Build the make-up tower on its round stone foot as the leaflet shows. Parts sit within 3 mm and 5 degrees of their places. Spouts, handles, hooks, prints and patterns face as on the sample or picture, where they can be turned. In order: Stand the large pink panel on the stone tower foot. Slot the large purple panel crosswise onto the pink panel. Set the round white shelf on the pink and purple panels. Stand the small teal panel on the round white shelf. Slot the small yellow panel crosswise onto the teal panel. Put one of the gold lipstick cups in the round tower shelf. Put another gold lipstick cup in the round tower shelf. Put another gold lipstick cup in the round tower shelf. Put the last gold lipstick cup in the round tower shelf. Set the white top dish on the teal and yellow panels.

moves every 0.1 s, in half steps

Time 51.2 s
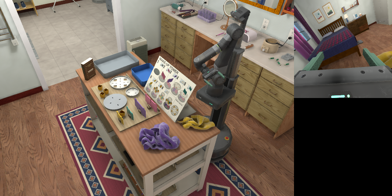C542 R634778599547510412416536459110e668701661

hold
B500501499
B499505496
B497510492
B495516487
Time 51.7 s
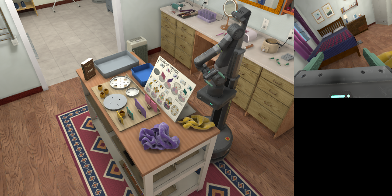C542 R635778598546510412416536460110e669701659

B494521483
B493525479
B492530475
B491535470
B490539467
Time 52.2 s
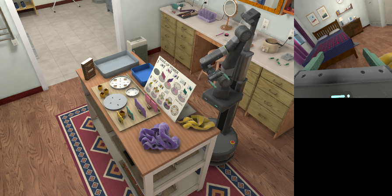C542 R641778593539510408413536467110e681701650

B489543464
B488547460
B487551457
B486555454
B486559451
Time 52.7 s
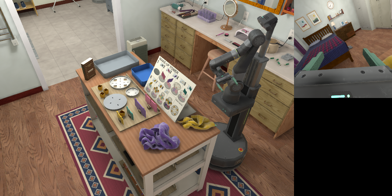C542 R653778579522510403408536483110e700701632

B485561449
B485564447
B484566445
B484568443
B483570441
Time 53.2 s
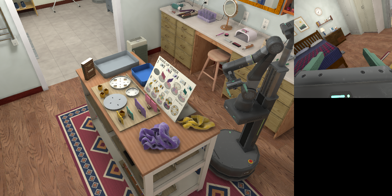C542 R664778560502510400407536502110e720701603

B483572440
B483572440
B483573440
B483573439
B483573439
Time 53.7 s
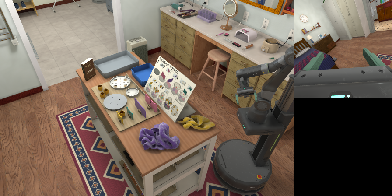C542 R670778540481510402409536521110e735701566

B483572439
B484571440
B484570441
B484569443
B484567445
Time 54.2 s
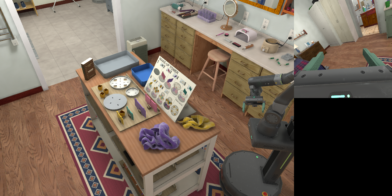C542 R672778514458510410417536542110e741701528

B484564446
B485561448
B486559451
B486556454
B487552456
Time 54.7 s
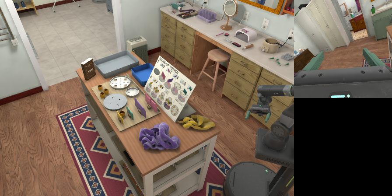C542 R669778494442510419426536557110e739701494

B488548459
B489544463
B489540467
B490536470
B492531474
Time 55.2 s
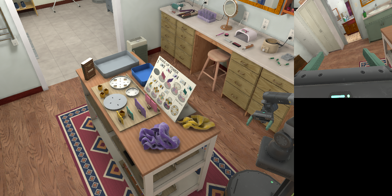C542 R665778481432510427434536566110e735701471

B493526478
B494521482
B495516486
B497511491
B498506495
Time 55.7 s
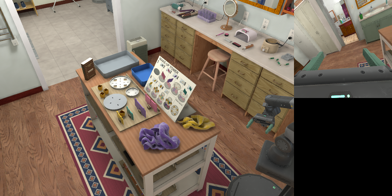C542 R663778476428510431438536570110e731701461

hold
hold
hold
hold
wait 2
B500503498
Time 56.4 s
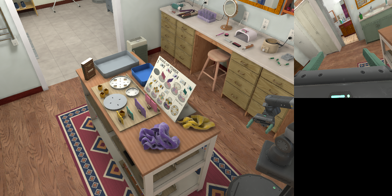C542 R663778476428510431438536570110e731701461

B500507496
B499511494
B499514493
B499517491
B499521488
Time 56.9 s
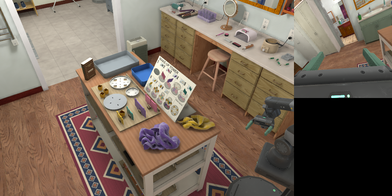C542 R660778472426510433440536571110e728701455

B498525486
B498528484
B498531483
B498534481
B498538479
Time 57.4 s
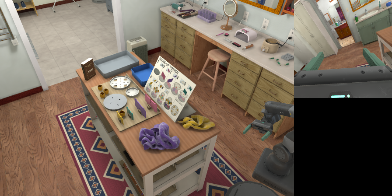C542 R652778463422510438445536575110e719701442

R498500499 B498541477
B498544475
B498547473
B498550472
B498552471
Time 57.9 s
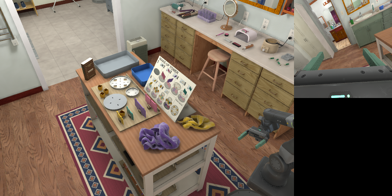C542 R640778452417510445452536580110e704701424

B498555469
B498557468
B498560467
B497562465
B497564464
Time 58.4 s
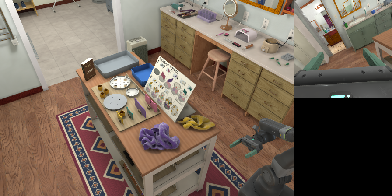C542 R620778436410510457463536586110e682701402

B498566463
B498568462
B498570461
B497571460
B497573459
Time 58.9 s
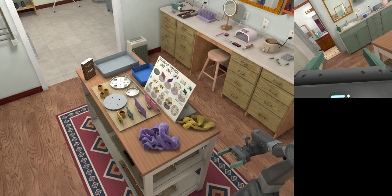C542 R598778423405510469474536590110e652701379

B498574459
B498575458
B498575458
B497576457
B497576457
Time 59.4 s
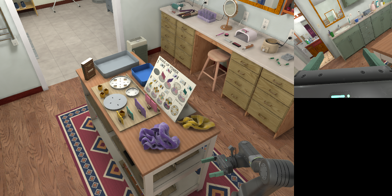C542 R567778411401510486491536593110e617701360

B498577457
B498577457
B498577457
B498576457
B498576457
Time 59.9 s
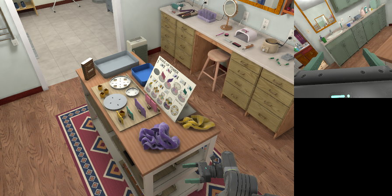C542 R537778405401510502506536593110e578701347

B497576457
B497575458
B497574459
B498573459
B498572460
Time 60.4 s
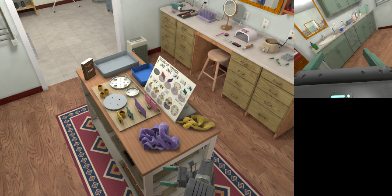C542 R507778403402510518520536591110e538701340

B498571460
B497569461
B497567462
B498565464
B498564465
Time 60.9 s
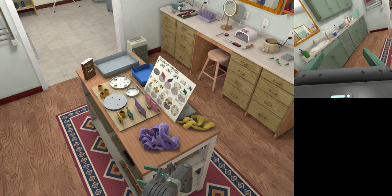C542 R483778406405510530532536588110e501701339

B498562466
B497559467
B497556468
B498554469
B498551471
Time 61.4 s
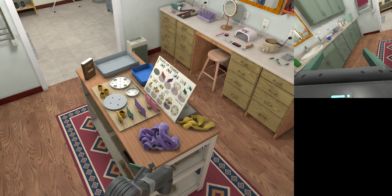C542 R458778412410510543543536583110e470701342

B498548473
B498546475
B498543476
B498540478
B498536479
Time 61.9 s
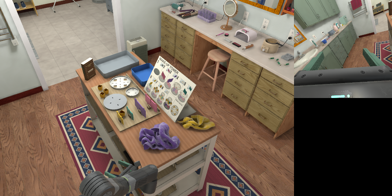C542 R441778418414510551551536578110e446701348

B498533481
B498530483
B499527485
B499523487
B499519489
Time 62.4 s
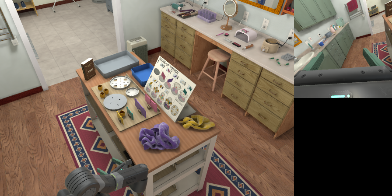C542 R431778423418510556555536575110e431701352

B499516491
B499512493
B499509495
B499505497
B500503499
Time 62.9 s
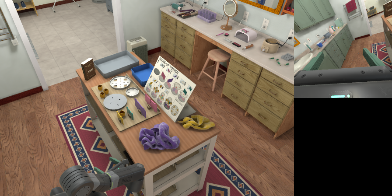C542 R428778424419510557557536574110e426701354

B502503499
B504508498
B507514496
B509520495
B511525493
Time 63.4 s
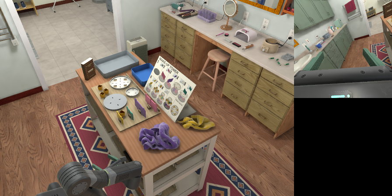C542 R424778430419510558558536573110e422701359

B514529491
B516534490
B518539489
B520543487
B523547486
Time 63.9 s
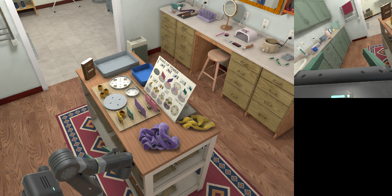C542 R413778447422510562561536571110e408701375

B525550485
B526554484
B527557483
B528559482
B530561482
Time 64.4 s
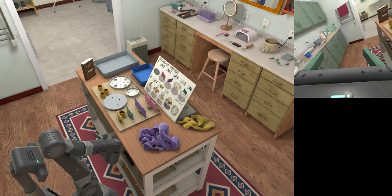C542 R397778473426510567565536567110e388701401

B531564481
B531565481
B532566480
B532567480
B532567480
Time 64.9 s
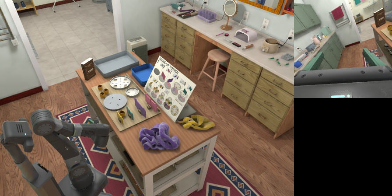C542 R380778506431510572570536562110e366701434

B532567480
B532566480
B532565481
B531563481
B530561482
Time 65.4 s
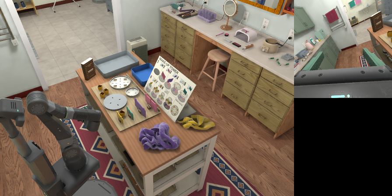C542 R368778536436510576574536557110e347701469

B528559482
B527557483
B526554484
B524550486
B522546486
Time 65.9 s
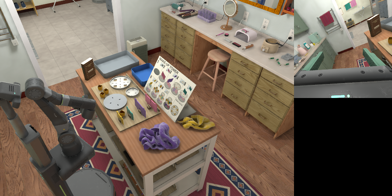C542 R357778565441510580577536552110e333701499

B520542487
B518538489
B516534490
B513529491
B511524493
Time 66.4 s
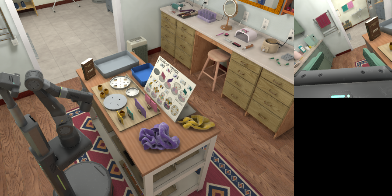C542 R351778586445510583579536549110e325701520

B509519495
B507513496
B504508498
hold
hold
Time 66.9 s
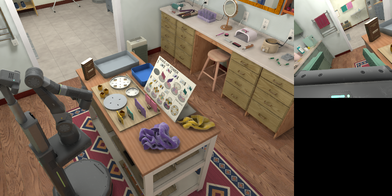C542 R350778591445510583580536548110e322701526

hold
hold
hold
R514508498500492487500
R528514494500484472500
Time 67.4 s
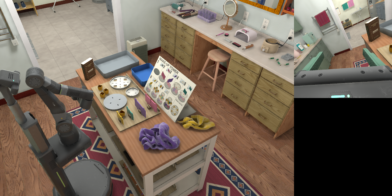C542 R352779590443514581580531551110e324701527

R540520491500478462500
R548524487502474456500
R554528487503470454500
R558528485503468454500
R561526484505468455500
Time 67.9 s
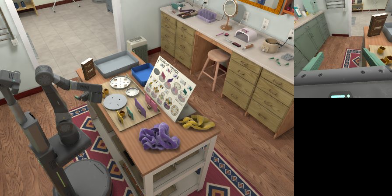C542 R365785586434535567572501570110e336700531

R564524484505466455500
R567524487504464457500
R570522486504462460460
R572522486505462461460
R575520486504460463460
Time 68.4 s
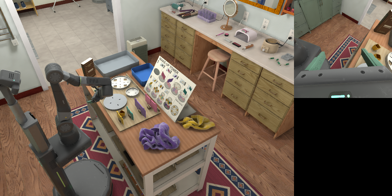C542 R385792582434561544534473590091e350701537

R578518485503458464460
R581516488503458464460
R583514489503456467469
R584512490502454468500
R586510492502454468500
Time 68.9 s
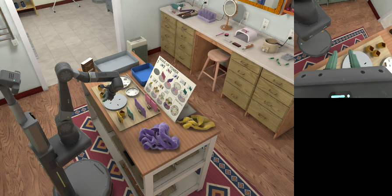C542 R406796579441578522490467594031e362704544

R587508493501454470500
R589504494500452472500
R589502497497450475500
R590498500496450476500
R591496501496450476500
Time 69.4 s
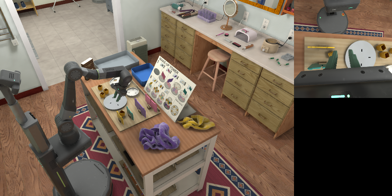C542 R431797578458590497443476578031e374708552

R592492504495448478500
R592490504491448480500
R591486508489448481500
R589482510488448483500
R587480513485448483500
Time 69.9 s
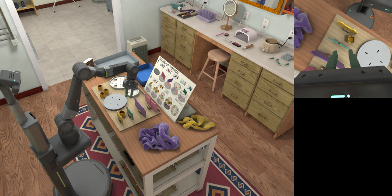C542 R459793580483595472408495538031e384715561

R586478514484450485500
R572478516483456489500
R556480514486466492500
R529488508494482495500
R507494501497494498500
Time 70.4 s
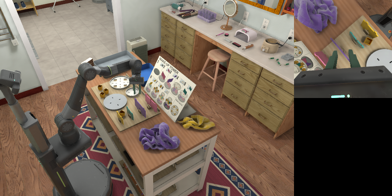C542 R474789583501591459400505509031e391721568

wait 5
R497498498
hold
hold
hold
R509504505494490501500
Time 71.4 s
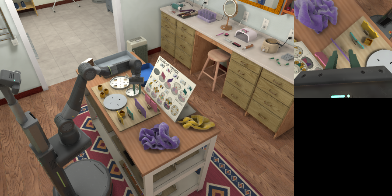C542 R474789583501591458400505508031e390721568

R524512511489482501500
R536520519483474502500
R542522521482470501500
R545524520480468499500
R545524520478468498500
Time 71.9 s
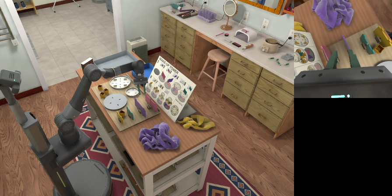C542 R484794587511584447401503484031e397730576

R547526522478468495500
R547528522478468495500
R545532523479468494500
R545534523481470492500
R536534519485476493500
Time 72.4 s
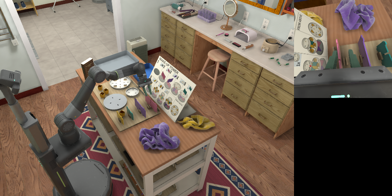C542 R498803594533570437411500454031e402739584

R527534514488482496500
R513520506494490498500
R502506501498496499500
R497498498
hold
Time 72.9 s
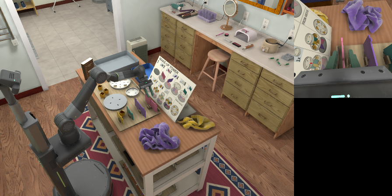C542 R501807596538567436414500448031e404743586

R498502499
R500522500
R500542500501498498500
R498550499
R497546498
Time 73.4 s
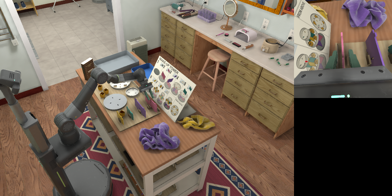C542 R501816596539567437415500448031e405744587

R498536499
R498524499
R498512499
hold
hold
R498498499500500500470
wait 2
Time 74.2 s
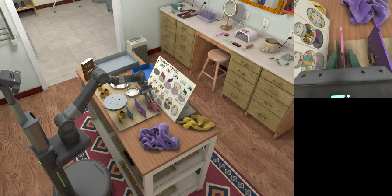C542 R501821596539567437415500448031e406747588

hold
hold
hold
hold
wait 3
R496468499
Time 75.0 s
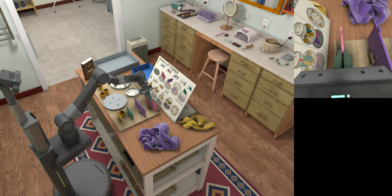C542 R501821596539567437415500448005e406747588

R496436499
R489410501
R476402504
R453406511
R429422515500502500500
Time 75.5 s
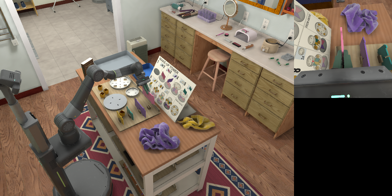C542 R494798597539568437415501448005e399737585

R408444519
R399464522
R395482524
R392494524
R392506524499502502500
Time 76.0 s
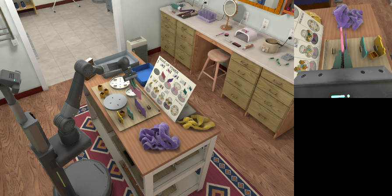C542 R467791604539567437414501448005e381724582

R392514524
R395522524500502500500
R396526522
R399536522502502501500
R401542521
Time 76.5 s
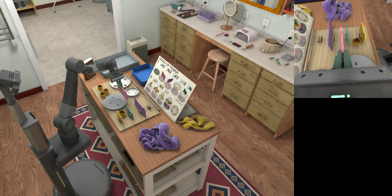C542 R439799610538567437414501449005e367718583

R409552522
R418558519
R440558511499502502500
R462550506
R483540502
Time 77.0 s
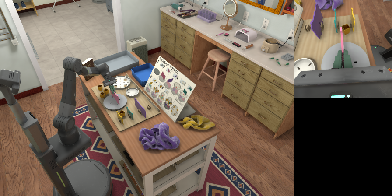C542 R422813615537567436414500450005e361720589

R493528499
R497514498
hold
hold
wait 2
R502498497
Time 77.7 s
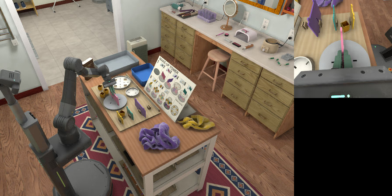C542 R422816615537567436413500450005e361721591

hold
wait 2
R500500497
R500502497
R501504498503500500500
R501506498
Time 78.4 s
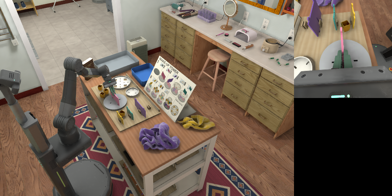C542 R423817615537568437413501450005e361721591

R500508497
R498508499
R498510499500500500500
R500510497
R500508497
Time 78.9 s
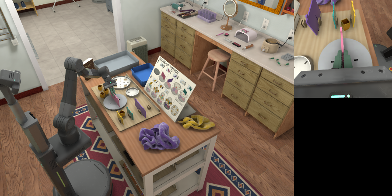C542 R422819615537568436413500450005e362722592

R500506497
R500506497
hold
hold
R500498497
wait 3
R500500497500500500511
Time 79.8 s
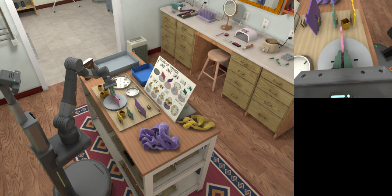C542 R422820615537568436413500450005e362722592

hold
hold
hold
R500488497
R500466497
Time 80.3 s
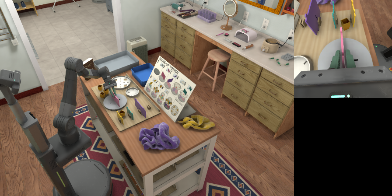C542 R422819615537567436413500450016e362722592

R508450493
R526446483
R554452471498500499515
R576464458
R591476452497500498500
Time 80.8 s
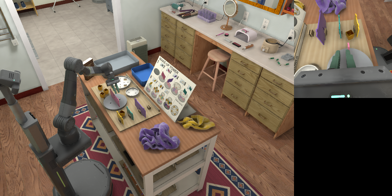C542 R433807609537567436413500450016e365719585

R597486449
R597494449497500498500
R595498448
R595504451497500498500
R595510451
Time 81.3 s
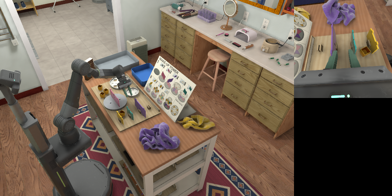C542 R457806597537565434413500450031e379722582

R587518454
R567522464498498496500
R541522477
R517512491
R502502497500500500500
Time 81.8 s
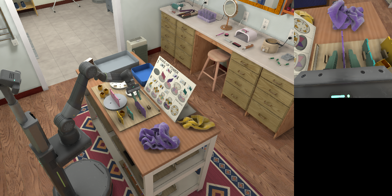C542 R475811588539563433413500450031e389727581

hold
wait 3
R497500500
hold
R497498500
hold
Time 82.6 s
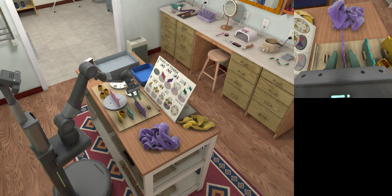C542 R475811588539563433413500450031e389727581

hold
R497516498
R497532498
R498536499
R498532499
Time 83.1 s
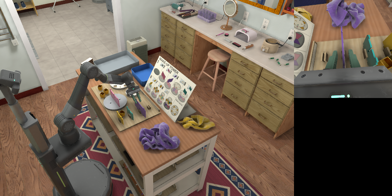C542 R475817588539563433413500450031e390729583

R498526499
R498518499
R498508499
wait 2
R498500499500500500470
hold
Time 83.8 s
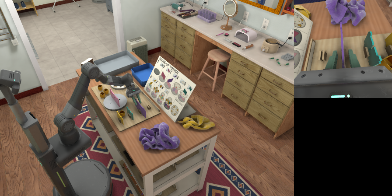C542 R475821588539563433413500450031e392731584

R498498499
hold
hold
hold
hold
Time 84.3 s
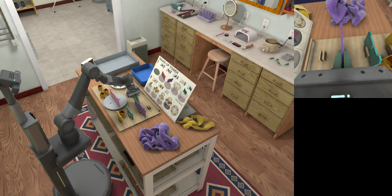C542 R475821588539563433413500450005e392731584

hold
R497470500
R494440501500498500500
R485418503500490500500
R474414507500480500500
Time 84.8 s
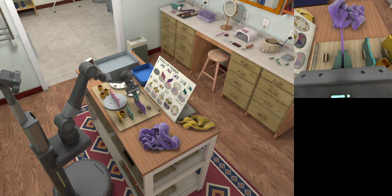C542 R474810589541564434415500447005e387726580

R463426514500470500500
R456444516498464499500
R455460518498462499500
R454468520500464500500
R454474520502464501500
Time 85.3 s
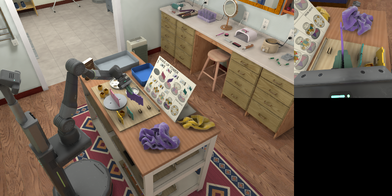C542 R463796593559563450436500423005e370712570

R454478520500462500500
R454482517500464500500
R454486520500464500500
R454488520502462501500
R451488520500462500500
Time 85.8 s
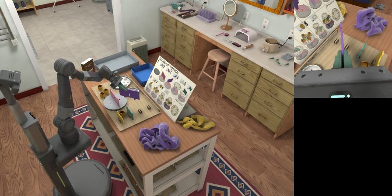C542 R450792599573563474466500406005e357705558

R452490518500464500500
R451494520500464500500
R451496520502462501500
R451496520502462501500
R451498520500464500500
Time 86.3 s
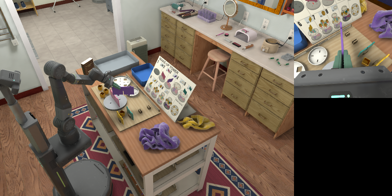C542 R437790605577563500500500400005e347701546

R451500520500464500500
R450504521500462500500
R450508521500462500500
R450512521500464500500
R454514520502466501500
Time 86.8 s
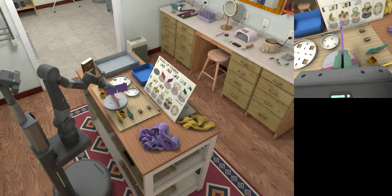C542 R424792611573563526534499406005e340700536

R462520516502470501500
R470522512500478500500
R482524506500488500500
R492524504500494500500
R497516500
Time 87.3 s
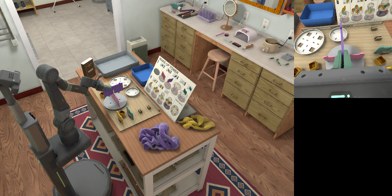C542 R417798614567563538550500413005e340700535

hold
hold
hold
R500500500
hold
R500504500
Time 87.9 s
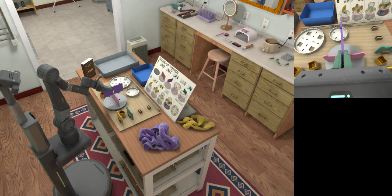C542 R417799614567563539550500413005e341700536

R500506500500498503500
R500508500
R500508500500500500500
R498510499
R498510499
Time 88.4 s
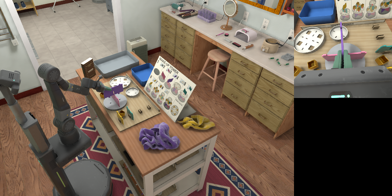C542 R417801614567564539550500414005e342700537

R500510500
R500510500
R500510500
R500510500
R500512500
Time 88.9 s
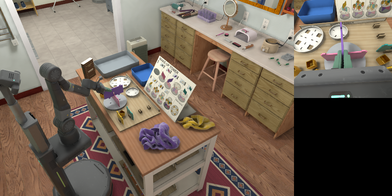C542 R417803614567563539550500414005e344700539

R498512499
R498510499
R500508500
R500510500
R500510500
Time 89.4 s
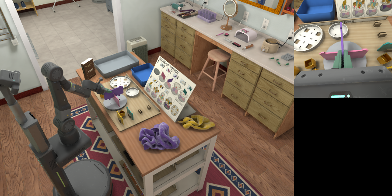C542 R416806614567564539550500414005e346701541

R500510500
R500510500
R500510500
R500510500
R500510500
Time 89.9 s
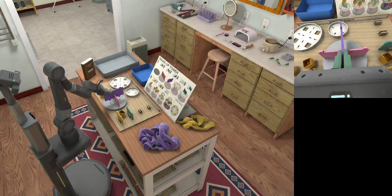C542 R417809614567564539550500414005e348701543

R500510500
R500510500
R498512499
R498512499
R500510500
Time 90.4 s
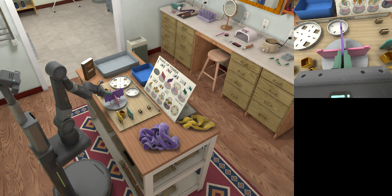C542 R416812614567563539550500414005e350702545

R500510500
R500510500
R500510500
R500510500
R498510499
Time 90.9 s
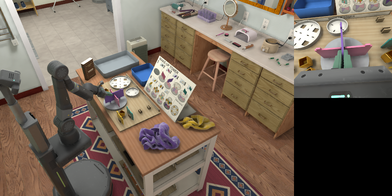C542 R417815614567564539550500414005e353702547

R498510499
R500510500
R500512500
R498512499
R498510499
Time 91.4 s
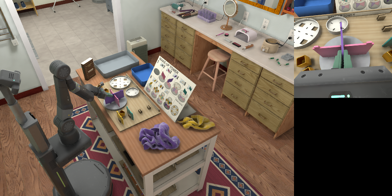C542 R417818614567564539550500414005e355703549

R500510500
R500510500
R500510500
R498510499
R498512499
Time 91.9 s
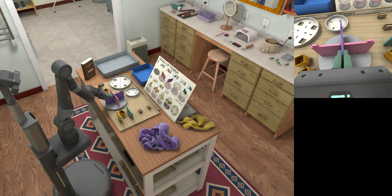C542 R417820614567564539550500414005e357703551

R498518499
R498522499
R500500500
hold
hold
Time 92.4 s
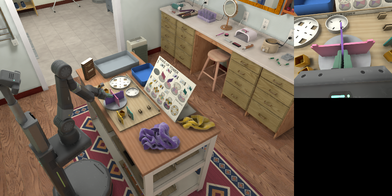C542 R417820614567564539550500414005e357704551

hold
hold
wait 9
R500500500500500500511
hold
hold
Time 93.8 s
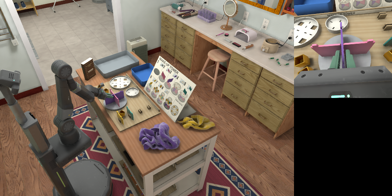C542 R417820614567564539550500414016e357703551

hold
R498498499
R498482499
R498460499
R503446510
R510446526501504498500
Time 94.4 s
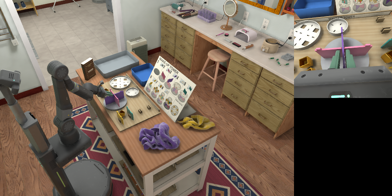C542 R417813615567564539550500414016e351702546

R520456552501508498500
R528470574501512498511
R533486587500514497500
R533498590500514497500
R534508589501514498500
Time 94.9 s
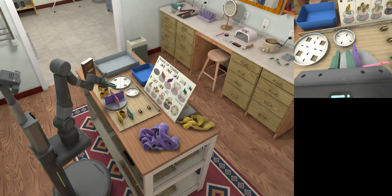C542 R425806634571562532541500409016e353705560

R534518586502514497500
R531530583502514497500
R529542579501512498500
R526556567501510498500
R522570553501508498500
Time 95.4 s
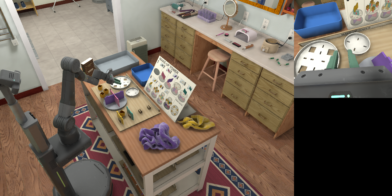C542 R433816656576561524530500405027e361717584

R514568534
R506556515501502498500
R500534503
R500512500
hold
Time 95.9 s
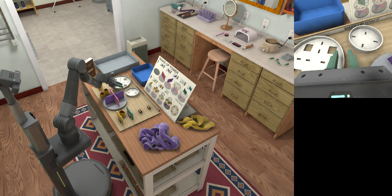C542 R435829662577560522528500404027e366725594

hold
R500498497
hold
hold
R501498496
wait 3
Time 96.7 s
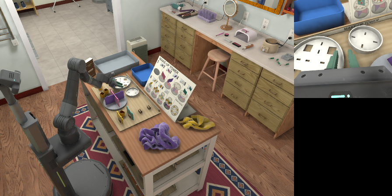C542 R435829661577560522528500404027e366725594

R498516499
R498532499
R498534499
R498524499
R500510497
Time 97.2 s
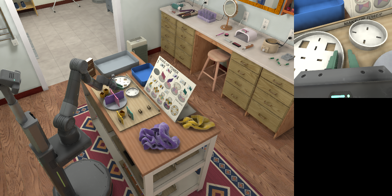C542 R435836662577560522528500404027e368728597

R500502497
hold
R500500497498500499474
hold
R498498499500500500500
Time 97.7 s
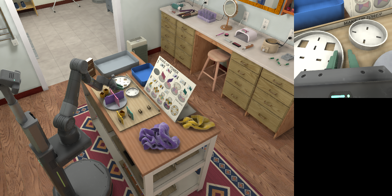C542 R435836661577560522528499404027e369729598

hold
hold
hold
hold
hold
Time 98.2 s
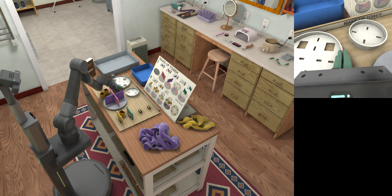C542 R435836661577560522528499404003e368729598

R498470496
R497440490503504500500
R489414476503512500500
R481406459503520500500
R474414443503528500500
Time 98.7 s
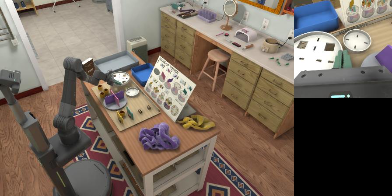C542 R433820657579560516520499402003e361720590

R469428432503534500500
R468444428502538501500
R466456427502538501500
R465466429503538500500
R466472427503538500500
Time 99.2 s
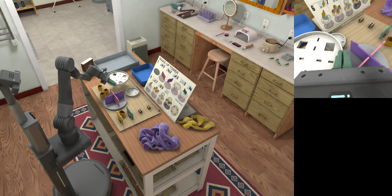C542 R424807639579560490487500401003e352713580

R466478427501538498500
R463482427501538498500
R463488427501538498500
R464490426502538497500
R463494427502538497500
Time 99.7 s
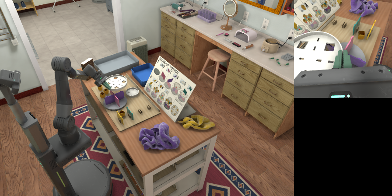C542 R414803618570560461451501413003e348710575

R463498427503538500500
R463502430503536500500
R464504433501536498500
R469508445500530497500
R480512458500522497500
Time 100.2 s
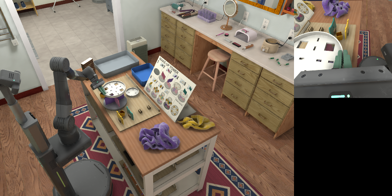C542 R405805602555560442427502432003e346708573

R487514472501514498500
R492516484501508498500
R497510495
hold
R500498497502500497500
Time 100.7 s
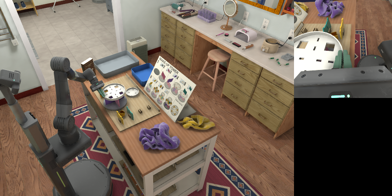C542 R403807599553560439424502435003e347709574

hold
hold
hold
R500502500503500502500
R500506500503498505500
R500506500
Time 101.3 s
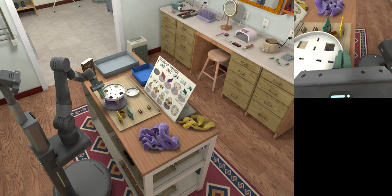C542 R404808599552562441424501435003e347709573

R500502497503500500500
R500504497
R500506497
R500506500
R500506500
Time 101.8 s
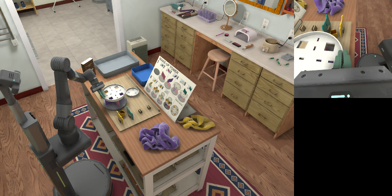C542 R404810599551562441424501435003e347709574

R498506499
R500506497
hold
hold
hold
R500500500502500501513
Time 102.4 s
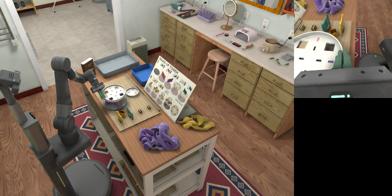C542 R404812599552562441424501435003e347710575

hold
R500500497500500500500
hold
hold
hold
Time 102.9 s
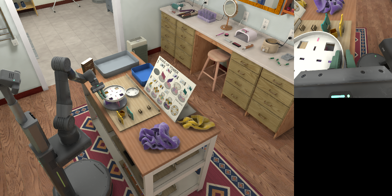C542 R404812599551562441424501435016e347710576

R501486498
R504466495
R522456485502502501500
R552464467502504501500
R577480454502508501514
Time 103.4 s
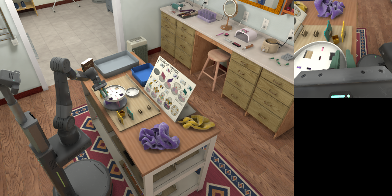C542 R411804594550563440422501437016e349707569

R592494448502508501500
R596506446502508501500
R596514446502508501500
R595518445500508500500
R595522445500508500500
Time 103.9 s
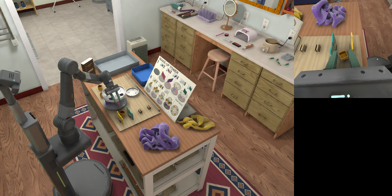C542 R437807580543564437417500444030e361709568

R593528447502508501500
R593532447502508501500
R581534452502508501500
R561536464
R535528479501502498500
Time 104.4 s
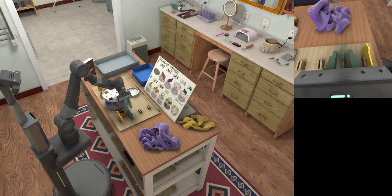C542 R457815569538566435414499449030e378715569

R512514492
R501502498
hold
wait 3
R497498500
R496498502
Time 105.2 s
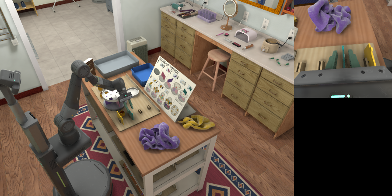C542 R459817568538566435414500449030e380716569

hold
hold
hold
R498516496
R498532496
R500538497
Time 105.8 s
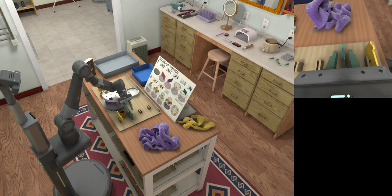C542 R459821568538566435414500449030e382718571

R498532499
R497526498
R498518499500500500500
R498508499
hold
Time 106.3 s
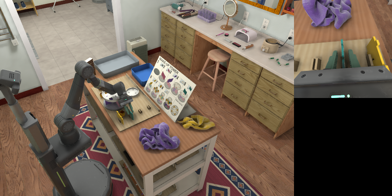C542 R459827568538566435414500450030e385720573

R497498500500500500470
hold
R498500499
hold
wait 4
R498472499
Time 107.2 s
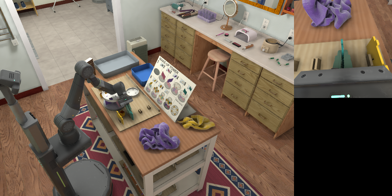C542 R459827568538566435414500450005e385720573

R497440500
R495414503
R490402510
R479402524
R467410538
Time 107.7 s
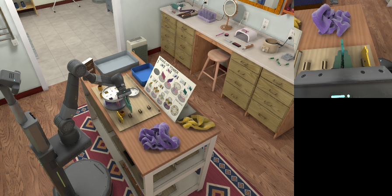C542 R456805570538566435414500449005e374712566

R455426554
R445444566
R438462576
R435476579
R434490580
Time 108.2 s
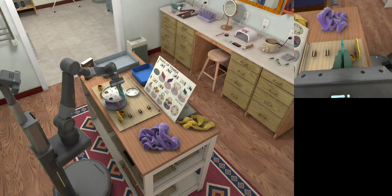C542 R444792587538566435414500449005e364710569

R435502581
R438512578
R440518572
R451522558
R465524541
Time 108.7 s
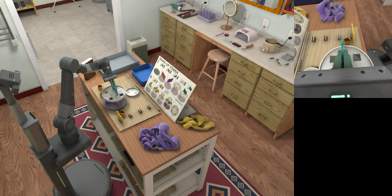C542 R426795609538565435414500450005e359714580

R480524522
R489522507
R497512500
hold
R500498497
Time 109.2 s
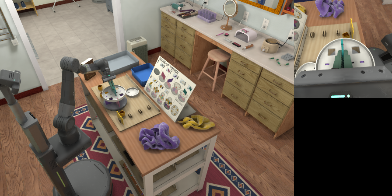C542 R423799613538566435414500450005e359716583

hold
hold
hold
R501498496
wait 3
R500500497
R500502497
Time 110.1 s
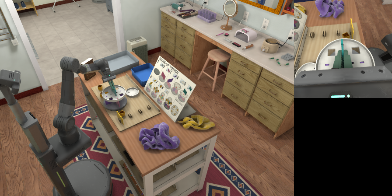C542 R424799613538566435414500450005e359716583

R500504497
R500506497
R500508497
R498508499
R500508497
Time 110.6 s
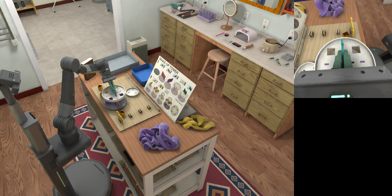C542 R424801613538566435414500450005e359716584

R500508497
R500506497
hold
hold
R500498497
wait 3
R500500497500500500511
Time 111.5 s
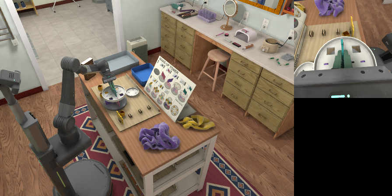C542 R424802613538566435414500450005e359716584

hold
hold
hold
R500488497
R498462496
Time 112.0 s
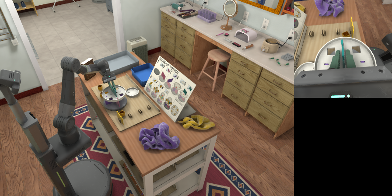C542 R424801613538566435414500450016e359716584

R502442488
R508440468
R518456442
R524480415502500501500
R528500400502500501515
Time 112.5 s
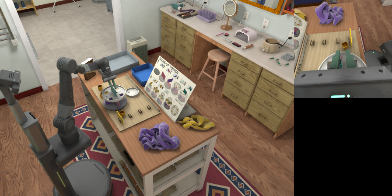C542 R428790599537567435414500450016e358710573

R530516394
R531528397
R528536400502500501500
R527542401
R527546404
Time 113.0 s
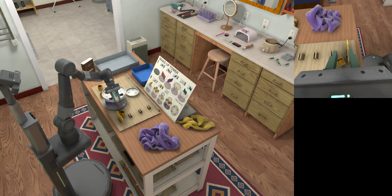C542 R435798574537567436414499450031e359706560

R526552409501502498500
R526560413
R521562425502500501500
R514558447
R506544469
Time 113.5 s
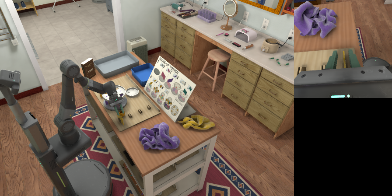C542 R442815552536568436413499450031e367707558

R503524487
hold
R497498500
hold
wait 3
R497500500
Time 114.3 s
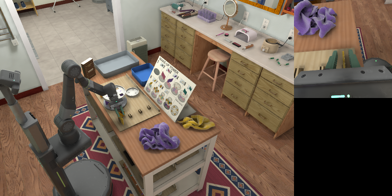C542 R442817551536568436413500450031e369708558

hold
hold
hold
R498514499
R500532500
R500536500
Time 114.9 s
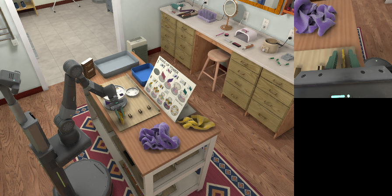C542 R442820552536568436413499450031e371710560

R500532500
R498526499
R498518499
R498508499
R497502500
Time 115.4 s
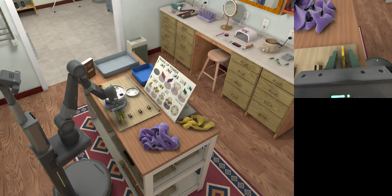C542 R442826552536568436413499450031e375712563

hold
R498498499501500498470
R498498499
hold
hold
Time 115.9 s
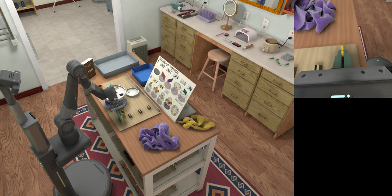C542 R442826552537568437413500450005e375712563

R498500499
hold
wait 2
R498470499
R499438502500498500500
R496414512500490500500
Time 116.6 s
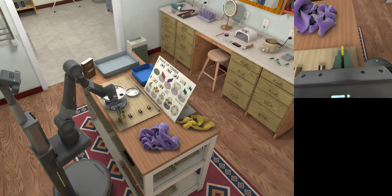C542 R442818552537568437414500449005e371709560

R494406526500482500500
R493410541498472499500
R493424551498466499500
R494438556500462500500
R494446556500462500500
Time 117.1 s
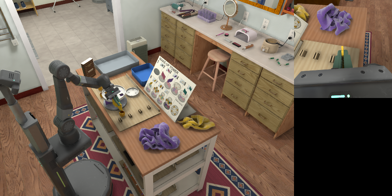C542 R440797565554568451433500426005e354703549

R492452558500462500500
R492454558500462500500
R492458558500462500500
R491462557502462501500
R490464558502462501500
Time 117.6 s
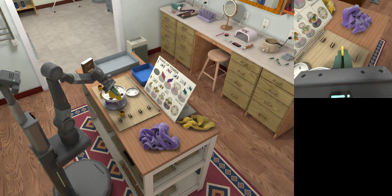C542 R438786581567568472462500407005e345701541

R490466558500462500500
R490468558500462500500
R488472560500462500500
R488474560501462498500
R488476560503462500500
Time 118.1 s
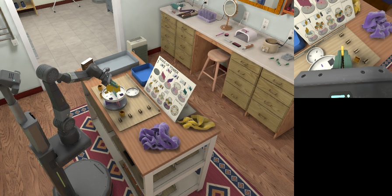C542 R435778597573568497497500400005e340700535

R488480557502460501500
R488484557500460500500
R487488558500462500500
R486494560500462500500
R487504558500462500500
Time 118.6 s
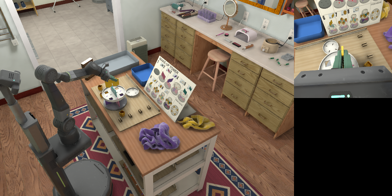C542 R432775613569568523533499406005e339700533

R488516554502464501500
R489530543502472501500
R490540528500482500500
R494540513500490500500
R499530504
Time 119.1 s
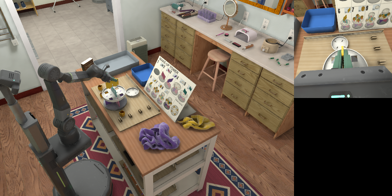C542 R430784622563568536550500413005e342700538

R500516500
hold
R498500499
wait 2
R498502499
R498504499
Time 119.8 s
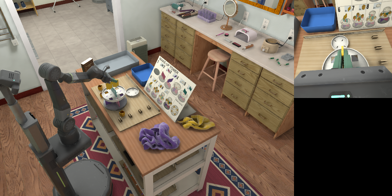C542 R430785622563568536550500413005e342700539

R498506499
R498508499
R498510499
R501510498
R501510498
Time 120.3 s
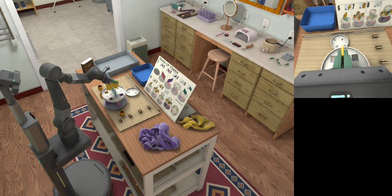C542 R430788622563568536550500413005e343700540

R500510500
R498510499
R498510499
R501510498
R501510498
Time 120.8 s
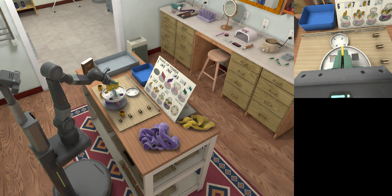C542 R430791622563568536550500413005e344701542

R500510500
R498510499
R498510499
R498510499
R500510500
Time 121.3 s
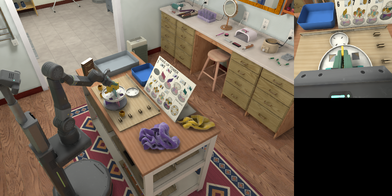C542 R430794622563569536550500413005e345701543

R500510500
R500510500
R500510500
R500510497
R500510497
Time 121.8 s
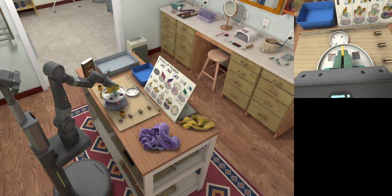C542 R430796622563568536550500413005e347701545

R498510499
R500510500
R500510500
R500510500
R498510499
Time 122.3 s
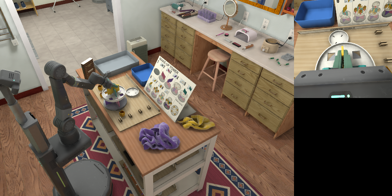C542 R430799622563569536550500413005e348701546

R498510499
R500510500
R500510500
R498512499
R498510499
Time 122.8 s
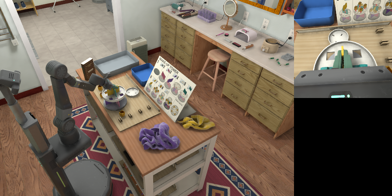C542 R430802622563568536550500413005e350702548

R500510497
R500514500
R500520500
R500500500
hold
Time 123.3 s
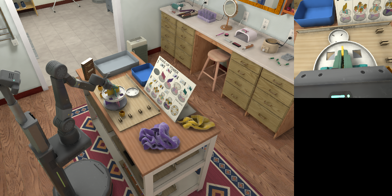C542 R430802622563568537550500413005e350702548

R500500500500500500500
hold
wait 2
R501500498500500500511
hold
hold
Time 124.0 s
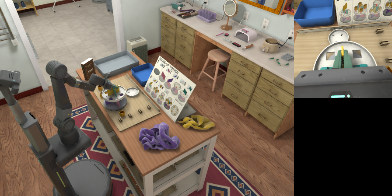C542 R430802622563568537550500414009e350702548

hold
hold
R498498499
R498486499
R500460500
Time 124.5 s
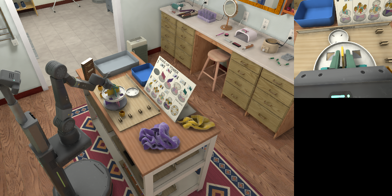C542 R430800622563568537550500413016e350702547

R495434503500502500500
R484422510499506502500
R469430524499512502500
R451458543498520503500
R437492557496526505540
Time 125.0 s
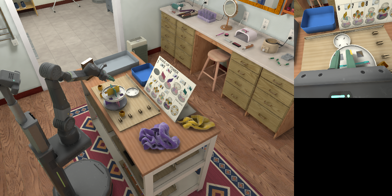C542 R422784629566570529540500408016e343701542

R432522563498528506540
R432542563499530504540
R433552562499528504540
R434560560499528504540
R435564556501526506523
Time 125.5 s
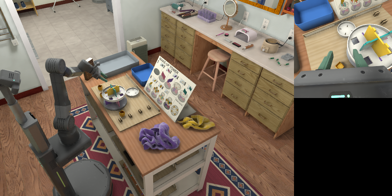C542 R404797646568573509514500401058e343705564

R438568553501526506500
R441570552499524507500
R442572551499524504500
R444574548499524504500
R449572541501520506500
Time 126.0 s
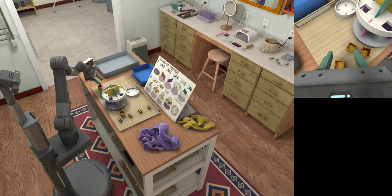C542 R389815659566575495493499400058e338717589

R462562531502514504500
R478546518502510501500
R489522507
hold
hold
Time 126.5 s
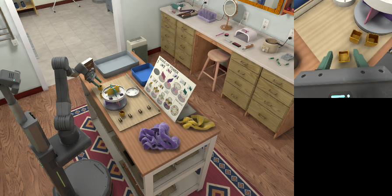C542 R383825664564576490485500401058e336724599

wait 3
R502498497
hold
R501498496
hold
hold
R500514497
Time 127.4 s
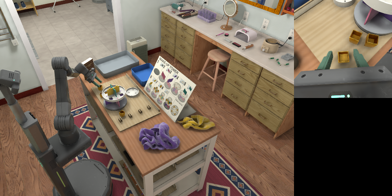C542 R384825664564576490485500401058e336723599

R500530497
R501532498
R501522498
R500510497500500503500
hold
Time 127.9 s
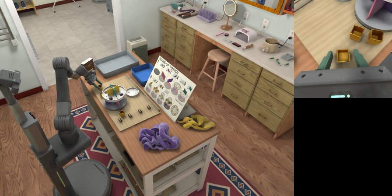C542 R384832664563577490485500401058e336726602

hold
R500498497501500498473
hold
hold
hold
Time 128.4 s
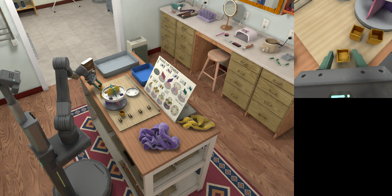C542 R383832664563577491485500401043e336726602

hold
hold
hold
R501498498500500500495
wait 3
R505468494500502500500
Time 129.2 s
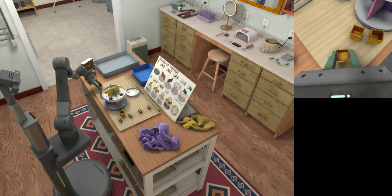C542 R384832664563577491485500401035e336726602

R513438487500506500500
R528416474500516500500
R544412464500526500500
R556414458500534500500
R563420453500538500500
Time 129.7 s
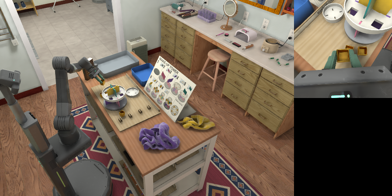C542 R394810656560577477464500407035e340719593

R565430450500538500500
R565440447498538499500
R564448449498538499500
R564456451500540500500
R564466451500540500500
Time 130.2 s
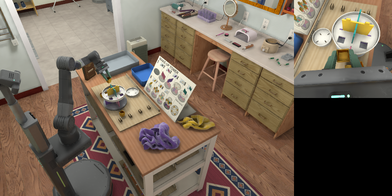C542 R410796644549577459436500423035e350717589

R563476450498538499500
R561494452498536499500
R556512455500534500500
R542532467500526500500
R525544479498516499500
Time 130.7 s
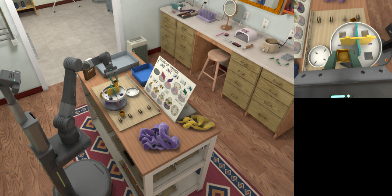C542 R426798632533577445414499448035e361721591

R509542489
R501530496501502498500
R500514497
hold
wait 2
R497500498
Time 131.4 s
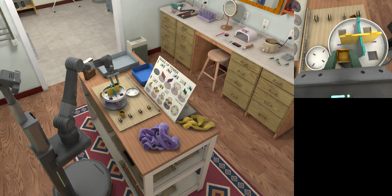C542 R427804632532577444413500450035e363723593

R497504498
R498506499
R500506497
R500506497
R500508497
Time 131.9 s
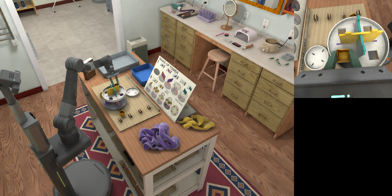C542 R427806632532577444413500450035e363723593

R500508497
R500508497
R500508497
R500508497
R500506497
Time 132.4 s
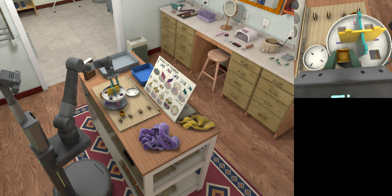C542 R427808632532577445414500450035e363724594

hold
hold
R500498497
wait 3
R500498497500500500510
R500498497500500500505
hold
hold
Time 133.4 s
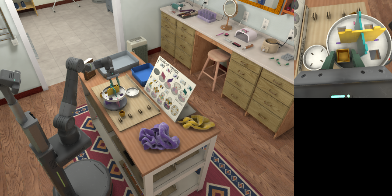C542 R427808632532577444413500450040e363724594

R498488499
R498462499
R494436498502496501500
R484422498502492501500
R469430501503486502505
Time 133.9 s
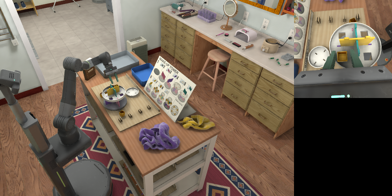C542 R424795632534577447416500446040e361720590

R449464503505476504500
R432500505505468504500
R424530506505464504500
R423552508506464505500
R424570506505464507500
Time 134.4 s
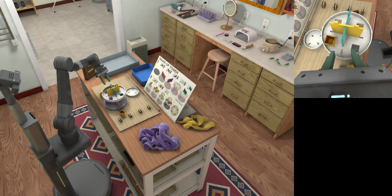C542 R408798634544581461433500425045e349713581

R429580505505466507500
R438588504505470507500
R452588503503478505500
R473578502502488504500
R490556500502496501500
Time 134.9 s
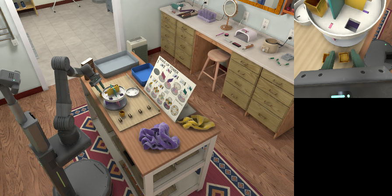C542 R393823636548584474453500412045e343714584

R497528498
hold
hold
hold
R502514497
R502530497
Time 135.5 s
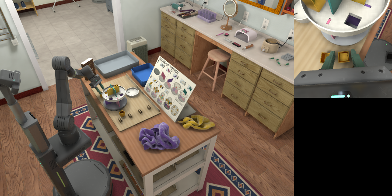C542 R393825636548584474453500412045e344715586

R501534498
R501524498
R500512497
hold
hold
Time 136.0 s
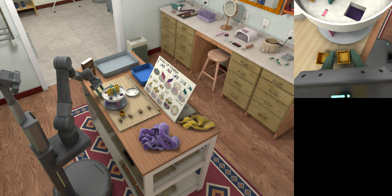C542 R393832636548584474453500412045e344717590

R500498497500498500486
hold
hold
hold
hold
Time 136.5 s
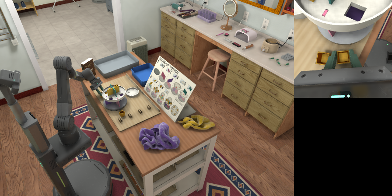C542 R393832636549584474454500411035e344717590

hold
hold
R500498497502500501494
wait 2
R501470498
R501438498
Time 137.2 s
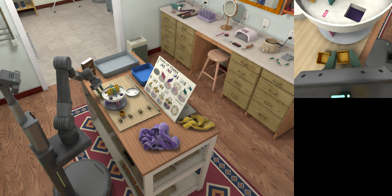C542 R393829636548584475454500411035e344716588

R502412494500502500500
R506398492
R513390490498506499500
R521392486498508499500
R533398480500512500500
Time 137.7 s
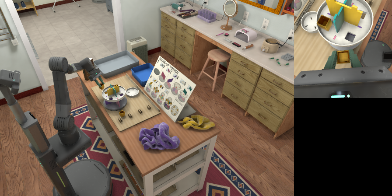C542 R396803634547584473451500413035e343709574

R544402474500514500500
R555412467500518500500
R564422461500522500500
R576436456498526499500
R583450453498528499500
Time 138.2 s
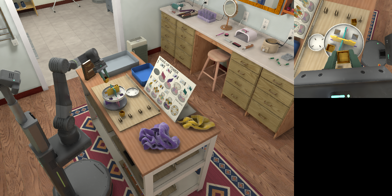C542 R411780625541584465435500424035e348706567

R588472450498532499500
R589494448501532498500
R585526450501530498500
R575552457498526499500
R556576468498518499500
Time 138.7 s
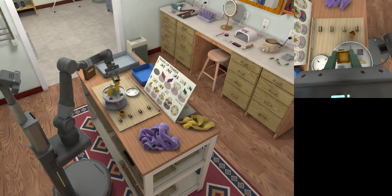C542 R433781613531584456418500443035e360710571

R535586479500512500500
R516578487501506498500
R505564494
R500544497
R498530499500500500500
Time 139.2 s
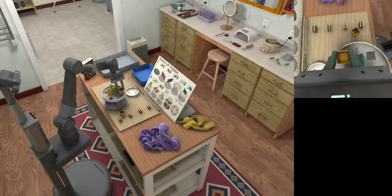C542 R440802610528584453414500449035e367714576

R498514499
hold
hold
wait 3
R496500499
hold
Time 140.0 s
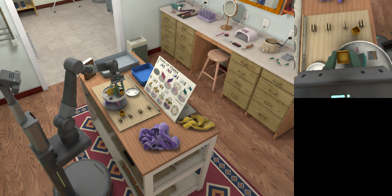C542 R440804610528584453414500450035e367715577

R498498499
hold
hold
R498500499
R500502497
R500506497
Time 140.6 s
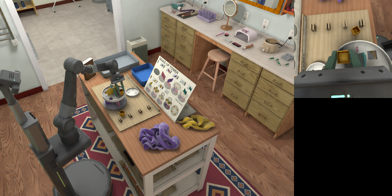C542 R439804610528584453414500450035e367715577

R500506497
R498506499
R498508499
R498508499
R498508499
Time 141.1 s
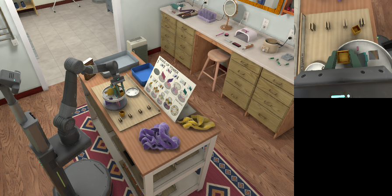C542 R439807610528584453414500449035e368715578

R497506498
R498508496
R500506497
hold
hold
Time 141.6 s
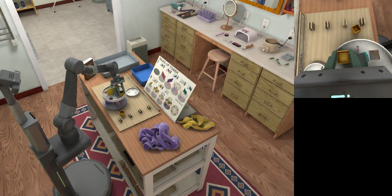C542 R439808610528584453414500450035e368716578

R498498499
hold
hold
hold
R500500497500500500510
R500500497500500500505
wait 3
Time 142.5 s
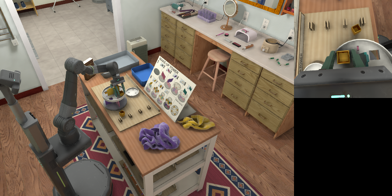C542 R439808610528584453414500449045e368716578

hold
R498488499
R498464499
R493438502
R483420512498496499500
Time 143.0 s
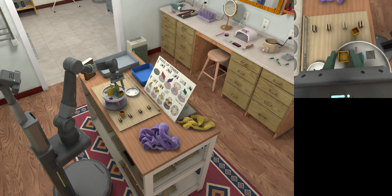C542 R439801610528584453414500449040e366714576

R468420528495492496500
R450438544491488495500
R437466557489484494519
R430496562489482491500
R429516564489482491500
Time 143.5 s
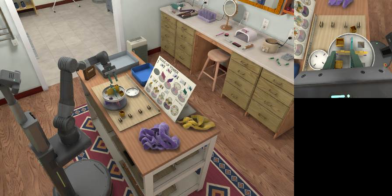C542 R424789624539577451422500438048e357713578

R430532562489482491500
R433544559489482491500
R438552556492484491500
R442558554493486492500
R444564548493486492500
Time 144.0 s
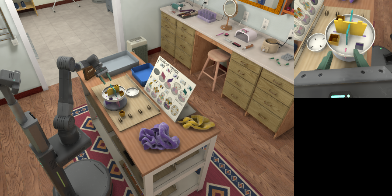C542 R407803641553569451432500427059e349719591

R451572543493486492500
R459582536497488495500
R469582526497492498500
R484570513498496499500
R496550502
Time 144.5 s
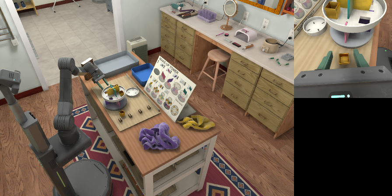C542 R399823649560565453438500422059e344729605

R501524496
hold
hold
hold
R500514497
R500530497
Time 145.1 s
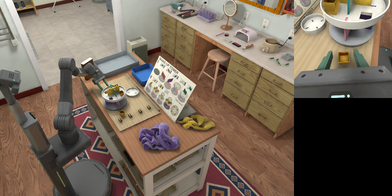C542 R399826649559565453438500422059e344731607

R500532497
R500524497
R500512497
hold
R500498497
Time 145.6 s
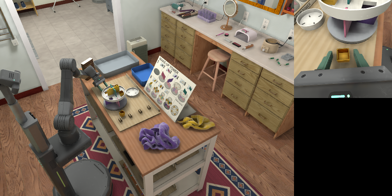C542 R398832649559565453438500422059e345734609

R500498497500500500472
hold
hold
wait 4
R501498496500500500494
hold
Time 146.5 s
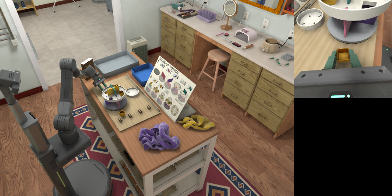C542 R398832648559565453438500422035e345734609

R500498497
hold
R500484497
R501458496
R502428494502496501500
R503408490500490500500
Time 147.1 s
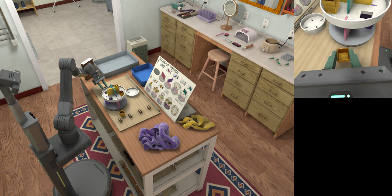C542 R399823648560565454439500421035e344729605

R504400482500482500500
R507402478501474498500
R510416472501468498500
R511434470500466500500
R511450470500466500500
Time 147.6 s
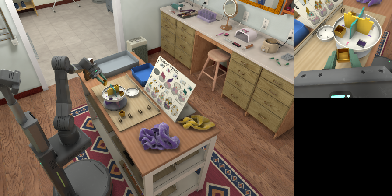C542 R400802643568565468457500410035e342714585

R511462470500464500500
R509470469500464500500
R509478469500464500500
R509486469500464500500
R508490471501464498500
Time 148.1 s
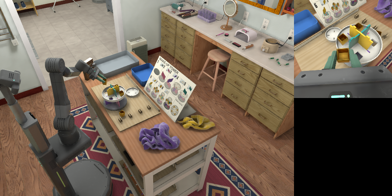C542 R403793636575565492489500401035e341705564

R508494471501464498500
R508500471500464500500
R508504471500464500500
R505508471500464500500
R505514471500466500500
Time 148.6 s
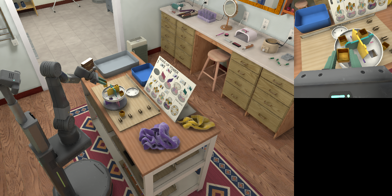C542 R405794628573565520526500404035e341701547

R504522472500466500500
R503528477500470500500
R502530481502476501500
R503530487502484501500
R501528493500492500500
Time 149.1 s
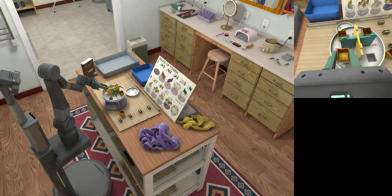C542 R406801622566565538549500413035e341700540

R500520497
hold
hold
R500500500
R500500500
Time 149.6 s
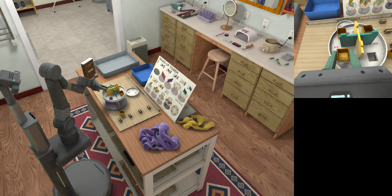C542 R406804622566565538550500413035e342701542

hold
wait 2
R500502500
R500506500500498500500
R498508499
R498508499
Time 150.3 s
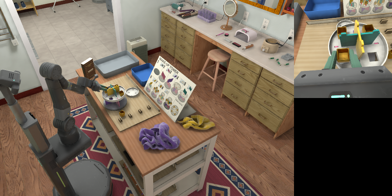C542 R406805622565565539551500414035e343701543

R500508500
R501508498
R500508497
R500508497
R500510500
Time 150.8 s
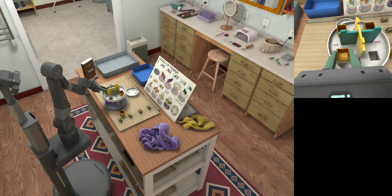C542 R406807622565565539551500414035e344701544

R500508500
R500504500
hold
hold
R500502500499500502510
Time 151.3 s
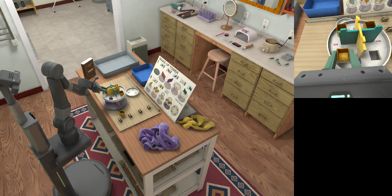C542 R406808622566565539551500414035e344701545

R500502500499500502505
hold
hold
hold
hold
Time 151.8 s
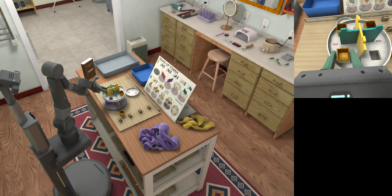C542 R406809622565566538551500414040e345701546

R501482498
R501454498
R505432491499506502500
R513426480498512506500
R520430472495518509500
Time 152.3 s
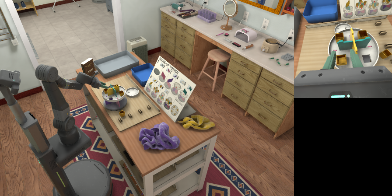C542 R407796620565567535547500412040e339700536

R527448463493524515500
R530466455491530518500
R533484452492532519500
R533494452494534521505
R534504453494534521500
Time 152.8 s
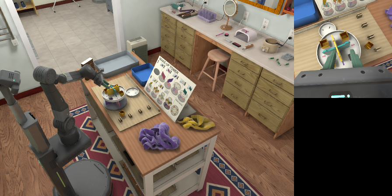C542 R416788607558580512520501402040e337700531

R534510453495532519500
R534514453497532520500
R532518454498534522500
R530522455499534520500
R530526455502532520500
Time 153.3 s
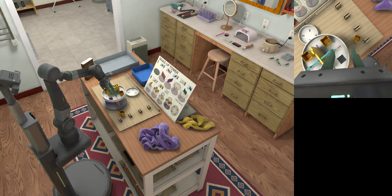C542 R424792596544590497492500400045e342700538

R532532456502532520500
R532536456502532520500
R531540458505532519500
R531544458506532518500
R531552458508532519500
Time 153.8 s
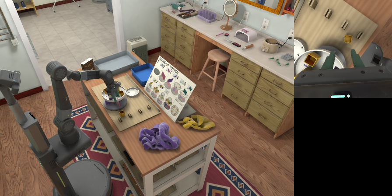C542 R433802585525596490463500407045e351702545

R530562460508530519500
R527574463509530517500
R525582466509526515500
R517576478505518509500
R509560489502510504500
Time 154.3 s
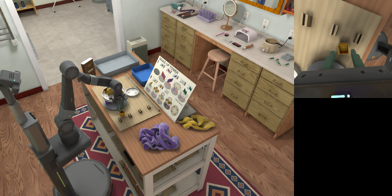C542 R440824576508600494441500420045e368706552

R501532496
hold
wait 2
R497498500
hold
hold
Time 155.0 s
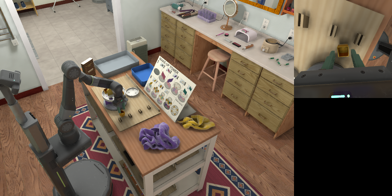C542 R440826575508600494440500420045e370707554

R497500500
hold
R497498500
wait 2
R498510499
R498526499
R498534499501500498500
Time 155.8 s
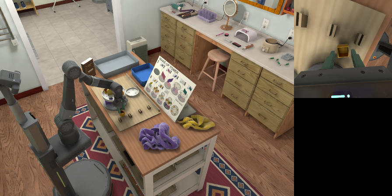C542 R440829576508600494440500420045e372708555

R498528499
R498516499
R498506499
hold
R498498499500500500486
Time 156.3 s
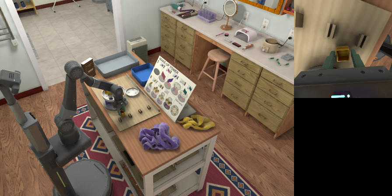C542 R440833575508600494440500420045e374709556

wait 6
R498500499500500500495
hold
hold
R497470500
R496438502
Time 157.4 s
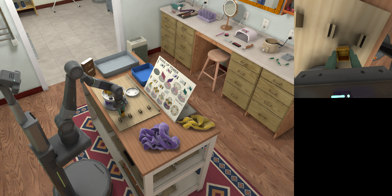C542 R440831575508600494440500420034e372709556

R493410505500502500500
R487398510500506500500
R479396519500510500500
R469402529500514500500
R454418545499522502500
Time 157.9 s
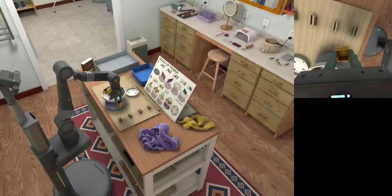C542 R436805580508599494435501424034e358703547

R441438558499528502500
R433472569500532500500
R433504569502534501500
R445524556502528501500
R462532539502520501500
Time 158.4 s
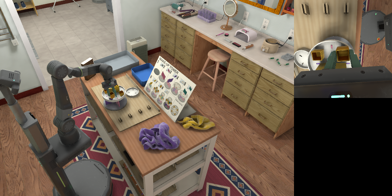C542 R420800596506599492416500445034e352702548

R478532521
R490526510500504500500
R496514502
hold
hold
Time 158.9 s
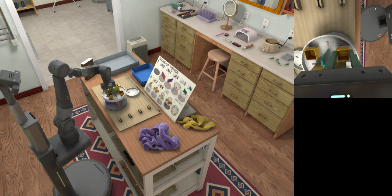C542 R417805600505599491414500450034e353703551

hold
hold
hold
R501500498
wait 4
R500502497
R500504497502500501500
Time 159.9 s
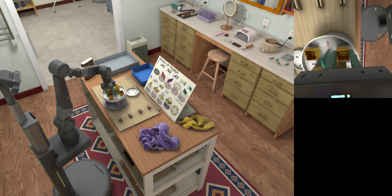C542 R417805600505599491414500450034e353703551

R498506499
R498508499
R498508499
R498508499
R498508499
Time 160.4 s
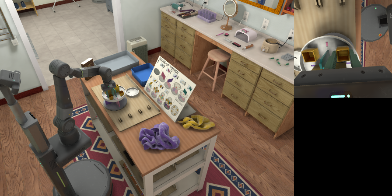C542 R417808599505600492414500450034e353703552

R498508499
R498508499
R500508500
hold
hold
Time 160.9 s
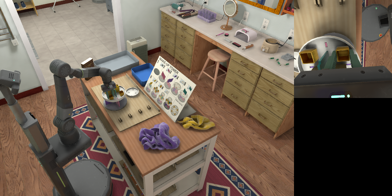C542 R417810599505600492414500450034e354703553

R500502497500500500510
R500502497500500500506
hold
R498500499
hold
hold
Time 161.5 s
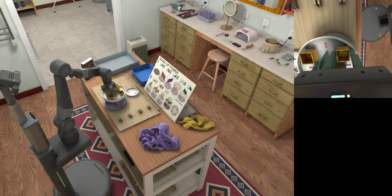C542 R417810599505600492414500450040e354703553

R500494500
R500470500
R502440501
R507416508497496498500
R515406520491490495500
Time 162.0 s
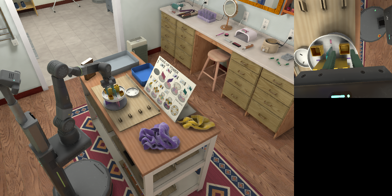C542 R418796601506599490415500448040e351702550

R529420538486484492500
R542442554482478488500
R548470561480474484500
R550494565481474482486
R552512567479474481500
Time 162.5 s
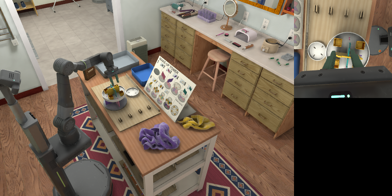C542 R430786616522595477428500431040e357706562

R552522567481474479500
R552532567483472479500
R552538567485472478500
R552544567485474478500
R552550567487474477500
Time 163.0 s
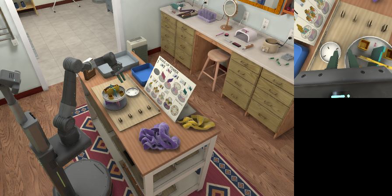C542 R445796635546584470447499415026e364716581

R552556569489472476500
R551562568489472476500
R550568565491474475500
R547572563493476477500
R544578558495478478500
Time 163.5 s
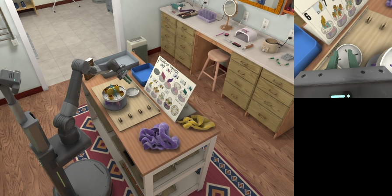C542 R457812651567570475466499406026e371730598

R539582551495480481500
R525574536498484486500
R514560518499490492500
R506532505
R503510500
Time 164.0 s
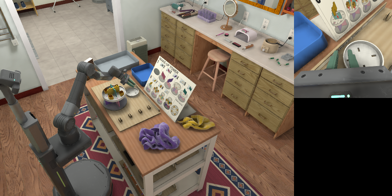C542 R463829660577561481477499403026e377742608

hold
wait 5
R498498496
hold
R500498497
hold
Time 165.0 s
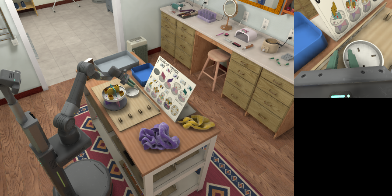C542 R463829660577561482477500403026e377742607

R500508497
R500524497
R500532497
R500528497
R498518499
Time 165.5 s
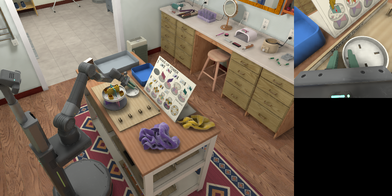C542 R463835660577561481477500403026e378745609

hold
hold
R500498497501500498474
hold
hold
hold
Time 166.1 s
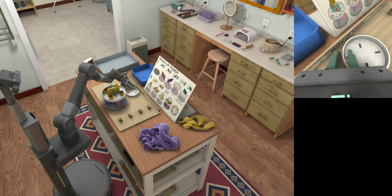C542 R463836660577561482477500403026e378745610

hold
hold
hold
hold
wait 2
R500470497
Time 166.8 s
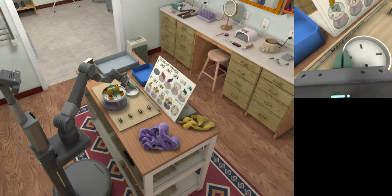C542 R463836660577561482477500403004e378745610

R500438497
R497410498
R494398495500498500500
R486392489500494500500
R478394483500490500500
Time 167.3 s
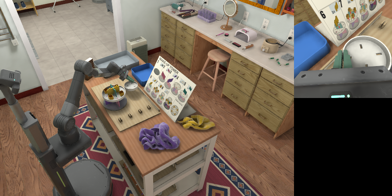C542 R462813659577561484479501402004e373734601

R467400477498486499500
R458406472498482499500
R447414463500478500500
R437424457500474500500
R429438451500472500500
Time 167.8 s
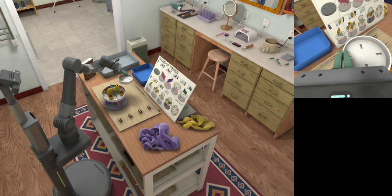C542 R451791652579561496495501400004e361715581

R423452449500470500500
R420466447498466499500
R417478444498464499500
R414494444500464500500
R419506448500468500500
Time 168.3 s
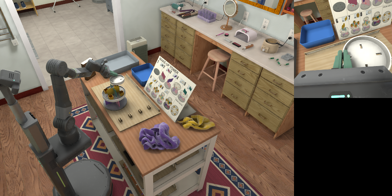C542 R427782637577560523529500404004e346702553

R435520459500476500500
R458530472499482502500
R478532485499490502500
R492526494
R498514499
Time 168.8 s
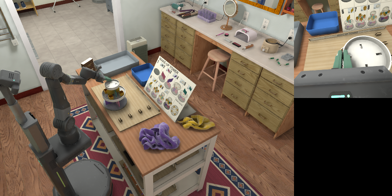C542 R417788631572560534542501409004e343701544

hold
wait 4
R500500500
hold
hold
hold
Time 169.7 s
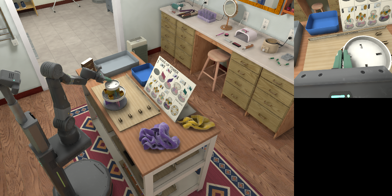C542 R417789631572560534542501409004e343701545

R501500498500496500500
R500504497502494501500
R498508496503492502500
R498506499
R500504500
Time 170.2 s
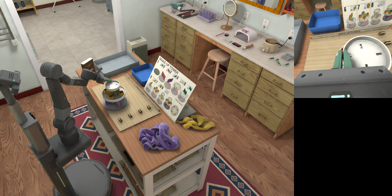C542 R417791631570561538546503411004e343701544

R498506499
R498506499
R500506497
R501508498
R501508498
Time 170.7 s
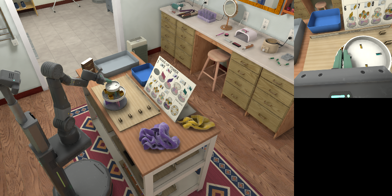C542 R417792631570561538546503411004e344701545

R498506499
R498502499
hold
hold
R501500498500500500513
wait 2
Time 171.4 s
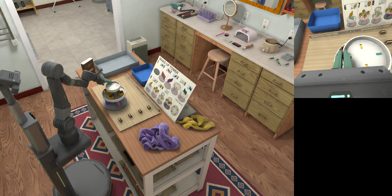C542 R417794631570561538546503411004e344701546

hold
R498494499
R497470498
R493442492500500500540
R480424474500500500540
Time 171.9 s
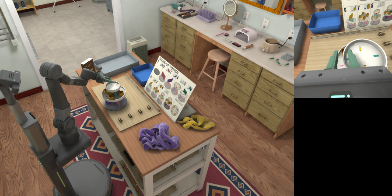C542 R416787630570561538546503411038e342700541

R466420455500500500540
R453428440500500500540
R450442435500500500533
R456458442
R468474457
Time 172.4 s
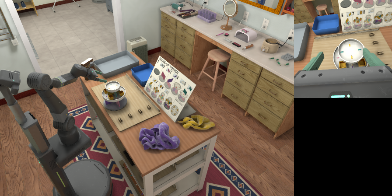C542 R405770616570561539546503411110e333701515

R485488478
hold
hold
hold
R500500500
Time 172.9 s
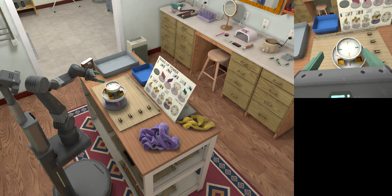C542 R403769613570561538546503411110e332702511

hold
hold
hold
hold
hold
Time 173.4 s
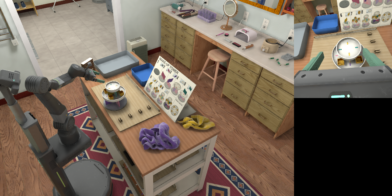C542 R403769613570561538546503411110e332702511

hold
hold
hold
hold
hold
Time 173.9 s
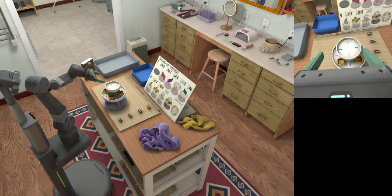C542 R403769613570561538546503411110e332702511

done
